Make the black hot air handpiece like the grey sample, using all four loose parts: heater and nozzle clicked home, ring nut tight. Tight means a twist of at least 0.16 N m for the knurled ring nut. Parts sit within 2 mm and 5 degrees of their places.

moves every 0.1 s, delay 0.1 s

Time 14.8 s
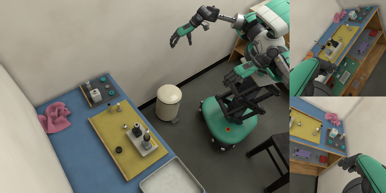C553 R555709508501600500402501480096t515488623i521606624m504606625r487607622l472604602e612700582 L618708436500600499598500519096t515512623i521394624m504394625r487393622l472396602e697704392

hold
B501500500
B503501501
R500500500 L500500500 B506503503
B509504505
B512506506
B515507507
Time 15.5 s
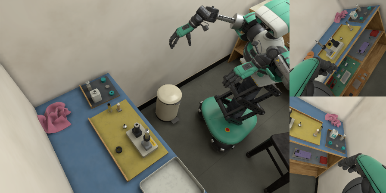C553 R553708504500600500402501478096t515488623i521606624m504606625r487607622l472604602e608700578 L616708433500600499598500520096t515512623i521394624m504394625r487393622l472396602e696704390

B518509508
B521509510
B524511511
B527512512
B529514513
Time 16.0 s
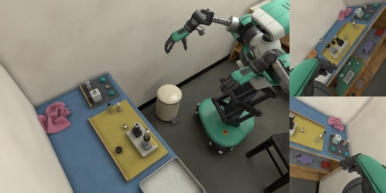C553 R543708491500600500403501475096t515488623i521606624m504606625r487607622l472604602e596700567 L610708423500600499597500524096t515512623i521394624m504394625r487393622l472396602e690704382

B531514515
B533515516
B535516517
B537518517
B539518518
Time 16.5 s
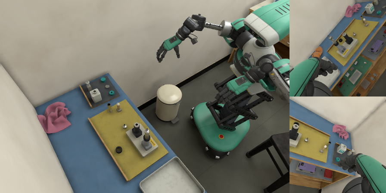C553 R532708473500600500405501470096t515488623i521606624m504606625r487607622l472604602e578700549 L601708408500600499596500529096t515512623i521394624m504394625r487393622l472396602e683704370

B540519519
B541519520
B542520520
B543520520
B544521520
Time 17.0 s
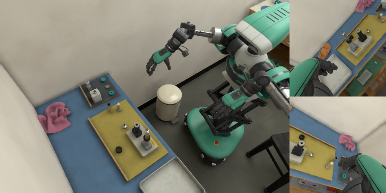C553 R517709446501600500407501463096t515488623i521606624m504606625r487607622l472604602e558700526 L591708386500600499594500535096t515512623i521394624m504394625r487393622l472396602e675704354

B544521521
B544521521
B544520521
B544520521
B543520521
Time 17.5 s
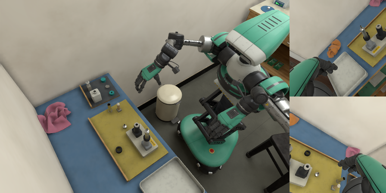C553 R502709414500600500410501456096t515488623i521606624m504606625r487607622l472604602e538700499 L581708360500600500590500543096t515512623i521394624m504394625r487393622l472396602e668704337

B543520520
B542520519
B541519519
B539518518
B537518518
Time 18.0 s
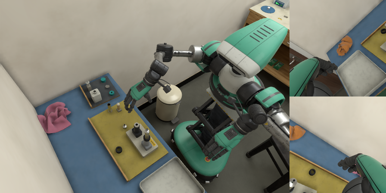C553 R492709388500600501413501450096t515488623i521606624m504606625r487607622l472604602e521700473 L574709339500600500587500549096t515512623i521394624m504394625r487393622l472396602e662704320

B535517517
B534516516
B532514515
B530514514
B527512513
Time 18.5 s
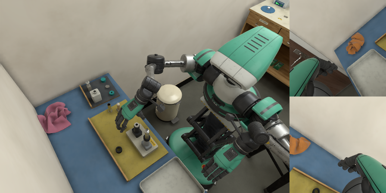C553 R484709362500600501417501445096t515488623i521606624m504606625r487607622l472604602e509700451 L569709318500600500584500554096t515512623i521394624m504394625r487393622l472396602e659704307

B524511511
B521510510
B519509509
B516507508
B513506506
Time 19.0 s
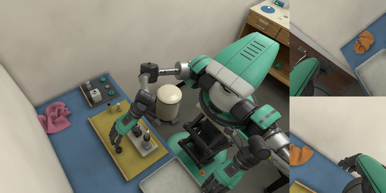C553 R481709348500600501418501442096t515488623i521606624m504606625r487607622l472604602e503700437 L567708307500600500582500557096t515512623i521394624m504394625r487393622l472396602e657704298

B510505504
B507503503
B504501502
hold
hold
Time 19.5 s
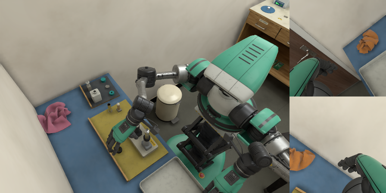C553 R480709342500600501419501441096t515488623i521606624m504606625r487607622l472604602e501700433 L566708303500600500582500558096t515512623i521394624m504394625r487393622l472396602e656704295

hold
hold
hold
hold
hold
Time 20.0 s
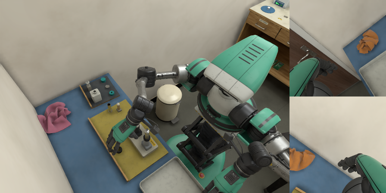C553 R480709343500600501419501441096t515488623i521606624m504606625r487607622l472604602e501700433 L566708303500600500582500558096t515512623i521394624m504394625r487393622l472396602e656704295

hold
R501500500
R502501499498499498500
R503503497497498496500
R504504496495497495500e498502506
R506505494493496493500e497502509
R509505493490496491500e496506512
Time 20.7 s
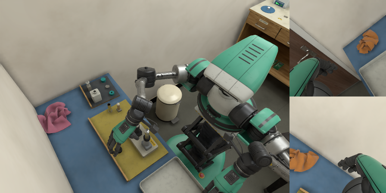C553 R481710341506600496421502439096t515488623i521606624m504606625r487607622l472604602e500701435 L566708303500600500582500558096t515512623i521394624m504394625r487393622l472396602e656704295

R511506492488495488500e496508513
R513502492486495486500e496507515
R516502493485495483500e496509518
R518501493483496481500e495511519
R518495494481496478500e496511522
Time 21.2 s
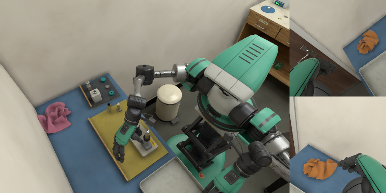C553 R490711336535590473428507431096t515488623i521606624m504606625r487607622l472604602e497705443 L566708303500600500582500558096t515512623i521394624m504394625r487393622l472396602e656704295

R518491496480497475500e497512524
R517483499478499472500e498512526
R514478502477501469500e498514526
R509473506476503466500e499514528
R501468510475506464500e501513531
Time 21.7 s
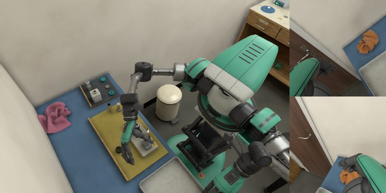C553 R500701335571546447434515426096t515488623i521606624m504606625r487607622l472604602e496711456 L566709303500600500582500558096t515512623i521394624m504394625r487393622l472396602e656704295

R491464515475508461500e503512533
R480462521475511458500e505512534
R468465527476513456500e507511534
R455470533476516454500e509510535
R443479539477519452500e511509536
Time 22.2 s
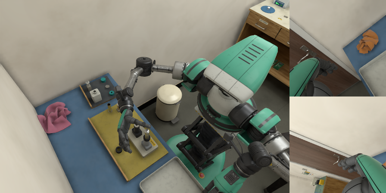C553 R490682343566474429437532429096t515488623i521606624m504606625r487607622l472604602e498716473 L566708303500600500582500558096t515512623i521394624m504394625r487393622l472396602e656704295

R434493546479522450500
R427507553482525450500
R425522561484528451500e517502534
R427534568486532454500e517500530
R434544572491536459500e517499528
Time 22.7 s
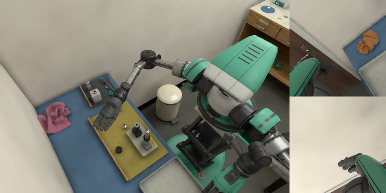C553 R446685372475427437451566443096t515488623i521606624m504606625r487607622l472604602e506719491 L566708303500600500582500558096t515512623i521394624m504394625r487393622l472396602e656704295

R444548575498537465500e515496523
R455551576504537469500
R469551577510536471500
R483554577513533471500
R497557577514530468500
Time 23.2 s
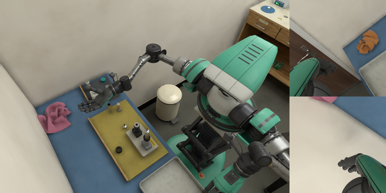C553 R423709408415459466466591475096t515488623i521606624m504606625r487607622l472604602e513716502 L566708303500600500582500558096t515512623i521394624m504394625r487393622l472396602e656704295

R509559576511528463500
R517556567504527460500
R520550552493526461500
R520541536484526464500
R520533523479526467500
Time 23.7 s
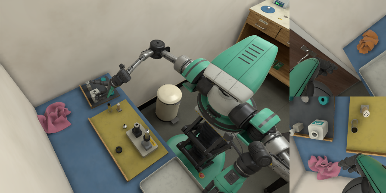C553 R429742445405530512527594481096t515488623i521606624m504606625r487607622l472604602e517715506 L566708303500600500582500558096t515512623i521394624m504394625r487393622l472396602e656704295

R520525512477525470500
R520518505477524472500
R521511501478523473500
R521505498480521474500
R520500495481519476500
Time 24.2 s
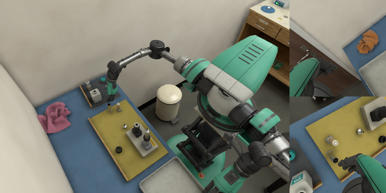C553 R441753449438574524549561439096t515488623i521606624m504606625r487607622l472604602e516715505 L566708303500600500582500558096t515512623i521394624m504394625r487393622l472396602e656704295

R518496494483517478500
R516494494485515480500
R514491493487513481500
R512490494488511483500
R511489495489509485500
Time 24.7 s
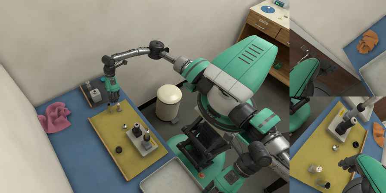C553 R452750445480597512544520413096t515488623i521606624m504606625r487607622l472604602e515715504 L566708303500600500582500558096t515512623i521394624m504394625r487393622l472396602e656704295

R509490496491507487500
R507490496493505489500
R505492497494504492500
R504494498495503494500
R503496499497502496500
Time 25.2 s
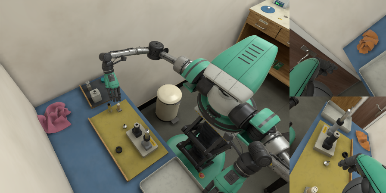C553 R456746443498600501538501407096t515488623i521606624m504606625r487607622l472604602e515715503 L566708303500600500582500558096t515512623i521394624m504394625r487393622l472396602e656704295

R501498499499501498500
hold
R500500500
hold
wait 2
Ri501500500r500489501l500498501
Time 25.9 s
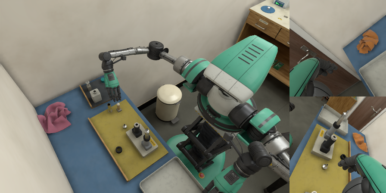C553 R456745443500600500537500407096t515488623i521606624m504606625r487607622l472604602e514715503 L566708303500600500582500558096t515512623i521394624m504394625r487393622l472396602e656704295

Ri502500500m501500500r500458494l502476507
Rm502500500r502436467l506446496
Ri502500500r503447447l507438468
Rr502475452l504460454
Rr501496475l502487464
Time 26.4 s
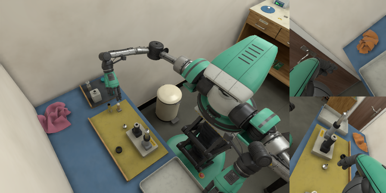C553 R456745443500600500537500407096t515488623i524605624m506606625r490540570l478538570e515715503 L566708303500600500582500558096t515512623i521394624m504394625r487393622l472396602e656704295

hold
Ri500498501m500499500r500500497l501501494
R500503500500501500500t500506501i500491501m500494500
R501510500500502500500t500511501i500486501m500488500
R501521500500503500500t500511501i500488500m500488500
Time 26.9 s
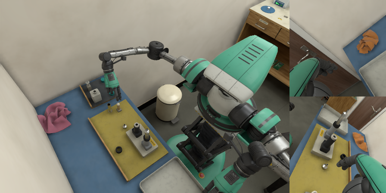C553 R456747443500600500536500407091t515493624i524596626m506601625r490540566l479539560e515715504 L566708303500600500582500558096t515512623i521394624m504394625r487393622l472396602e656704295

R500533500500503500500t500512500i500490499m500488500
R500540500500504500500t500513500i500489500m500488500
R500542500500504500500t500513500i500488500m500488500
R500536501500503501500t500513500i500487500m500488500
R500527501500502501500t500512500i500488500m500488500
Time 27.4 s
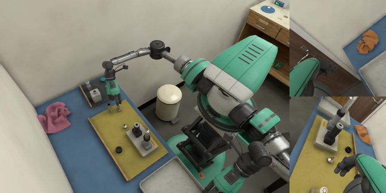C553 R456766443500600500530500405053t515512624i524579625m506582625r490540566l479539560e518717506 L566708303500600500582500558096t515512623i521394624m504394625r487393622l472396602e656704295

R500515500t500510500i500495500m500488500
R501506499t500509500i500495500m500495500
Rt500502500i500497500m500495500
Rt500503500
Rt500502499m500497499l500500499
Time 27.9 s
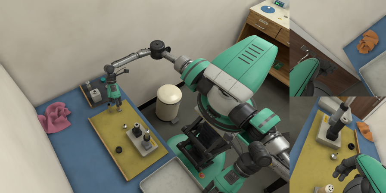C553 R457770443500600500529500404033t515522624i524570625m506570625r490540566l479539560e518717507 L566708303500600500582500558096t515512623i521394624m504394625r487393622l472396602e656704295

Rt501511498i499495499m500494498r500501498l500500497
Rt500502500i500499500m500499500r500501500l500500499
R500499500t500506499i500496499m500497499r500500499l500500499
Rt499495501i501503500m501503501r500500502l500500501
hold
Ri500503501r500500501
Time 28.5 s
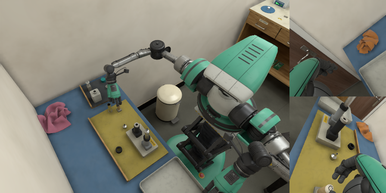C553 R457770443500600500529500404027t515526624i524568625m506568625r490540566l478540559e518717507 L566708303500600500582500558096t515512623i521394624m504394625r487393622l472396602e656704295

hold
R500502500
R500512500
R500522500
R500526500
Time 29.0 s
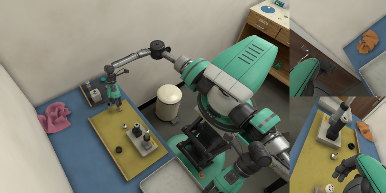C553 R457773443500600500529500404030t515524624i524569626m507569625r490540566l478540559e518718506 L566708303500600500582500558096t515512623i521394624m504394625r487393622l472396602e656704295

R499522500
R500513500
hold
R501500500
hold
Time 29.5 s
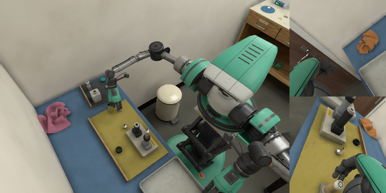C553 R456781443500600500529500404030t515524624i524569626m507569625r490540566l478540559e517719506 L566708303500600500582500558096t515512623i521394624m504394625r487393622l472396602e656704295

Rt500503500i500496500m500497500
Rt500505500i500494500m500495500
Ri500494500
Rt500504500i500494500m500495500
Rt500504500i500494500m500495500
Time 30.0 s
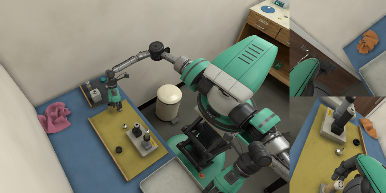C553 R456781443500600500529500404020t515529624i524563626m507564625r490540566l478540559e517719506 L566708303500600500582500558096t515512623i521394624m504394625r487393622l472396602e656704295

Ri500494500m500495500
Rt500504500i500494500m500495500
Rt500499500i500498499m500498500
Rt501508498i499496498m499497499r500500499
Rt502516495i498493497m499495497r500500497l501500498
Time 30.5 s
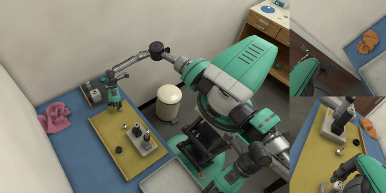C553 R456781443500600500529500404013t515531624i524558625m506559625r490540566l478540559e517719506 L566708303500600500582500558096t515512623i521394624m504394625r487393622l472396602e656704295

Rt503522493i498491497m499492496
Rt502520493r500500497l501501497
Ri498489496m500491496r500500497
Rl501500498
Rr500500497l500500498
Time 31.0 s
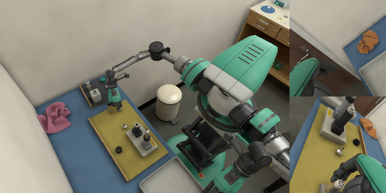C553 R457781443500600500529500404011t515533624i524558625m506559625r490540561l479540556e517719506 L566708303500600500582500558096t515512623i521394624m504394625r487393622l472396602e656704295

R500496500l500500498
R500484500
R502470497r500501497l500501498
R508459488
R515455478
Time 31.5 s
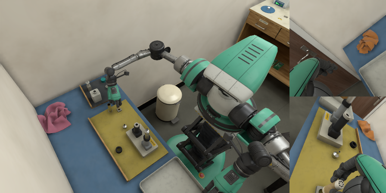C553 R458770441500600500529500404011t515533624i524558625m506559625r490541558l478541553e518717507 L566708303500600500582500558096t515512623i521394624m504394625r487393622l472396602e656704295

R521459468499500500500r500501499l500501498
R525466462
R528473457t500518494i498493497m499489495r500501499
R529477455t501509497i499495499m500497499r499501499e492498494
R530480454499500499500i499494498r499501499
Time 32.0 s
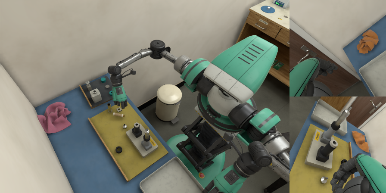C553 R473752419499600500529500404000t515544621i523552624m506552622r490542556l478542551e516716505 L566708303500600500582500558096t515512623i521394624m504394625r487393622l472396602e656704295

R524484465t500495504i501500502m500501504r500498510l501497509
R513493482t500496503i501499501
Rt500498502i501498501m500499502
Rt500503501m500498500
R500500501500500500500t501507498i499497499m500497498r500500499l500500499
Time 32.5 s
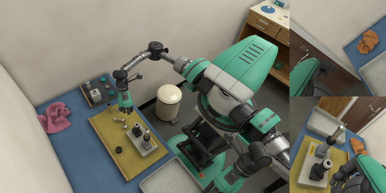C553 R478749413500600499529499404000t515540624i524551626m506552625r490540566l479539560e514716503 L566708303500600500582500558096t515512623i521394624m504394625r487393622l472396602e656704295

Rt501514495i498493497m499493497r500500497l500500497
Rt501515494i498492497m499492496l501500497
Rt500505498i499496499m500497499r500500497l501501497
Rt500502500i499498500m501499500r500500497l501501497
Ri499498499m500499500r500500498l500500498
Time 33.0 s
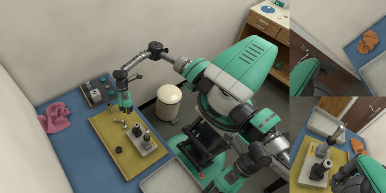C553 R478749413500600499529499404000t515542624i524550626m506550625r490540562l479540555e514716503 L566708303500600500582500558096t515512623i521394624m504394625r487393622l472396602e656704295

R496503502500503498500t501500500i500501500m500502500
R489508504500506495500t500492500i501509501m500510501r500500502l500500502
R480519508499510491500t500483500i501517500m501519501l500500504
R474529512499513488500t500482500i500518500m500517500
R470537514500515487500i499514500r500500502l500499502
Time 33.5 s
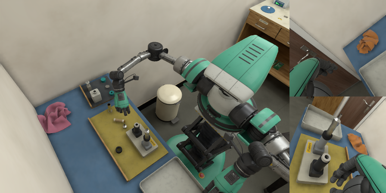C553 R471756415512599498516496401022t515529624i524564626m506566626r490540563l479539558e513717502 L566708303500600500582500558096t515512623i521394624m504394625r487393622l472396602e656704295

R468540514500515487500i499506500r500500502l500500502
R469542514501515487500l500500501
R472543513502515488500m500501500r500500502
R479538510502513490500
R486530506502510492500
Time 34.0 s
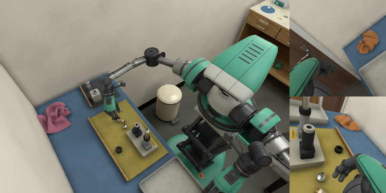C553 R457777421533594495490498401032t515523624i524570626m506570625r490540566l479539560e509724495 L566708303500600500582500558096t515512623i521394624m504394625r487393622l472396602e656704295

R493518503501506495500
R498508501
hold
hold
R499506500
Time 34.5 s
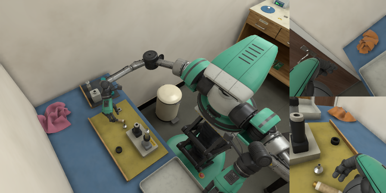C553 R455782422537593494484500401033t515523624i524570626m506570625r490540566l479539560e508726493 L566708303500600500582500558096t515512623i521394624m504394625r487393622l472396602e656704295

R498513499500499500500
R498517499
R499515499
R500513500
R500511500
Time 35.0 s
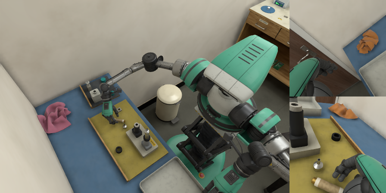C553 R455789422537593494485500401033t515523624i524570626m506570625r490540566l479539560e507729491 L566708303500600500582500558096t515512623i521394624m504394625r487393622l472396602e656704295

R500507500
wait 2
Rt500502500i500496499m500498500
Rt500505500i500493499m500496500
Ri500494500
Rt500504500i500496500m500495500
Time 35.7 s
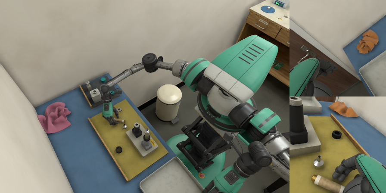C553 R455791422537593494485500401026t515526624i524565625m506568625r490540566l479539560e507729490 L566708303500600500582500558096t515512623i521394624m504394625r487393622l472396602e656704295

Rt500504500i500496500m500495500
Ri500495500m500495500
Rt500504500m500495500
Rt500504500m500495500
Rt500499500i500501500m500495500
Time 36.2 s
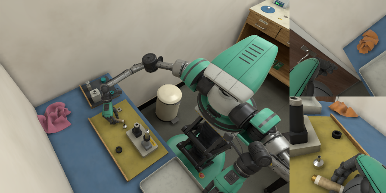C553 R454791422537593494485500401016t515530625i524560626m506562626r490540566l479539560e507729490 L566708303500600500582500558096t515512623i521394624m504394625r487393622l472396602e656704295

Rt500503499i500497499m500499499
Rt500509497i499494498m500497498r500501498l500500498
Rt501515496i499492498m500495497r500500497l501500497
hold
Rt501514496i499493498m500494498r500500497l501501497
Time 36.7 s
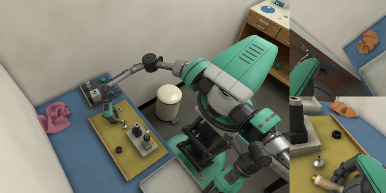C553 R455791422537593494485500401013t516532624i524559625m506561625r491540564l479539557e507729490 L566708303500600500582500558096t515512623i521394624m504394625r487393622l472396602e656704295

Rr500500497
Rl500500498
Rm499494497r500500497l500500498
R501499500e499495501
R500491500501500502500r499500497l500501498
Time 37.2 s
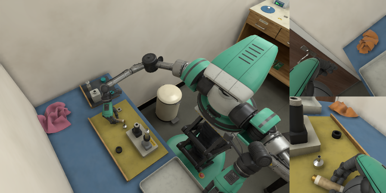C553 R455791422537593494485500401013t516532624i524559626m506560625r491540560l479540554e507729490 L566708303500600500582500558096t515512623i521394624m504394625r487393622l472396602e656704295

R500483500502500505500
R499481500504501509500
R500484500506502513500r500501499l500501498
R500485499507503516500
R499486499507503518500
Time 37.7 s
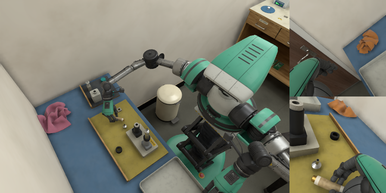C553 R454784422523597500483504402013t515532624i524559625m506560625r490540557l478541552e510723497 L566708303500600500582500558096t515512623i521394624m504394625r487393622l472396602e656704295

R499488498507503518500r500501499
R500489498507503517500
R501489498507503517500
R502491499507503518500i498493497r500502499
R502492498507502518500
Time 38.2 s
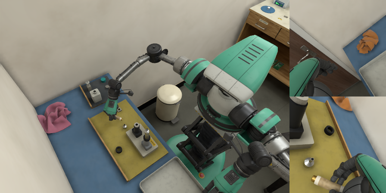C553 R452778421492599512475509403013t515532624i524559625m506560625r490541556l478542551e515719504 L566708303500600500582500558096t515512623i521394624m504394625r487393622l472396602e656704295

R502494498507502518500
R502495498506503518500
R503497498506503518500
R503498498506502518500
R503500498506502518500
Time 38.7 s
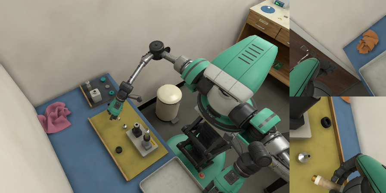C553 R453776421462590523468510406013t515532624i523559625m506560625r490543556l478542551e518717506 L566708303500600500582500558096t515512623i521394624m504394625r487393622l472396602e656704295

R503501497506502518500
R503502497506502519500
R504502497505502519500
R504503497505501519500
R503503498505501518500
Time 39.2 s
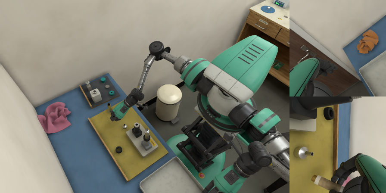C553 R453776420436570531461506408013t515532624i523559625m506560625r490543556l478542551e517720506 L566708303500600500582500558096t515512623i521394624m504394625r487393622l472396602e656704295

R503504498505501518500
R502503498504501515500
R502502498503501511500
R501500499502501506500
hold
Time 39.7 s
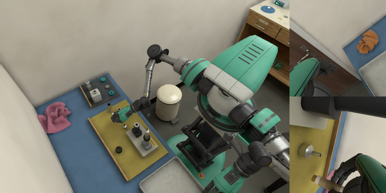C553 R454777419421550537459502409013t515532624i523559625m506560625r490543556l478542551e515724503 L566708303500600500582500558096t515512623i521394624m504394625r487393622l472396602e656704295

hold
hold
hold
R500500500500500501500
R500502500501500502500
R501505499503500504500
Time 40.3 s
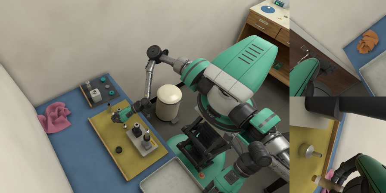C553 R454777419420547537458502409013t515532624i523559625m506560625r490543556l478542551e515724503 L566708303500600500582500558096t515512623i521394624m504394625r487393622l472396602e656704295

R501505499504500505500
R500505499504501505500
R500505500502501504500
R501506500501500503500
R500504501
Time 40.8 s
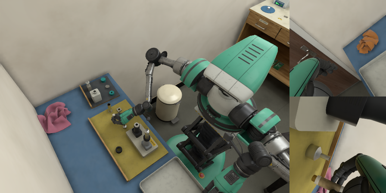C553 R454780419418540540458503409013t515532624i523559625m506560625r490543556l478542551e514727501 L566708303500600500582500558096t515512623i521394624m504394625r487393622l472396602e656704295

R500504500
R500504500
R500504500
R500504500
R500504500
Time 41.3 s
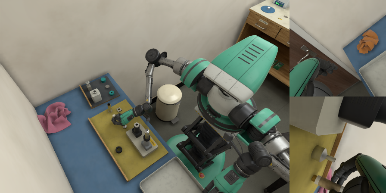C553 R454782419417540540458503409013t515532624i523559625m506560625r490543556l478542551e514728500 L566708303500600500582500558096t515512623i521394624m504394625r487393622l472396602e656704295

R500504500
R500499500
hold
hold
R500500500
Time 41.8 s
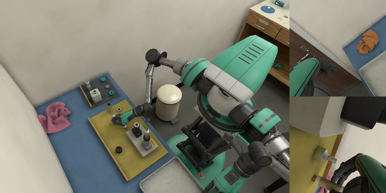C553 R454782419417540540458503409013t515532624i523559625m506560625r490543556l478542551e514728500 L566708303500600500582500558096t515512623i521394624m504394625r487393622l472396602e656704295

hold
Rt500514495i500493498m500495498
Rt500510497i500495499m500497499
Rt500503500i500499500m500499500
Rt500499500i499500500m500500499
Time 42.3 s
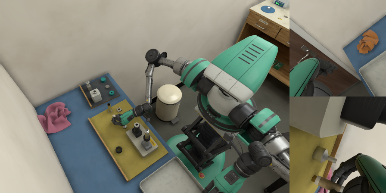C553 R454782419417540540458503409014t515531624i524559625m506561625r490543556l478542551e514728500 L566708303500600500582500558096t515512623i521394624m504394625r487393622l472396602e656704295

Rt500498500i499501500m500501500
Rt500498500i499502500m500502500
Rt500498500i500503500m500503500
Rt500494500i500508500m500507500r500499502l500499501
Rt500493500i501510500m500509500r500498504l500499504
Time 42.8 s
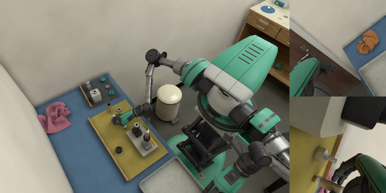C553 R454782419417540540458503409021t515528624i523563625m506564625r490543556l478541551e514728500 L566708303500600500582500558096t515512623i521394624m504394625r487393622l472396602e656704295

Rr500499503l500498506
Rr500499506
Ri500502500l500500502
Rl501500502
Rr500500502
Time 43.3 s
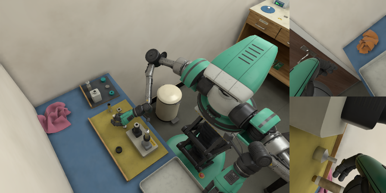C553 R454782419417540540458503409035t514522624i524572626m506572625r490541564l479540558e514728500 L566708303500600500582500558096t515512623i521394624m504394625r487393622l472396602e656704295

Rr500500502
Rl500500502
Rr500500502
Rr500499501
Rt501502500i500498500m500498500
Rt501505500
Rt501502500i500498500
Rt500504499i500497499m500498499
Rt500499500i500499500m500499500
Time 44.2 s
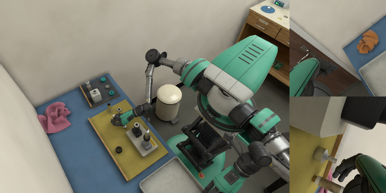C553 R454782419417540540458503409028t515526624i524569625m506569625r490540566l478540559e514728500 L566708303500600500582500558096t515512623i521394624m504394625r487393622l472396602e656704295

hold
R500496501
R500484501
R500473500500500499500
R500472500498500495500
R500477500495500491500
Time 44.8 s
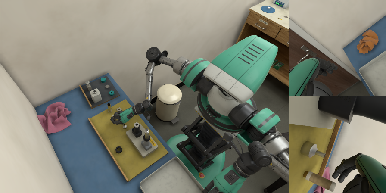C553 R454773419419544539458503409030t515525624i524569625m506569625r490540566l478540559e515725502 L566708303500600500582500558096t515512623i521394624m504394625r487393622l472396602e656704295

R499485501493500486500
R498492501492500483500
R498495501491500482500
R498496502491500482500
R498495502491500482500
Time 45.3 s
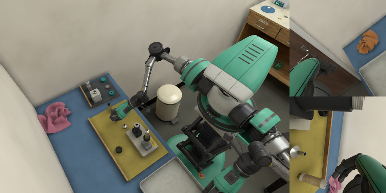C553 R454770419437571531459503409030t515525624i524569625m506569625r490540566l478540559e518719506 L566708303500600500582500558096t515512623i521394624m504394625r487393622l472396602e656704295

R498496502490500482500
R498496501490500482500
R497497502491500482500
R497497502491500482500
R497499502491500482500
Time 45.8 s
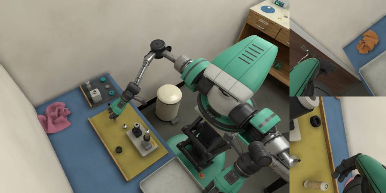C553 R453769419460589520460502408030t515525624i524569625m506569625r490540566l478540559e519716508 L566708303500600500582500558096t515512623i521394624m504394625r487393622l472396602e656704295

R497499502490500482500
R497500502490500482500
R497500502490500482500
R497500502491500483500
R497500502493500486500
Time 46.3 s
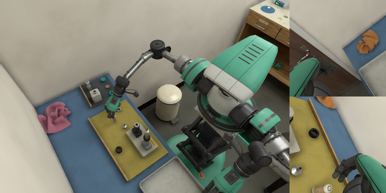C553 R453769420493600503460500408030t515525624i524569625m506569625r490540566l478540559e518717506 L566708303500600500582500558096t515512623i521394624m504394625r487393622l472396602e656704295

R498501501495500490500
R499501501497500494500
hold
hold
hold
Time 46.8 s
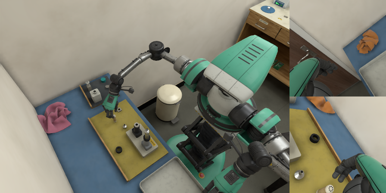C553 R453770420500600500460500408030t515525624i524569625m506569625r490540566l478540559e516718505 L566708303500600500582500558096t515512623i521394624m504394625r487393622l472396602e656704295

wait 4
R500511501
R500522501
R500527501
R499523501
R499514501
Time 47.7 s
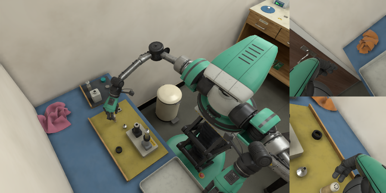C553 R452779420500600500460500408030t515525624i524569625m506569625r490540566l478540559e516719505 L566708303500600500582500558096t515512623i521394624m504394625r487393622l472396602e656704295

R500505500
hold
hold
Rt500502500i500497500m500498500
Rt500505500i500495500m500496500
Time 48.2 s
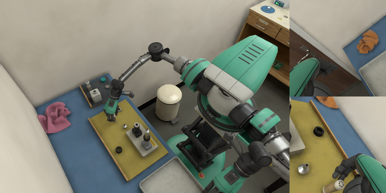C553 R452781420500600500460500408029t515525624i524568625m506569625r490540566l478540559e516719505 L566708303500600500582500558096t515512623i521394624m504394625r487393622l472396602e656704295

Ri500495500m500496500
Rt500504500i500495500m500496500
Rt500504500i500495500m500496500
Rt500504500i500495500m500496500
Rt500504500i500494500m500496500
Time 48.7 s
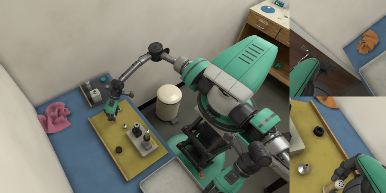C553 R452781420500600500460500408015t515531624i524560626m506562625r490540566l478540559e516719505 L566708303500600500582500558096t515512623i521394624m504394625r487393622l472396602e656704295

Rt500502500i500494500m500495500
Rt500503499i500498499m500499499
Rt501512496i499496498m500496498r500501498l500500498
Rt502520493i498494496m500494496r500500497
Rt502520493i498491497m500492497l501500497
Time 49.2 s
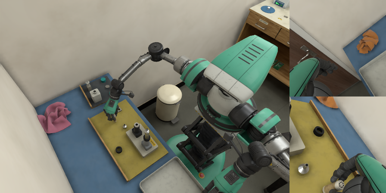C553 R452781420500600500460500408011t516534624i524558625m506561625r490540564l478540558e516719505 L566708303500600500582500558096t515512623i521394624m504394625r487393622l472396602e656704295

Ri498490496m500491496r500500497
Rr500500497l501501498
Rl500500498
Rm499491496r500500497l500500498
hold
R501498500i498491497r500500497l500501498
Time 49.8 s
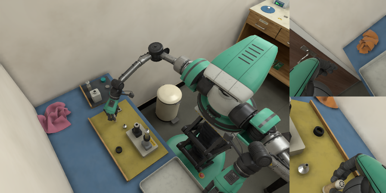C553 R452781420500600500460500408010t516534624i524558625m506561625r491540559l479540554e516719505 L566708303500600500582500558096t515512623i521394624m504394625r487393622l472396602e656704295

R503487498
R508474495
R519465487500500501500r499501499l500501498
R529461480
R535461477
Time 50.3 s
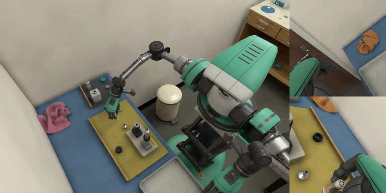C553 R458770417499600500460500408010t516534624i524558625m506561625r490540557l478541552e518717507 L566708303500600500582500558096t515512623i521394624m504394625r487393622l472396602e656704295

R536462476500500501500t501518494r500501499
R537463475
R537463475
R538464474500500500500i498490496r500502499
R537468475e488497489
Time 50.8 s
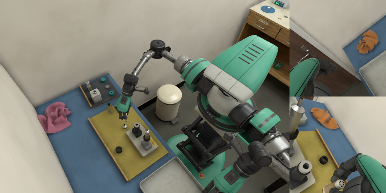C553 R479749404498600500460499408010t516534624i524558625m506561625r490542556l478542551e516715505 L566708303500600500582500558096t515512623i521394624m504394625r487393622l472396602e656704295

R531479479500500501500e490498489
R523490485
R513499492
hold
hold
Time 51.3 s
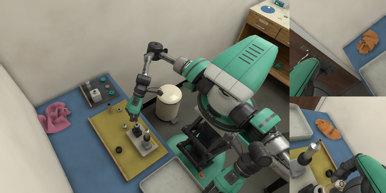C553 R489743397496600500460499408010t516534624i523558625m506561625r490543556l478542551e513715501 L566708303500600500582500558096t515512623i521394624m504394625r487393622l472396602e656704295

R500499500
hold
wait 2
R500499499
hold
hold
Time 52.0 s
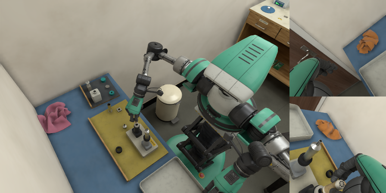C553 R489743397497600500460499408010t516534624i523558625m506561625r490543556l478542551e513715501 L566708303500600500582500558096t515512623i521394624m504394625r487393622l472396602e656704295

hold
R501501501
R501503501
R501505500500500499500
R500506500
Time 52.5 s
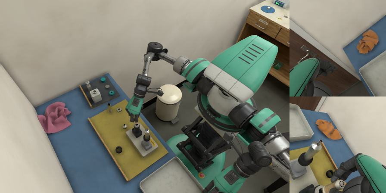C553 R489744397497600500460499408010t516534624i523558625m506561625r490543556l478542551e513715501 L566708303500600500582500558096t515512623i521394624m504394625r487393622l472396602e656704295

R500506500
R500506500
R501506500
R501505500t500517494i499491497
R500505500
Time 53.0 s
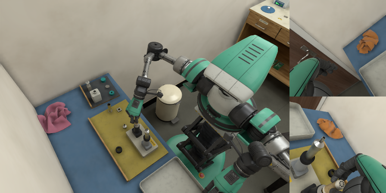C553 R489748397498600500460499408010t515534624i524558625m506561625r490543556l478542551e513716502 L566708303500600500582500558096t515512623i521394624m504394625r487393622l472396602e656704295

R500505500500500499500
R500505500
R500505500
R500505500
R500506500
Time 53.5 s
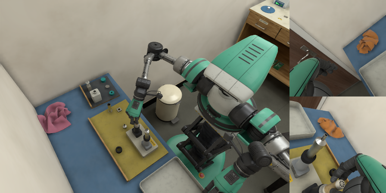C553 R489749397498600500460499408010t515534624i524557625m506561625r490543556l478542551e514716502 L566708303500600500582500558096t515512623i521394624m504394625r487393622l472396602e656704295

R500507500
R500509501
R500510501
hold
hold
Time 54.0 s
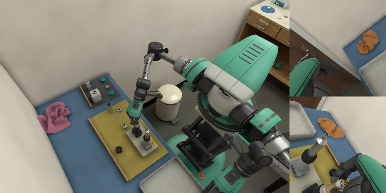C553 R489750397498600499460498408010t514534624i524557625m506561624r490543556l478542551e514716502 L566708303500600500582500558096t515512623i521394624m504394625r487393622l472396602e656704295

hold
R500505500t502518494
R500501500
R500498500
R500496500
R500496500
hold
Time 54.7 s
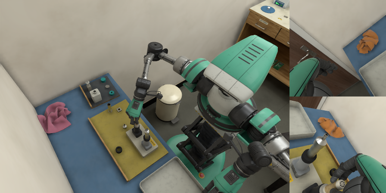C553 R489749397499600500460499408010t515534624i524557625m506561624r490543556l478542551e513716502 L566708303500600500582500558096t515512623i521394624m504394625r487393622l472396602e656704295

hold
hold
R500500500t502513496i498494498m500493498
R500501500t501505499i499498499m500497499
Rt500499500i500501500m500501500
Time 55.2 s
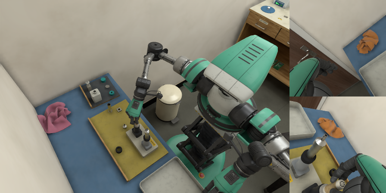C553 R489750397499600500460499408011t515533624i524558625m506561625r490543556l478542551e513716502 L566708303500600500582500558096t515512623i521394624m504394625r487393622l472396602e656704295

R500498500t500499500i500501500
R501485500t500499500i500502500m500502500
R499473502t500498500i500502500m500502500
R488473513500501500500t500495500i500507500m500506500r500499501l500499501
R476481524t500491500i500511500m500509500r500499502
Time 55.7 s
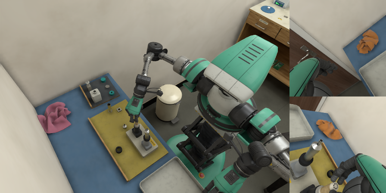C553 R488741399498600500460499408018t515530624i524561625m506565625r490543556l478542551e513715502 L566708303500600500582500558096t515512623i521394624m504394625r487393622l472396602e656704295

R466495534500502500500m500506500r500498506l500498505
R461508538500502499500r500499504l500499504
R460517540500502499500r500497505l501498504
R460520539i499500500r500498504l501499504
R461521538501502500500
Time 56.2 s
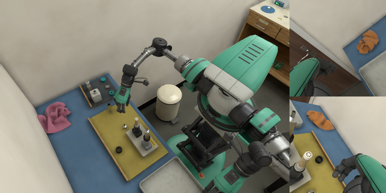C553 R466746419500600500457499410033t515523624i524571625m506571625r490539563l479539558e521712510 L566708303500600500582500558096t515512623i521394624m504394625r487393622l472396602e656704295

R461522538
R462525538500502500500r500501501l500500501
R463527536500502500500r500501501
R466531534500502500500r500501501
R470535530500502500500r500501501
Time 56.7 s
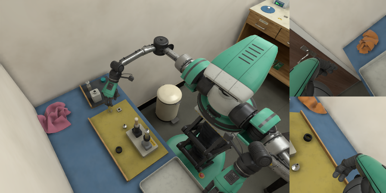C553 R447761437501600500454500411033t515523624i523570625m506571625r490540565l479539559e522713510 L566708303500600500582500558096t515512623i521394624m504394625r487393622l472396602e656704295

R478534521
R488528512
R495516505501501501500
hold
hold
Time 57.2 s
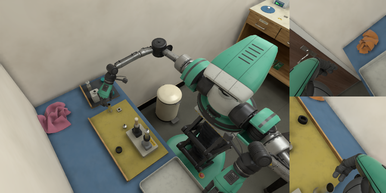C553 R442770441500600500453500412033t515523624i523570625m506571625r490541566l479539559e521715509 L566708303500600500582500558096t515512623i521394624m504394625r487393622l472396602e656704295

hold
R500510499
R500521499
R501526499
R501523499
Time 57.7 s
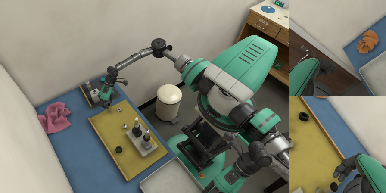C553 R442778441500600500453500412033t515523624i523570625m506571625r490541566l479539559e520716509 L566708303500600500582500558096t515512623i521394624m504394625r487393622l472396602e656704295

R500514499
R500505500
hold
hold
Rt500505500i500495500m500496500
hold
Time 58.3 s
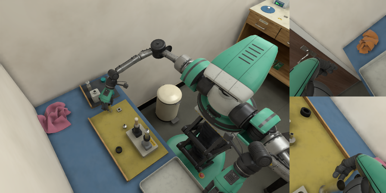C553 R442781441500600500452500412032t515523624i523570625m506570625r490541566l479539559e520716508 L566708303500600500582500558096t515512623i521394624m504394625r487393622l472396602e656704295

Rt500505500i500495500m500496500
Rt500505500i500495500m500496500
Rt500504500i500495500m500496500
Rt500504500i500495500m500496500
Rt500504500i500495500m500496500
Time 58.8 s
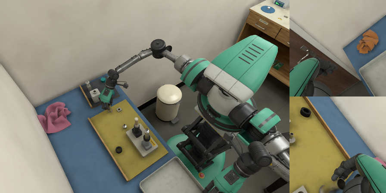C553 R442781441500600500452500412018t515530625i523562626m506564625r490541566l479539559e520716508 L566708303500600500582500558096t515512623i521394624m504394625r487393622l472396602e656704295

Rt500499500i500499500m500496500
Rt500503499i500498499m500499500
Rt501509498i499497499m500498499r500500499l500501499
Rt501515496i499494498m500497498r500500497l501500497
Rt501512497i499495499l501501497
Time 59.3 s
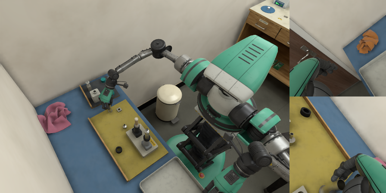C553 R442781441500600500452500412015t515532624i524560626m506563625r490541564l479539557e520716508 L566708303500600500582500558096t515512623i521394624m504394625r487393622l472396602e656704295

Ri499494498m500495498r500500497
Rm500494498r500500497l501501498
Rl500500498
Rt501511497i499494498r500500497l500500498
Rr499500497l500500498
R502494499l500501498
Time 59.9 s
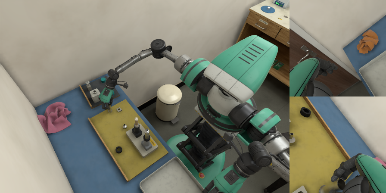C553 R442781441500600500452500412015t515532624i524560625m506562625r490540559l479540554e520716508 L566708303500600500582500558096t515512623i521394624m504394625r487393622l472396602e656704295

R504483496r500501497l500501498
R510472491499499500500r500501498
R518465483
R524462477500499500500r500501499l500501499
R527462474500499500500t502513496i499493498m500494497
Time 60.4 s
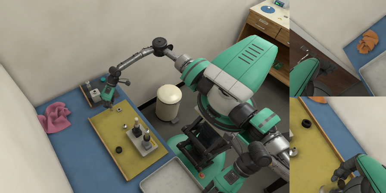C553 R448767434500600500453499411015t515532624i524560625m506562625r490541557l478541552e522713511 L566708303500600500582500558096t515512623i521394624m504394625r487393622l472396602e656704295

R528464473500499500500t502514496m500493497r500501499
R528466472499499500500r499501499
R529467472499499500500
R530467472500498500500
R530468471500498500500
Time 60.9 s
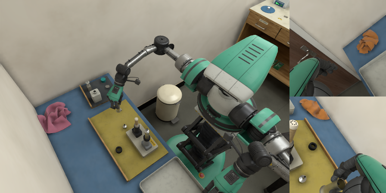C553 R464749421499600499455499411014t515532624i524560625m506562625r490543556l478542551e523712511 L566708303500600500582500558096t515512623i521394624m504394625r487393622l472396602e656704295

R530468470
R530469470499499500500
R530469471e484502487
R530470471500499500500e481500483
R531471470500498500500
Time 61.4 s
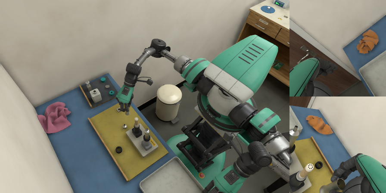C553 R479733406498600499457498410014t515532624i524560625m506562625r490543556l478542551e516713504 L566708303500600499582500558096t515512623i521394624m504394625r487393622l472396602e656704295

R528479473
R522488478499499500500
R514496487
R506499495
hold
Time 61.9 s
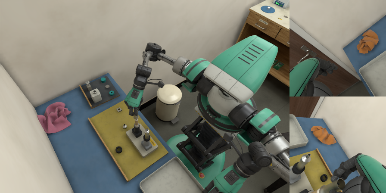C553 R489727397498600498459497409014t515532624i524560625m506562625r490543556l478542551e510713497 L566708303500600500582500558096t515512623i521394624m504394625r487393622l472396602e656704295

hold
R500500500
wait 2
R500502500
R499504501500500499500
R499506501500500498500
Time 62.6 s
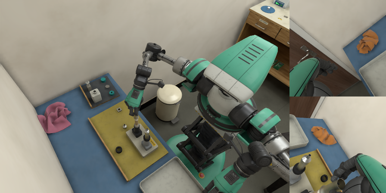C553 R489728397498600498459497409014t515532624i524560625m506562625r490543556l478542551e510713498 L566708303500600500582500558096t515512623i521394624m504394625r487393622l472396602e656704295

R499506500500500498500
R500505500
R500504500
R500504500
R500503500
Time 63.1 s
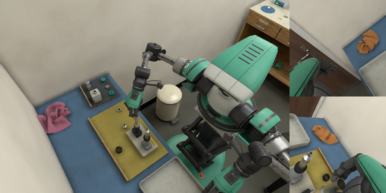C553 R489731397500600498459498409014t515532624i524560625m506562625r490543556l478542551e511714498 L566708303500600500582500558096t515512623i521394624m504394625r487393622l472396602e656704295

hold
hold
hold
R501509500
R501519500
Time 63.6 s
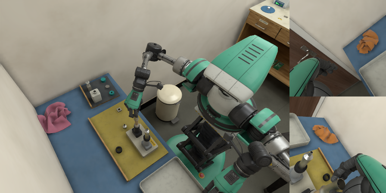C553 R489733397500600498459498409014t515532624i524560625m506562625r490543556l478542551e511714499 L566708303500600500582500558096t515512623i521394624m504394625r487393622l472396602e656704295

R500526500
R500526501
R500523500
R500518500
R500513500
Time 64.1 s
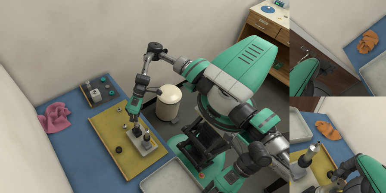C553 R489745397500600498459499409014t515532624i524560625m506562625r490543556l478542551e513716502 L566708303500600500582500558096t515512623i521394624m504394625r487393622l472396602e656704295

R500508500
hold
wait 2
R500500500t501507498i499496499m500497499
Rt499500500i500499500m500499500
Rt500499500i500501500m500501500
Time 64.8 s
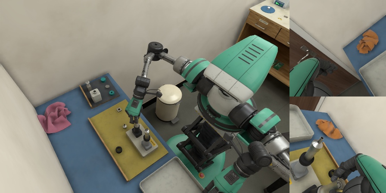C553 R489747397500600498458498409017t515530625i524561626m506563625r490543556l478542551e514716502 L566708303500600500582500558096t515512623i521394624m504394625r487393622l472396602e656704295

Rt500499500i500502500m500502500
Rt500498500i500503500m500503500
Rt500498500i500503500m500503500
Rt500492500i500510500m500508500r500500503l500499503
Rt500488500i500514500m500513500r500499504
Rt500488500i500513500r500498507l501498506
Rl500499503
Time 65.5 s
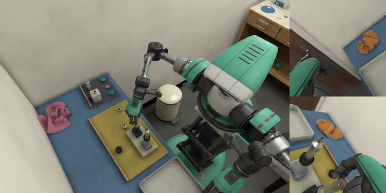C553 R489747397500600498458498409042t515519625i524575626m506576625r490541560l478540554e514716502 L566708303500600500582500558096t515512623i521394624m504394625r487393622l472396602e656704295

Rm500502500r500500504l500500503
Rt500499500r500500502l500500502
Rr500500502
hold
Rr500500502l501500501
hold
R500492500
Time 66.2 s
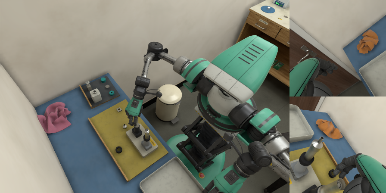C553 R489747397500600498458498409048t515515625i524578626m506578625r490541566l479540559e514716502 L566708303500600500582500558096t515512623i521394624m504394625r487393622l472396602e656704295

R500479500l500499501
R497472497500497500500
R490473491500490500500
R480485482500485500500
R470503472501482500500e477507466
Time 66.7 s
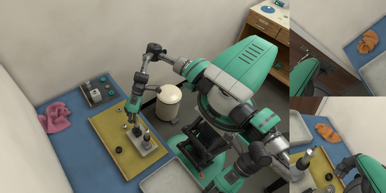C553 R485736393500600498470498405048t515515625i524578626m506578625r490541566l478539560e508716495 L566708303500600499582500558096t515512623i521394624m504394625r487393622l472396602e656704295

R465519467501482500500
R464528467500482501500
R468535470500483501500
R472541474500482501500
R477547479500482501500
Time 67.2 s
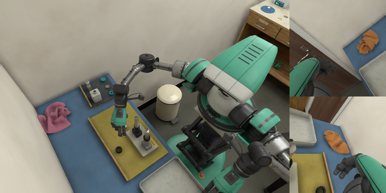C553 R470749378501600499498499400048t515515625i524578626m506578625r490541566l478539560e499723475 L566708303500600499582500558096t515512623i521394624m504394625r487393622l472396602e656705295

R482552484500482501500
R487555489500482501500
R492556493500482501500e500517477
R495550496500485501500
R498539499500488501500
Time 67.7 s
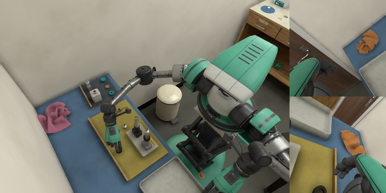C553 R463776371501600500530500405048t515515625i524578626m506578625r490541566l478539560e499733462 L566708303500600500582500558096t515512623i521394624m504394625r487393622l472396602e656704295

R500526500500493501500
R500511500500497501500
R500502500
hold
hold
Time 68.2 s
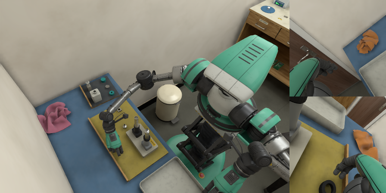C553 R462785371500600500538500408048t515515625i524578626m506578625r490541566l478539560e499735459 L566708303500600500582500558096t515512623i521394624m504394625r487393622l472396602e656704295

hold
R500506500
R500513501
R501516501
R500514501500500500500
R500509500
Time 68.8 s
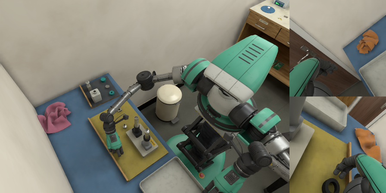C553 R462789371500600500538500408048t515515625i524578626m506578625r490541566l478539560e500737459 L566708303500600500582500558096t515512623i521394624m504394625r487393622l472396602e656704295

hold
hold
hold
Rt500506500i500494500m500495500
hold
Ri500494500m500495500
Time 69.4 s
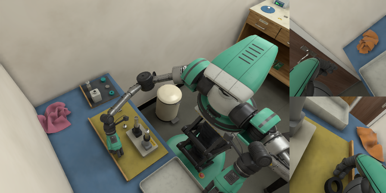C553 R462791371500600500538500408038t515520625i524573626m506574625r490541566l478539560e500738459 L566708303500600500582500558096t515512623i521394624m504394625r487393622l472396602e656704295

Rt500505500i500493500m500495500
Rt500505500i500494500m500495500
Rt500505500i500496500m500495500
Rt500500499i499499499m500495500
Rt501506499i499495499m500499500
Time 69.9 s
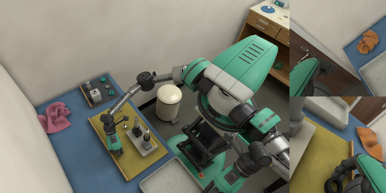C553 R462791371500600500538500408033t514522625i524569626m506569626r490541566l478539560e500738459 L566708303500600500582500558096t515512623i521394624m504394625r487393622l472396602e656704295

Rt501513497i499492498m500496498r500500498l501501498
Rt502520495i499489497m500494497r500500497
Rt502521495m500493497l501501497
Ri498489497r500500497
Rr500500497l501500498
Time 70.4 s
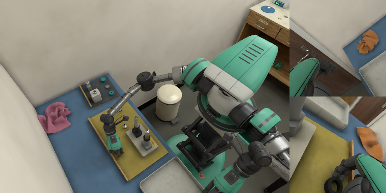C553 R462791371500600500538500408030t514523624i524569626m507568625r490541562l479540556e500738459 L566708303500600500582500558096t515512623i521394624m504394625r487393622l472396602e656704295

Rl500500498
Rr500500497l500500498
R501492500500498500500
R501480501499495499500r500501497l500501498
R502466502498490499500
R504456505497486499500
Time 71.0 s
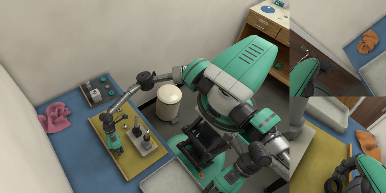C553 R463784372501600499545498411030t514523624i524569626m507568625r490541559l478541553e499736458 L566708303500600500582500558096t515512623i521394624m504394625r487393622l472396602e656704295

R507450507497483499500r500501498l500501498e494481498
R510450510497482499500e494481499
R513451513497481499500e496483501
R516453516497481499500r500501499e498485504
R519454519497481499500e498486507
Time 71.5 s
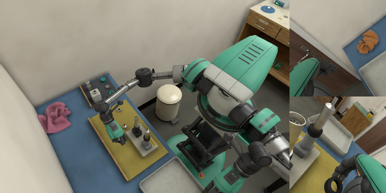C553 R468759377503600493571493430030t514523624i524569626m507568625r490542557l478542551e497727459 L566708303500600500582500558096t515512623i521394624m504394625r487393622l472396602e656704295

R522457521497481499500e499488510
R524459523496482499500
R525460524496482499500
R526465525496481499500
R525471524496481500500
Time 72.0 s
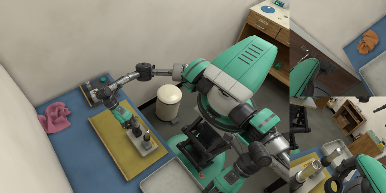C553 R481737390507599486591488460030t514523624i524569626m507568625r490543556l478542551e497722466 L566708303500600500582500558096t515512623i521394624m504394625r487393622l472396602e656705295

R522479521496482500500
R518489518496482500500
R514500513497484500500
R508510508498487500500e502501505
R504512504499492500500e501499504
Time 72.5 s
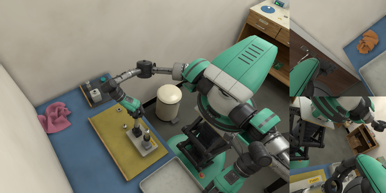C553 R488735397510598483598488487030t514523624i524569626m507568625r490543556l478542551e498722470 L566708303500600500582500558096t515512623i521394624m504394625r487393622l472396602e656705295

R501506502499496500500e500497502
hold
hold
hold
R500501500
R499503500
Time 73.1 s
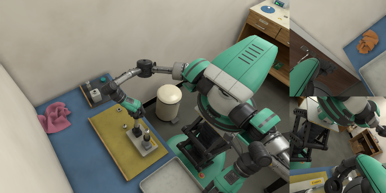C553 R488736397510598482599487489030t514523624i524569626m507568625r490543556l478542551e498722470 L566708303500600500582500558096t515512623i521394624m504394625r487393622l472396602e656704295

R498505500501500499500
R498506500
R499506500
R500506501
R500505501
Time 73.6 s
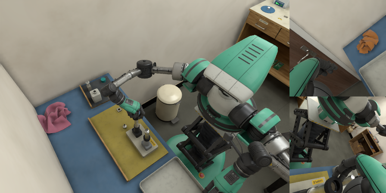C553 R488740397511598483598487488030t514523624i524569626m507568625r490543556l478542551e498723470 L566708303500600500582500558096t515512623i521394624m504394625r487393622l472396602e656704295

R500504500
R501503498
R502502497
R502502497501500501500
R502502497503500502500
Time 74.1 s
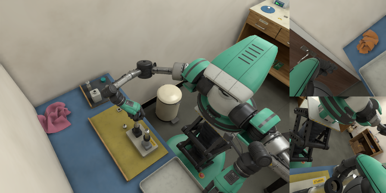C553 R488741397511598484598487488030t514523624i524569626m507568625r490543556l478542551e498724470 L566708303500600500582500558096t515512623i521394624m504394625r487393622l472396602e656704295

R502502498506500504500e498492497
R502502498508500506500
R501503499509500507500e498488496
R501504499508500505500
R500504500506500504500e499491498
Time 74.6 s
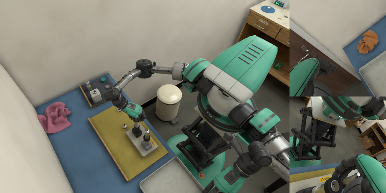C553 R489743396502600496599498487030t514523624i524569626m507568625r490543556l478542551e497719468 L566708303500600500582500558096t515512623i521394624m504394625r487393622l472396602e656704295

R500504501504500503500e499494498
R499502501e500496501
hold
hold
hold
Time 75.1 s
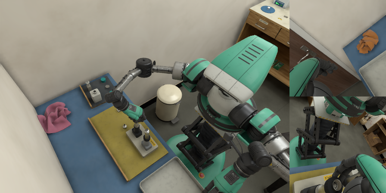C553 R488744396499600500599501487030t514523624i524569626m507568625r490543556l478542551e497718468 L566708303500600500582500558096t515512623i521394624m504394625r487393622l472396602e656705295

R501509500
R501518500
R500524500
R499524500
R500521500
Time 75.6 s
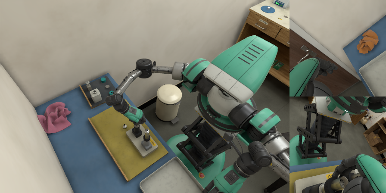C553 R488753396499600500599501487030t514523624i524569626m507568625r490543556l478542551e498721469 L566708303500600500582500558096t515512623i521394624m504394625r487393622l472396602e656705295

R500517500t501519495i499489498m499493498
R500511500
R500508500
R500504500
hold
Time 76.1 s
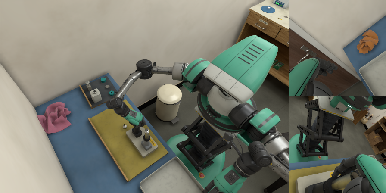C553 R488759396499600500599501487030t514524624i525569626m506568625r490543556l478542551e498723470 L566708303500600500582500558096t515512623i521394624m504394625r487393622l472396602e656705295

hold
R500500501500508500500
R500500501500517500500
R500499501500527500500e507496524
R500499501500535500500
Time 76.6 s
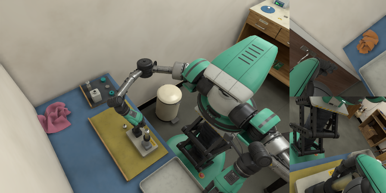C553 R489758397499600500594501467030t513524624i525568626m506568625r490543556l478542551e499723475 L566708303500600500582500558096t515512623i521394624m504394625r487393622l472396602e656704295

R500499502499543500500
R500499502499549501500
R500499501499552501500t504518495
R501499500499552500500
R501499500499552500500
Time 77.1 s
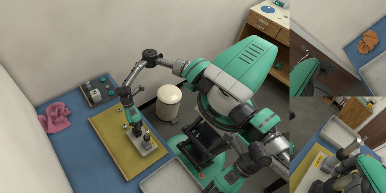C553 R489759397500600501529501404030t513524624i525568626m506568625r490543556l478542551e508720494 L566708303500600500582500558096t515512623i521394624m504394625r487393622l472396602e656704295

R501499500500552500500
R501499500500552501500t505519496
R501499500499553501500
R501499499499553501500
R500499499499552500500e490500487
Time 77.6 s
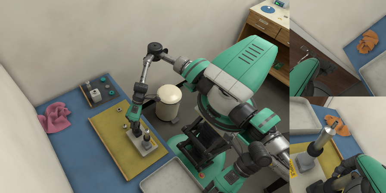C553 R489759397501600501449501414030t514524625i525568626m506568625r490543556l478542551e513717502 L566708303500600500582500558096t515512623i521394624m504394625r487393622l472396602e656704295

R500499499500552500500
R500499499500553501500
R500499498500553501500
R500499499500552501500
R500499499501546500500e478506453
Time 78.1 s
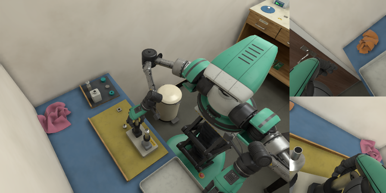C553 R489759397501600499401501488030t514524625i525569626m506568625r490543556l478542551e503721485 L566708303500600499582500558096t515512623i521394624m504394625r487393622l472396602e656704295

R500500499501540500500e484498459
R500499499501534500500e488484467
R500499500501521500500
Re497491491
hold
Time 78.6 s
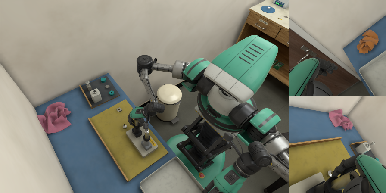C553 R489759397501600500406501535030t514524625i525569626m506568625r490543556l478542551e498717472 L566708303500600500582500558096t515512623i521394624m504394625r487393622l472396602e656704295

hold
hold
Rt502509498i499494499m500496499
R501499501499498501500t499500500i500499500m500499500e501494507
R501499502498492501500t500499500i500501500m500501500e504490513
R501499502497484501500t500499500i500502500m500502500
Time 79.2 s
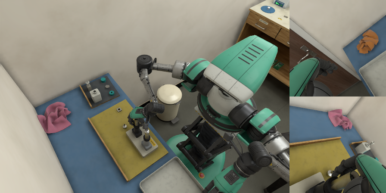C553 R489759397500600499405501532032t514522625i525569626m506568625r490543556l478542551e499714474 L566708303500600500582500558096t515512623i521394624m504394625r487393622l472396602e656704295

R500499501497468501500t500499500i500503500m500503500
R499500501497454501500t500498500i500503500m500503500
R499500502497447500500t500495500i500506500m500507500r500499502l501498502
R500500502497446500500t501497500i499504499r500498506l501498503
R500499501498446500500m500503500r500499505l501498506
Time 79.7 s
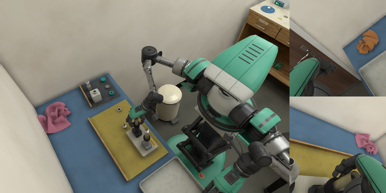C553 R489759397503600495406501465041t514519625i525575626m506574625r490542557l478541552e509714497 L566708303500600500582500558096t515512623i521394624m504394625r487393622l472396602e656704295

R499499500499447500500i499500499r500499503
R498499499499448500500r500500502
R499499499499450499500r500500502l500500502
R499500499499450499500r500500502l500500502
R499499499499448499500r500500502
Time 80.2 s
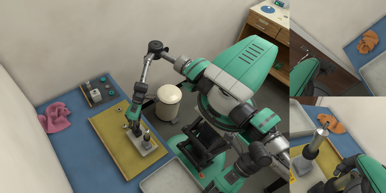C553 R489758397507600499471501404043t515518625i523576625m506576625r490541563l479539558e513715502 L566708303500600500582500558096t515512623i521394624m504394625r487393622l472396602e656704295

R499500499500447499500r500500502
R500499499500446499500l500500501e477502468
R501500499500445499500r500499501
R501499499500445500500r500499501
R501500499500445500500e478502453
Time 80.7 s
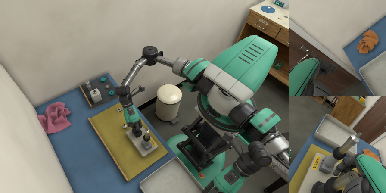C553 R488758397505600504561500421043t515518625i523576625m506576625r490540565l478539560e503717485 L566708303500600499582500558096t515512623i521394624m504394625r487393622l472396602e656704295

R501500499501445499500
R501499499501445500500e485496451
R501499500501445500500
R501499500501445501500e493487459
R502500500502445501500e496474464
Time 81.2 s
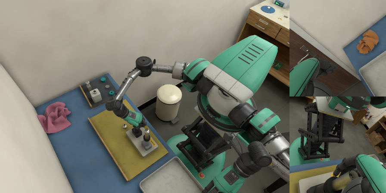C553 R488758397500600505600500506043t515518625i523576625m506576625r490540566l478539560e496715462 L566708303500600500582500558096t515512623i521394624m504394625r487393622l472396602e656704295

R501499500502445501500e500459468
R501499500502445501500e504456473
R501498501501459500500e505467484
R501499501501480500500
hold
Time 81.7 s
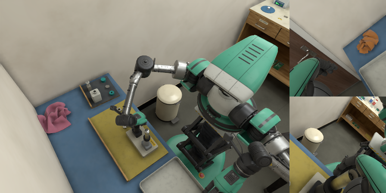C553 R489758397495600504562500578043t515518625i523576625m506576625r490540566l478539560e498699452 L566709303500600500582500558096t515512623i521394624m504394625r487393622l472396602e656705295

hold
hold
hold
Rt500504500i500497500m501497500
Rt500506500i500495500m501495500
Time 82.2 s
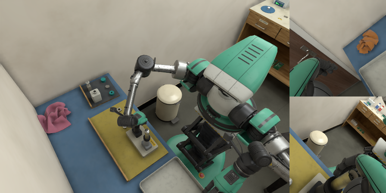C553 R489758397495600504561500579043t515518625i523576625m506576625r490540566l478539560e498699451 L566708303500600500582500558096t515512623i521394624m504394625r487393622l472396602e656705295

Rt500506500
Rt500506500i500496500m500495500
Rt500505500i500501500m500495500
Rt500500499m500498500
Rt500508498i500496499m500497499r500500499l500500499
Rt501514496i499493498m499494497r500500497l501500497
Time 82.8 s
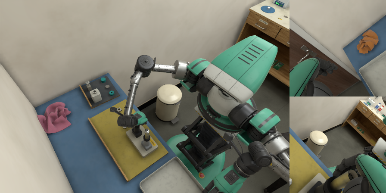C553 R489758397495600504561500579032t515524624i524572625m507570626r490540565l478539559e498699451 L566708303500600500582500558096t515512623i521394624m504394625r487393622l472396602e656705295

R500500500500502500500i499493499m499494498
R500500500500511500500r500500497e501495500
R499499501500523500500r500500497l501500497e501494503
R499499501500538500500m500494498
R499500501499548500500r500500497e499505521
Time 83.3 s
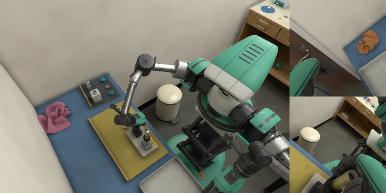C553 R488758397496600507587500550031t514525624i523571625m506570625r490540561l479539555e498698453 L566708303500600500582500558096t515512623i521394624m504394625r487393622l472396602e656704295

R499500501499553500500t502514497i500493499m500493498r500500497l500500498
R499500501499554500500t503516496i499492498m500492497l500500498
R500500501499555500500t503517496r500501498
R500500501499555500500l500501498e509504546
R500500501499554499500r499501499
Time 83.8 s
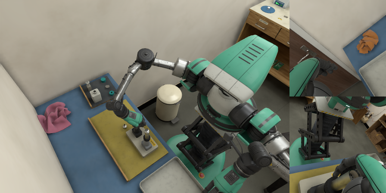C553 R488759397502600507590501457030t514525624i523570625m506569625r491540558l479540552e499701472 L566708303500600500582500558096t515512623i521394624m504394625r487393622l472396602e656704295

R501500501499554499500r499501499
R501500501499554500500e521506548 Le500500501
R501500501499554500500r500501499l500501499
R501500500499554500500
R502500500499554500500
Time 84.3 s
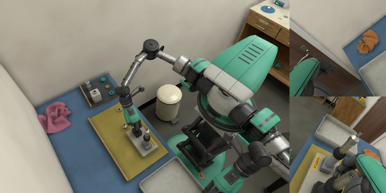C553 R488759397507600503527501404030t514525624i523570625m506569625r490541557l478541551e509705495 L566708303500600500582500558096t515512623i521394624m504394625r487393622l472396602e656704296

R502500500499551500500r500502499l500501500
R502500500499549501500
R501500499499547501500
R501500499500547501500
R501500500500549500500
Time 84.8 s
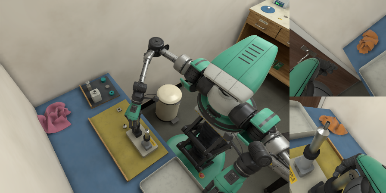C553 R489759397507600497444501417030t514525624i523570625m506570625r490543556l478542551e515708503 L566708303500600500582500558096t515512623i521394624m504394625r487393622l472396602e656704296

R501500499500552501500
R501500499500553501500
R501500499500554501500e475474457
R500500499500554501500
R500500499501554501500t504517496e478473441
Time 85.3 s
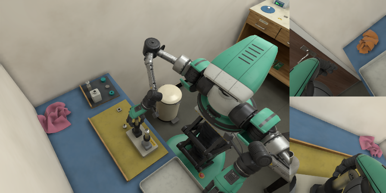C553 R489759397501600492400501506030t514525624i523570625m506570625r490543556l478542551e505699487 L566708303500600499582500558096t515512623i521394624m504394625r487393622l472396602e656704295

R501500499501543501500
R500499499501523501500
Re498495491
R500500500
hold
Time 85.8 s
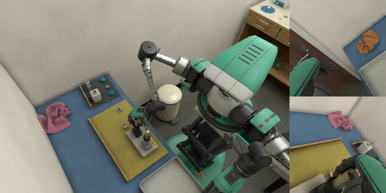C553 R489759397498600493406500535030t515525624i523571625m506569625r490543556l478542551e502694474 L566708303500600499582500558096t515512623i521394624m504394625r487393622l472396602e656704296

hold
hold
hold
R499501500
hold
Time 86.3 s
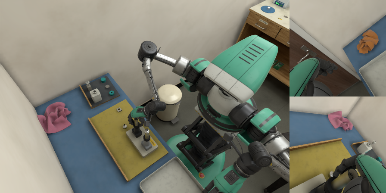C553 R489759397498600493406500535030t515525624i523571625m506569625r490543556l478542551e502694474 L566708303500600500582500558096t515512623i521394624m504394625r487393622l472396602e656704296

hold
hold
R500500501500499500500t502513497i499494499m500494498
R500500501500497500500t501504499i500498499m500498499
R500500501500492500500t500499500i500501500m500501500
R500500501500484500500t500499500i500501500m500501500
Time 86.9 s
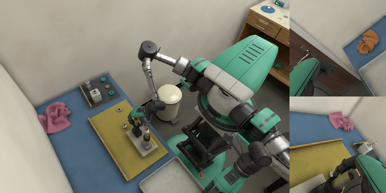C553 R488759397498600493405500530032t515524624i523572625m506570625r490543556l478542551e502694476 L566708303500600500582500558096t515512623i521394624m504394625r487393622l472396602e656704296

R499500500500469500500t500498500i500502500m500502500
R499500500500455500500t499498500i500502500m500503500e518517546
R499500501500447500500t499496500i500503500m500504500
R500499501500445501500i500501500m500503500
R500499500499447501500t500497500m500501500r500499501l500499501
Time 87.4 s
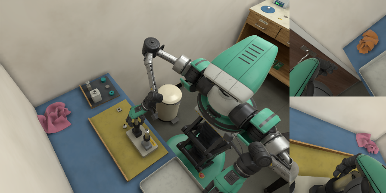C553 R489759397504600495410501456040t515520624i523575625m506575625r490543556l478542551e510704497 L566708303500600500582500558096t515512623i521394624m504394625r487393622l472396602e656704296

R499500500499449500500r500499502
R499500499499451500500i500501500r500498506l501498505
R499499499499452500500m500501500r500499504l501499503
R499499499499452500500r500497504l501499506
R499499499499451499500r500499505l500499504
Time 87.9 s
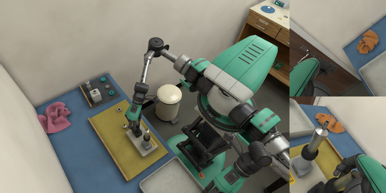C553 R489759397506600499468501405042t515518624i523575625m506575625r490541561l479540555e514709502 L566708303500600500582500558096t515512623i521394624m504394625r487393622l472396602e656704296

R500500499500449499500l500499504
R500499499500447499500l500500502
R500499499500446499500e476490462
R500499498499445499500r500500501
R501499498500445499500
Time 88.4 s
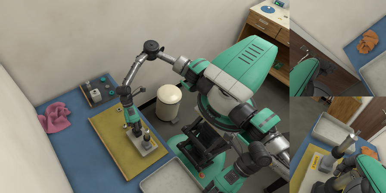C553 R488759397505600504564500423043t515518624i523575625m506576625r490540566l478539559e504705486 L566708303500600499582500558096t515512623i521394624m504394625r487393622l472396602e656704296

R501500499500445500500e481493450
R501499500501445500500
R501499500501445500500e489493451
R502500500501445500500
R501499500501445500500e496493460
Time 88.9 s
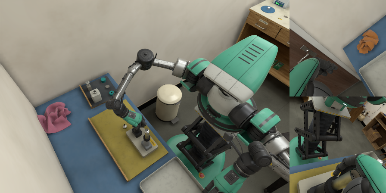C553 R488759397500600506600500500043t515518624i523575625m506576625r490540566l479539559e497702463 L566708303500600499582500558096t515512623i521394624m504394625r487393622l472396602e656704296

R501499500501445501500
R501499500501445501500e501488472
R501499500501453501500
R501498500502473501500
R501500501
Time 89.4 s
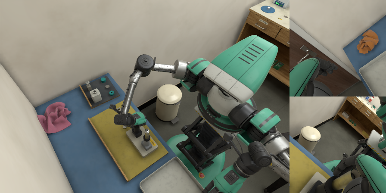C553 R488759397495600503563500578043t515518624i523575625m506576625r490540566l479539559e498698451 L566708303500600500582500558096t515512623i521394624m504394625r487393622l472396602e656704296

hold
hold
hold
hold
R501499500
R501499501
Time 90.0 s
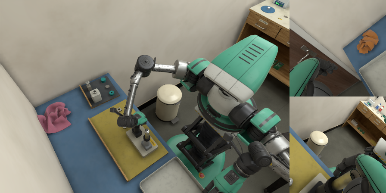C553 R488759397495600505561500580043t515518624i523575625m506576625r490540566l479539559e498698451 L566708303500600500582500558096t515512623i521394624m504394625r487393622l472396602e657704296

hold
hold
hold
Rt500505500i500496500m500496500
hold
Rt500505500m500496500
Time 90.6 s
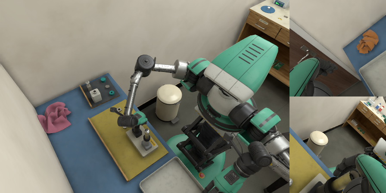C553 R488759397494600505561500580036t515522624i523572625m506572625r490540566l479539559e498698451 L566708303500600500582500558096t515512623i521394624m504394625r487393622l472396602e657704296

Rt500504500i500496500m500496500
Rt500499500m500496500
Ri500496501m500499501
Rt500503499i500501500
Rt501511498i500499499m500498499r500500499l500500499
Rt501516496i499495498m500493497r500500497l501500497
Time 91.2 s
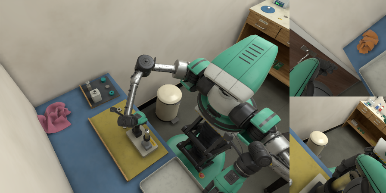C553 R489759397495600505561500580032t515524624i524570625m506571626r490540566l478539559e498698451 L566708303500600500582500558096t515512623i521394624m504394625r487393622l472396602e657704296

Rt501518496i499492498m500491497
R500499500500504500500t501516496i499491498r500500497
R500500500499514500500r500500497l500500498
R500500500499526500500l500500498e500500508
R499500500500540500500r500500497l500500498
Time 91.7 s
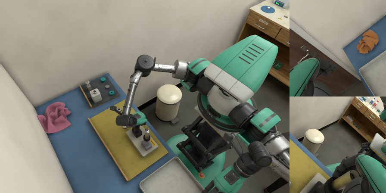C553 R489759397495600505574500567030t515525624i524569625m507570625r490540561l479540555e498699453 L566708303500600500582500558096t515512623i521394624m504394625r487393622l472396602e656704296

R499500500500550500500r500500497l501501498
R499501501499554500500e501504531
R500501501499554500500t502516496r500501497l500501498
R500500501499554500500
R500500500499554500500e510503546
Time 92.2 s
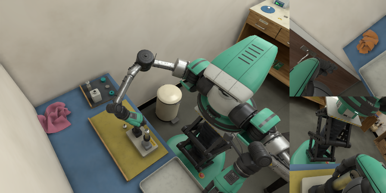C553 R488759397501600507596501472030t514524624i524569625m507570625r491541557l479541552e498701468 L566708303500600500582500558096t515512623i521394624m504394625r487393622l472396602e656704296

R500501501499554500500t503516496i499493499r499501499l500501499
R500501501499554500500
R501501501499554500500e521507548 Le500500501
R501501501499554500500r500502499l500500499
R501501500499554500500
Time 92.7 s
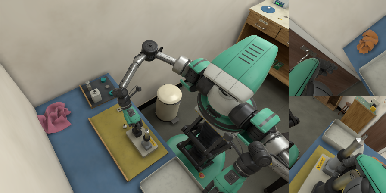C553 R488759397506600504541501409030t515524624i524569625m507570625r490542556l478542551e507704492 L566708303500600500582500558096t515512623i521394624m504394625r487393622l472396602e657704296

R501501500499553500500
R501501500499550501500
R501501500500548501500
R501501500500547500500
R501501500500547500500
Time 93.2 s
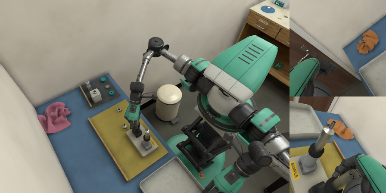C553 R489759397507600496448501415030t515524624i524569625m507570625r490543556l478542551e515709503 L566708303500600500582500558096t515512623i521394624m504394625r487393622l472396602e656704296

R501501500500549501500
R501500500500552501500
R501500500500554501500
R501500499501554501500
R501500499501554500500
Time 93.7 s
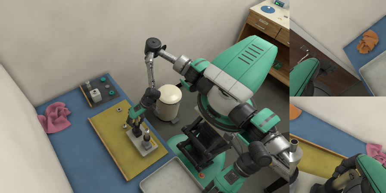C553 R489759397501600492400501491030t515524624i524569625m507570625r490543556l478542551e507702492 L566708303500600499582500558096t515512623i521394624m504394625r487393622l472396602e656704296

R501500499501554500500e478474441
R501500499501539500500
R500500499501518501500
R500500500
R500500501501500500500
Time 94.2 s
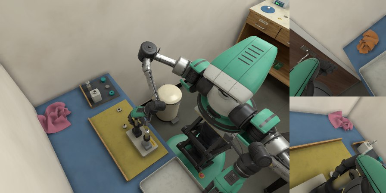C553 R489759397497600493406500535030t515524624i524569625m507570625r490543556l478542551e502695475 L566708303500600500582500558096t515512623i521394624m504394625r487393622l472396602e656704296

R500500500t503514497
Rt502509498i499496499m499495498
R500499500500499500500t501503500i500499500m500498500
R500499500500497500500t500499500i500501500m500501500
R500499500500491500500t500499500i500501500m501501500
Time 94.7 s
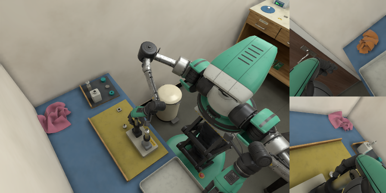C553 R489759397498600494405500532033t515523624i524570625m506571625r490543556l478542551e502695475 L566708303500600500582500558096t515512623i521394624m504394625r487393622l472396602e656704296

R500500500500483500500t500499500i500502500m500502500
R500500501500467500500t500498500i500503500m500503500e512511535
R500500501500454500500t500496500i500504500m500504500 Le499501499
R500500501500447500500
R499500501500446500500r500498504l500499504
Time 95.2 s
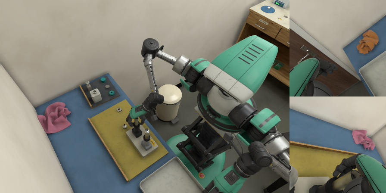C553 R489759397503600495407501463041t515519624i524574625m507575625r490543556l478541551e508702493 L566708303500600500582500558096t515512623i521394624m504394625r487393622l472396602e656704295

R499500500499447500500i500501500r500499504l500499503
R499499500499449500500r500498507l501498506
R499500500499450500500l500500503
R499500499499451500500r500500504l500500503
R499499499499452500500r500500502l500500502
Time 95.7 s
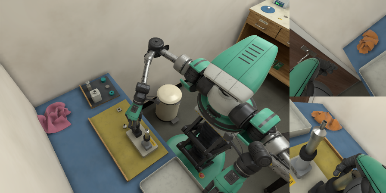C553 R489759397506600499470501404042t515518624i524575625m507575625r490541564l478540557e514709503 L566708303500600500582500558096t515512623i521394624m504394625r487393622l472396602e656704295

R499499499499451500500r500500502e487491485
R499500499499450499500
R500500499500448499500r500500502l501500501
R501500499500446499500e475490462
R501499499500445500500
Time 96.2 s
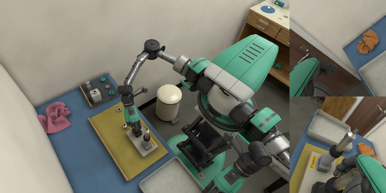C553 R489759397506600504549500413042t515518624i524575625m507575625r490541566l479540559e506705490 L566708303500600499582500558096t515512623i521394624m504394625r487393622l472396602e656704296

R500499499500445500500l500499501
R501499499501445500500e481492449
R501499500501445500500
R501499500501445500500
R501500500501445500500e493496457
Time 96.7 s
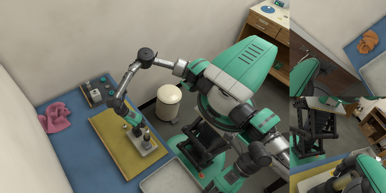C553 R488759397500600506600500502042t515518624i524575625m507575625r490541566l479539560e498703467 L566708303500600499582500558096t515512623i521394624m504394625r487393622l472396602e656704295

R501500500501445500500
R501499500501445501500e499491467
R501499501502445501500e502485472
R501499501502455502500
R500499501501475501500
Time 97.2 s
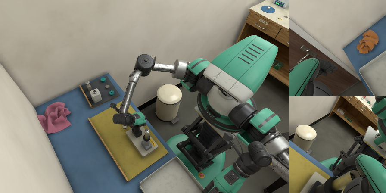C553 R489759397495600504566500575042t515518624i524575625m507575625r490541566l479539560e498698452 L566708303500600500582500558096t515512623i521394624m504394625r487393622l472396602e656704295

hold
hold
R500500500
hold
Rt500502500i500498500m500498500
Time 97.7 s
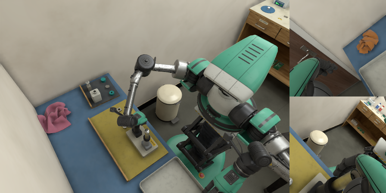C553 R488759397495600504561500579042t515518624i524575625m507575625r490541566l479539560e498698451 L566708303500600500582500558096t515512623i521394624m504394625r487393622l472396602e656704295

Rt500505500i500495500m500495500
Rm500495500
Rt500504500i500495500m500495500
Rt500501500i500495500m500495500
Rt500499500i500499500m500498500
Rt500506499i500497499m500498499r500500499l500500499
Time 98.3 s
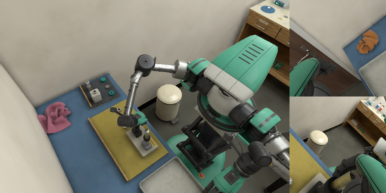C553 R489759397495600504561500579033t515522624i524570626m507569626r490541566l479539560e498698451 L566708303500600500582500558096t515512623i521394624m504394625r487393622l472396602e656704295

Rt501514497i499495498m500496498r500500497l501500498
R500500500500501500500t501519495i499492498m499493497l501500497
R500500500500509500500t501517496r500500497e500499501
R500500500500521500500i499491498m499492497r500500497l501500497
R499500500500535500500m500491497r500500497e499503509
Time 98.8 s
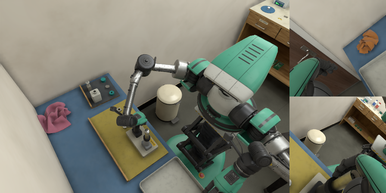C553 R489759397495600505575500566030t514524624i524569625m506569625r490541562l479539556e498698452 L566708303500600500582500558096t515512623i521394624m504394625r487393622l472396602e656705295

R499500500500546500500r500500497l501501498
R499500501500552500500r500500497l500500498e501504528
R500501501499554500500
R500500501499554500500t503516496r500501497l500500498e505503541
R500500501499554500500
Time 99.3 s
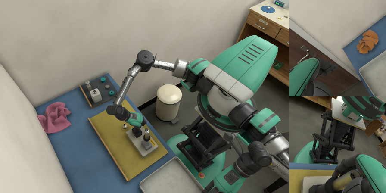C553 R488759397501600508598500479030t514524624i524569625m506569625r491541558l479539553e498700466 L566708303500600500582500558096t515512623i521394624m504394625r487393622l472396602e656704295

R500501501499554500500e512503548
R500500501499554500500r499501498l500501499
R500500501499554500500
R501501501499554500500e523508546 Le500500501
R501501500499554500500
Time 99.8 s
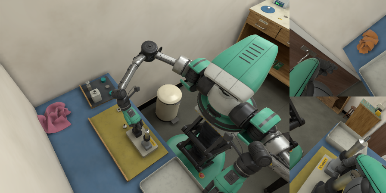C553 R488759397506600504547501412030t515524624i524569625m506569625r490542556l479540552e506703490 L566708303500600500582500558096t515512623i521394624m504394625r487393622l472396602e656704296

R501501500499553500500r500501499l500501500
R501500500499551501500
R502500501500549501500
R502500500500547501500
R501501500500547501500
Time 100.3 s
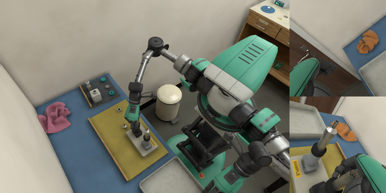C553 R489759397507600498461501408030t514524624i524569625m506569625r490543556l478541551e515708503 L566708303500600500582500558096t515512623i521394624m504394625r487393622l472396602e656704296

R501501500500548501500
R501500500500551501500
R501500500500553501500
R501500499500554501500
R501500499501554501500
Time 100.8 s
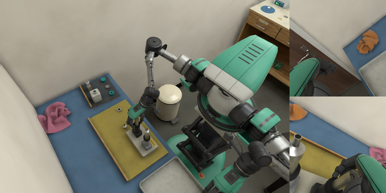C553 R489759397503600492403501474030t514524624i524569625m506569625r490543556l478541551e508702493 L566708303500600499582500558096t515512623i521394624m504394625r487393622l472396602e656704296

R500500499501554500500
R501500499501546500500e483479449
R501500499501526501500
R501500500502509501500
Rt504517496m500492498l500501500
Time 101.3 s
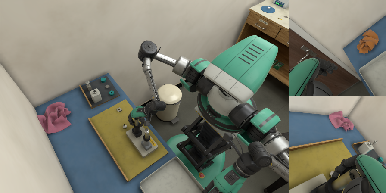C553 R489759397497600493406500535030t514524624i524569625m506569625r490543556l478541551e502694475 L566708303500600499582500558096t515512623i521394624m504394625r487393622l472396602e656704296

hold
Rt503513498i499494499m500494499
R500499500500499500500t500504499i500498499m500498499l500499500
R500499500500497500500t499499500i500501500m500500499
R500500500500491500500t499499500i500501500m500501500
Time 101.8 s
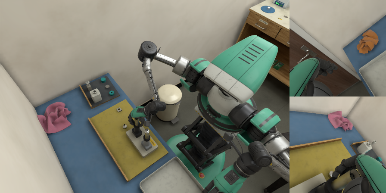C553 R489759397497600494406500534032t515523624i524569625m507569625r490543556l478541551e502694475 L566708303500600500582500558096t515512623i521394624m504394625r487393622l472396602e656704296

R500500501500484500500t500499500i500502500m500502500
R499500501500469500500t500498500i500502500m500503500
R499500501500455500500t500496500i500504500m500504500e519517548
R499499500500447500500i500503500
R500499500500445500500t500498500m500503500r500499502l501500501
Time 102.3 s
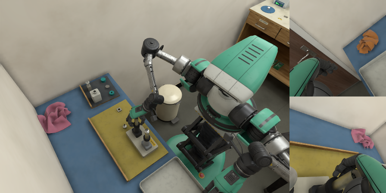C553 R489760397503600494406501465041t515518624i524574625m506574625r490543556l478541551e508701492 L566708303500600500582500558096t515512623i521394624m504394625r487393622l472396602e656704295

R499499500499447500500r500497503l501499504
R499500500499449500500i500501500r500498506l501499503
R499499499499450500500r500499504l501499506e511508513
R499499499499451500500r500500503
R499499500499452500500r500501504
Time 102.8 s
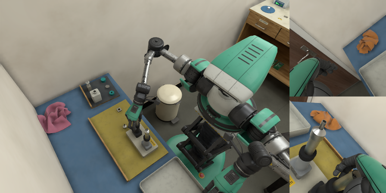C553 R489759397506600498461501408042t515518624i524575625m506575625r490540561l479540557e515708503 L566708303500600500582500558096t515512623i521394624m504394625r487393622l472396602e657704296

R500501500499453500500l500500502
R499500499499452500500r500500502
R499500499500449499500r500500502
R500499498500446499500
R501499498500445499500r500500501
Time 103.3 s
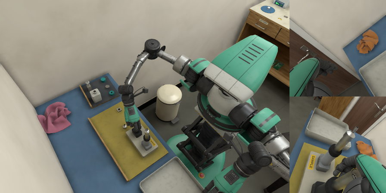C553 R488759397505600504555500416042t515518624i524575625m506575625r490541565l478540559e506705491 L566708303500600499582500558096t515512623i521394624m504394625r487393622l472396602e657704296

R501499499500445500500
R501499500501445500500e481495452
R501500500501445500500
R501500499501445500500e489492452
R501499499501445500500e493489454
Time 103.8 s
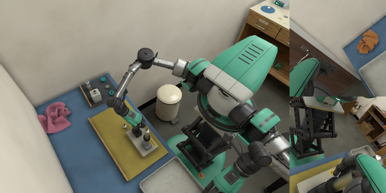C553 R488760397501600506599500488042t515518624i524575625m506575625r490541566l478540559e498703468 L566708303500600499582500558096t515512623i521394624m504394625r487393622l472396602e656704296

R501499500502445500500
R501500501502452501500e498495469
R501499500501471501500
R500499500
R500499501501498500500
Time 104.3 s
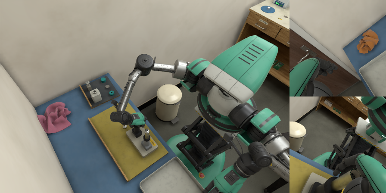C553 R489759397497600505586500551042t515518624i524575625m506575625r490541566l478540559e497701455 L566708303500600500582500558096t515512623i521394624m504394625r487393622l472396602e656704296

R500500501
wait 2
Rt500501500i500499500m500499500
Rt500505500i500496500m500495500
hold
Rt500505500i500495500m500495500
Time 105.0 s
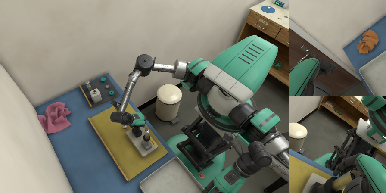C553 R488759397497600506586500551038t515521624i524573625m506573625r490541566l478540559e497701455 L566708303500600500582500558096t515512623i521394624m504394625r487393622l472396602e656704296

Rt500499500i500496500m500495500
Ri500496500m499500500
Ri499498500m500501500
Rt501508499m500498499
Rt501515497i499495499m500494498r500500497l501500498
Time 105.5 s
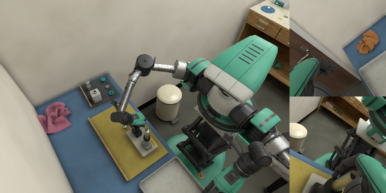C553 R488759397497600506586500551033t515522624i524569625m506570625r490541565l478540559e497701455 L566708303500600500582500558096t515512623i521394624m504394625r487393622l472396602e656704296

Rt501512498i499496499m500495499
Ri499495499m500495499r500500497l501500497
R500500500500508500500t500511498i499494498m500494498r500500497
R500500500500519500500t500513497i499493498m500493498l500500498
R499500500500534500500r500500497l500500498e501501518
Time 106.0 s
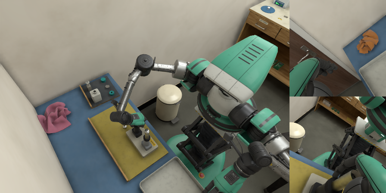C553 R489759397497600507592500540031t514523624i523568625m506569625r490541561l479540556e497701457 L566708303500600500582500558096t515512623i521394624m504394625r487393622l472396602e656704296

R499501500499547500500t502513497r500500497l500500498
R499501501499556500500t503514497l500501498
R500501501499558500500t503516496i499492498m499492497r500501497l500501498e509505548
R500501501500559500500t502518496i499491498m499491497l500501498
R500500500500558500500t502518495l500501498e519503553
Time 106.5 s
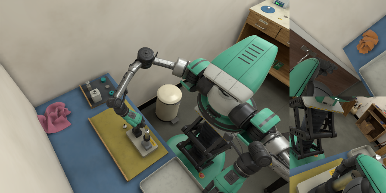C553 R488760397503600507586501450030t515524624i524568625m506569625r490541557l478541552e500703477 L566708303500600500582500558096t515512623i521394624m504394625r487393622l472396602e656704296

R500500500499551500500r499501499
R500500500498541500500l500501499
R501501501499534500500t503517496r499501499
R500501500500532500500t502515497i499493498m500493498r500501499
R500500500500532500500t502512498i499494499m500494499
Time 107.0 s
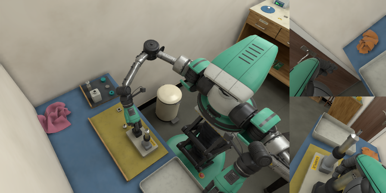C553 R489760397507600502524500403030t514524624i524568625m506569625r490542556l478542551e508706495 L566708303500600500582500558096t515512623i521394624m504394625r487393622l472396602e657704296

R501500500499532500500t503515496i499493498m500493498
R501500500499532500500t503518496i499492498m500492498
R501500500500531500500t504519495m500492497
R500500500500532500500
R500500500500532500500i498492498m500491497e505501507
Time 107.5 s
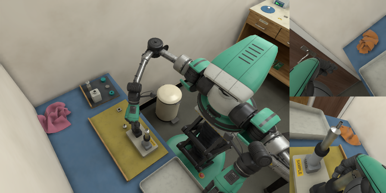C553 R489760397507600498474500403029t511524624i524567625m506569625r490543556l478542551e514709503 L566708303500600500582500558096t515512623i521394624m504394625r487393622l472396602e657704296

R500500500500532500500t508518496 Le498502499
R500500500500532500500e499497499
R499500501500527500500t511518496m499490496
R499500501500519500500
R499500501500514500500
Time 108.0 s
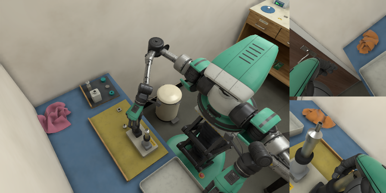C553 R489760397505600495433500425029t509525623i524566625m507570625r490543556l478542551e514708503 L566708303500600500582500558096t515512623i521394624m504394625r487393622l472396602e656704296

R500500500500496500500t514518496m499488496 L500499501
R500500500
Ri498491497m500491497
hold
hold
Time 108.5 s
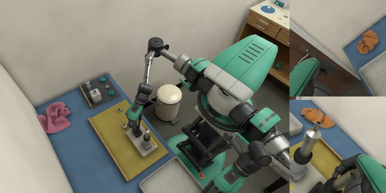C553 R489759397505600496437500423029t514524624i524568625m506568624r490543556l478542551e515709503 L566708304500600500582500558096t515512623i521394624m504394625r487393622l472396602e656704296

Rt505510498i499494499m500496499
Rt500501500i500499500m500499500
Rt500499500i500501500m500501500
Rt501498500i500502500m500501500
Rt501498500i500502500m500502500
Rt501498500i500503500m500503500
Rt501493500i500507500m500508500r500498502l500499501
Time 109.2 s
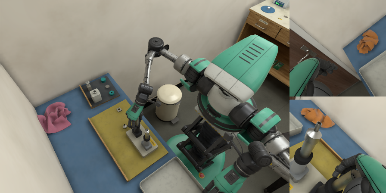C553 R489760397505600495436500423036t513521624i524572625m506572625r490543556l478542551e515709503 L566708303500600500582500558096t515512623i521394624m504394625r487393622l472396602e656704296

Rt501494500m500509500r500498506l501498505
Rt501496500m500506500r500500505l500498504
Rt501499500m500501500r500499504l501498504
Rr500500502l501499504
Rr500500502l501499504
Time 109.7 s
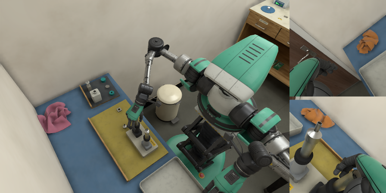C553 R489760397505600495436500423047t515516624i524577625m506578625r490541562l479539557e515709503 L566708303500600500582500558096t515512623i521394624m504394625r487393622l472396602e656704296

R500493500r500500502l500500503
R500480500r500500502
R500467500r500500502
R501458500r500500502
R498463502
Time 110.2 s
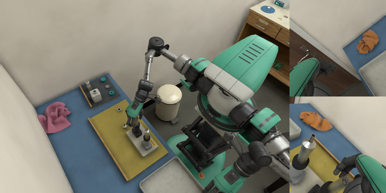C553 R489746397505600495436500423047t515516624i524577625m506578625r490541565l478539559e515707503 L566708303500600500582500558096t515512623i521394624m504394625r487393622l472396602e656704296

R491480507501501500500
R484504512501503501500
R478528515502504501500
R475543517502504502500
R475549518502504502500
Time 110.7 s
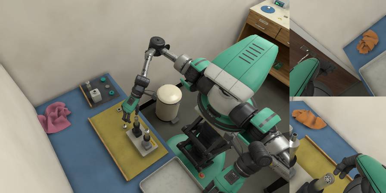C553 R480753402504600498433501426047t515516624i524577625m506578625r490541566l478539559e516709505 L566708303500600500582500558096t515512623i521394624m504394625r487393622l472396602e656704296

R476549518501504502500
R477550517501504502500
R481546514502503502500
R488538510502502502500
R494525505501502501500
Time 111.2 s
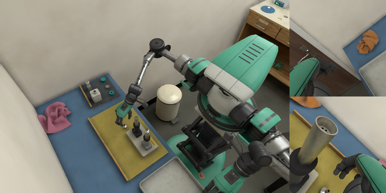C553 R469778410501600500428501430047t515516624i524577625m506578625r490541566l478539559e517713506 L566708303500600500582500558096t515512623i521394624m504394625r487393622l472396602e656704296

R498512502
hold
hold
hold
R499507500t500505500i500495500m500496500
R499514500
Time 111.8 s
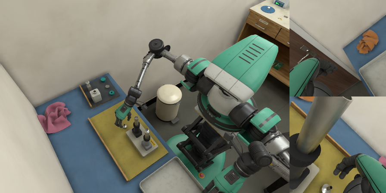C553 R469779410500600500428500431047t515516624i524577625m506578625r490541566l478539559e517714505 L566708303500600500582500558096t515512623i521394624m504394625r487393622l472396602e656704296

R500520500m500496500
R500520500i499500500m501500500
R500519500t501508499i499497500m500497500r500500499l501500499
R500515500t500501500i500499500m500500501r500500501l501500500
R500509500t501507499i500496500m500496500r500500499l501500499
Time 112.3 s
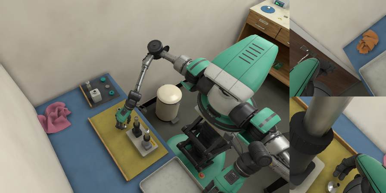C553 R469789410501600500428501431034t515524624i523572625m506573625r490541565l479539559e515715503 L566708303500600500582500558096t515512623i521394624m504394625r487393622l472396602e656704296

Rt500497500i500501500m500500501r500500501l500500501
Rt500497501
Rm500501500
Rt500501500i500498500m500496499
Rt500505500i500496500m500494499
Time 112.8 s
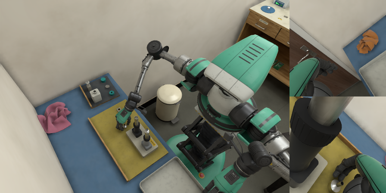C553 R469791410501600500428500431036t515521625i523572625m506572626r490541566l479539560e515715503 L566708303500600500582500558096t515512623i521394624m504394625r487393622l472396602e656704296

Rt500506500m500495500
Ri500496500m500496500
Rt500504500i500496500m500496500
Rt500504500i500496500m500495500
Rt500505500i500496500m500495500
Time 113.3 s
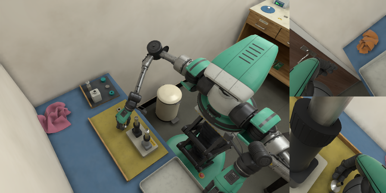C553 R469791410500600500428500431023t515528625i523566625m506565625r490541566l479539560e515715503 L566708303500600500582500558096t515512623i521394624m504394625r487393622l472396602e656704296

Rt499500500i500496500m500501500
Ri500498500
Rt500509497i500498499m500496498r500500499l500500499
Rt502517495i499495498m500491497r500500497l501500497
Rt502514497i499496499m500493498
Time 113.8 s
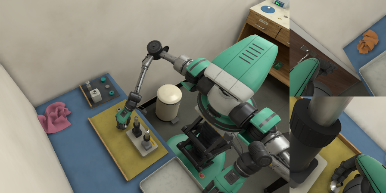C553 R469791410501600500428500431019t515530624i524564625m506564625r490541565l479539559e515715503 L566708303500600500582500558096t515512623i521394624m504394625r487393622l472396602e656704296

Rt502513497i499494499m500493498r500500497
Rt501514496i499494498m499492497r500500497l501500497
Ri499493498
Rr500500497
Rr500500497l500500498
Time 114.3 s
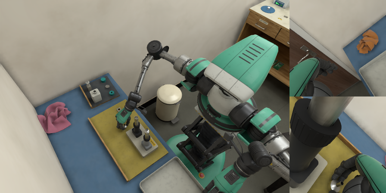C553 R469791410500600500428500431018t516530624i523564625m506563625r490540561l480539555e515715503 L566708303500600500582500558096t515512623i521394624m504394625r487393622l472396602e656704296

R500498500
R501487500500498501500
R501473500499497503500r500501498l500501498
R502458499499494504500
R503450499499493504500
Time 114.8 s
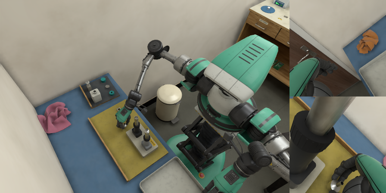C553 R469784410498600499430498429018t516530624i523564625m506563625r490541558l479540552e517714506 L566708303500600500582500558096t515512623i521394624m504394625r487393622l472396602e656704296

R505446498499492504500t500515496r499501499l500501499
R508446496499492505500t501516495i499492498m500491497
R510446494499491505500t501518494i499491497m500490496r499501499l500501500
R513447492499491505500t501519494i499490497r500501499l500501500
R519450489499491504500
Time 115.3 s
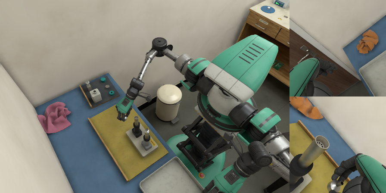C553 R473753408488599496443490418018t516531624i524563625m506563625r490542556l478541551e521713510 L566708303500600500582500558096t515512623i521394624m504394625r487393622l472396602e656704296

R524453486500492505500r500501499
R530458482500491505500
R533465480500491505500
R528480483500492504500
R520494488500493504500
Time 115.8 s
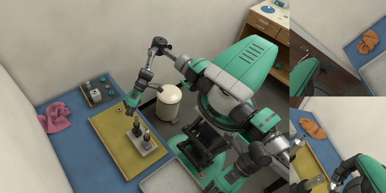C553 R487734400480598493457485411018t515531624i524563625m506563625r490543556l478542551e519710507 L566708303500600500582500558096t515512623i521394624m504394625r487393622l472396602e656704296

R510501494t501517494i498492497m500491496
R504501498t500513496i499494498m500493497
hold
hold
Rt501514496
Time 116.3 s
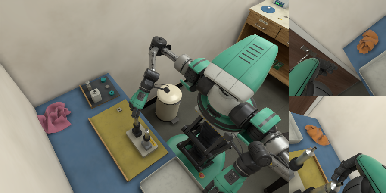C553 R490735398479597492461484410018t515530624i524563625m506563625r490543556l478542551e518709507 L566708303500600500582500558096t515512623i521394624m504394625r487393622l472396602e656704296

R500502500
R501504499
R501506499500500499500
R501506499
R500506500
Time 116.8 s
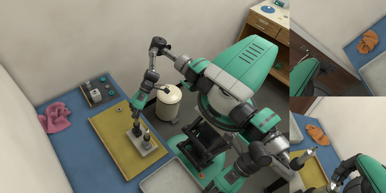C553 R490737398480598492460484410018t515530624i524563625m506563625r490543556l478542551e518710507 L566708303500600500582500558096t515512623i521394624m504394625r487393622l472396602e656704296

R500505500
R499503500
R498501499
R496501499501500499500
R496501499502500497500
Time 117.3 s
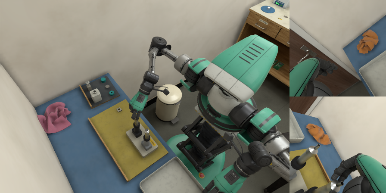C553 R490738397480598492460484410018t515530624i524563625m506563625r490543556l478542551e518710507 L566708303500600500582500558096t515512623i521394624m504394625r487393622l472396602e656704296

R496502499503500492500
R497502499504500488500
R497503499504500487500
R498504499503500490500
R500505500
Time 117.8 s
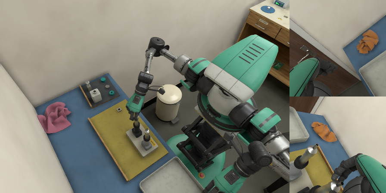C553 R489740397496600498459497409018t515530624i524563625m506563625r490543556l478542551e514708502 L566708303500600500582500558096t515512623i521394624m504394625r487393622l472396602e656704296

R501505500501500498500t502516495i498493498m500492497
Rt502518495i498492498m500491497
Rt502520494i498491497m500490496
hold
hold
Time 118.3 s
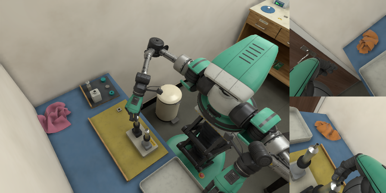C553 R489741397499600500459499409018t515530624i523563625m506563625r490543556l478542551e514708502 L566708303500600500582500558096t515512623i521394624m504394625r487393622l472396602e656704296

R500501501t501512497i499495499m500494498
Rt500502500i500499500m500499500
R500500500t500499500i500501500m500501500
R500499500t500499500i500502500m500502500
R500494500t500499500i500502500m500502500
R500489500t500498500i500503500m500503500
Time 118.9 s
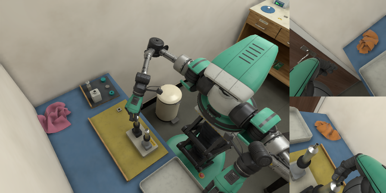C553 R489740397499600500459499409022t515528625i523565625m507565625r490543556l478542551e514708502 L566708303500600500582500558096t515512623i521394624m504394625r487393622l472396602e656704296

R500482499t500496500i500504500m500504500
R499480498500500499500i500503500r500499502l500499501
R497482493r500498506l501498505
R495488489r500499505l500499504
R495494488r500499503l500499503
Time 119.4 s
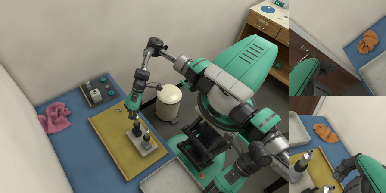C553 R488732394500600500459500409030t515524625i523569625m507569625r490541560l478540555e511705498 L566708303500600500582500558096t515512623i521394624m504394625r487393622l472396602e656704296

R495498490r500500502l500500502
R497500494r500500502
Rr500500502 L500499500
Rr500500502l501500502
Rr500500502
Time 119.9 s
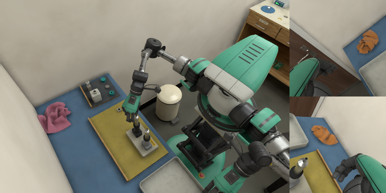C553 R486731392500600500459500409030t515524625i523569625m507569625r490541564l479540558e509704495 L566708303500600500582500558096t515512623i521394624m504394625r487393622l472396602e656704296

R500500500r500500502
R500502500l500500501
R501504500r500499501l500500501
R501505500r500499501
R500505500l500499501
R500507500
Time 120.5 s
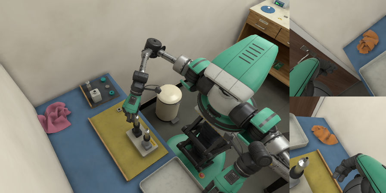C553 R487732392500600500459499409030t515524625i523569625m507569625r490540566l478539559e509704496 L566708303500600500582500558096t515512623i521394624m504394625r487393622l472396602e656704296

R500508500
R499510500
R499511500
R499512500
R499510501
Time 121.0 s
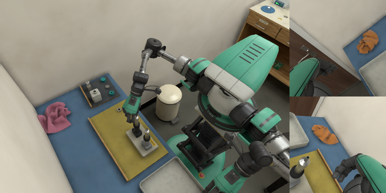C553 R487734391500600500459500409030t515524624i523569625m507569625r490540566l478539560e509705496 L566708303500600500582500558096t515512623i521394624m504394625r487393622l472396602e656704296

R500511501
Rt501500500
hold
hold
R499500500t502492501i500506500m500506500
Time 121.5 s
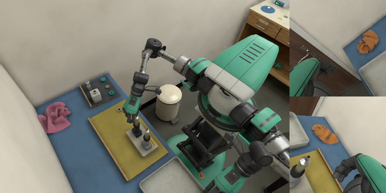C553 R487734392500600500459500409029t514525624i523569625m507569625r490540566l478539560e509705496 L567708303500600500582500558096t515512623i521394624m504394625r487393622l472396602e656704296

R498490501t502487501i500510500m500510500e502496501
R496479509t502485500e505494505
R495472520t500494500
R493474530t499500500
R491480534
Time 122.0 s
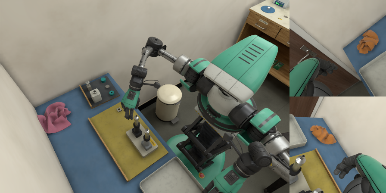C553 R484724398500600500459500409052t516512624i523579625m507579625r490540566l478539560e512704499 L566708303500600500582500558096t515512623i521394624m504394625r487393622l472396602e656704296

R491485529
R493490520
R497494510
hold
hold
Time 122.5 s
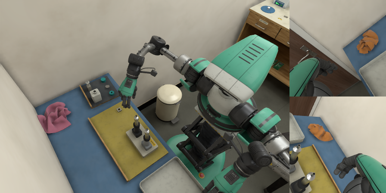C553 R482720407500600500459499409050t515514625i523579625m507579625r490540566l478539560e515706504 L566708303500600500582500558096t515512623i521394624m504394625r487393622l472396602e656704296

hold
hold
hold
R499501500
hold
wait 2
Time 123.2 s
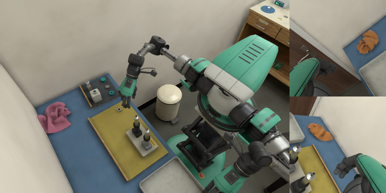C553 R481720407500600500459500409050t515514625i523579625m507579625r490540566l478539560e515706503 L566708303500600500582500558096t515512623i521394624m504394625r487393622l472396602e656704296

hold
hold
hold
hold
hold
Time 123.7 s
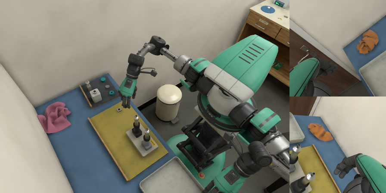C553 R481720407500600500459500409050t515514625i523579625m507579625r490540566l478539560e515706503 L566708303500600500582500558096t515512623i521394624m504394625r487393622l472396602e656704296

hold
hold
hold
hold
hold
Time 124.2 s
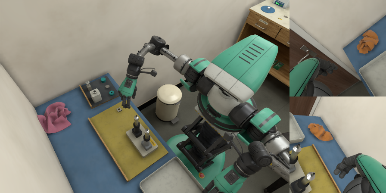C553 R481720407500600500459500409050t515514625i523579625m507579625r490540566l478539560e515706503 L566708303500600500582500558096t515512623i521394624m504394625r487393622l472396602e656704296

done
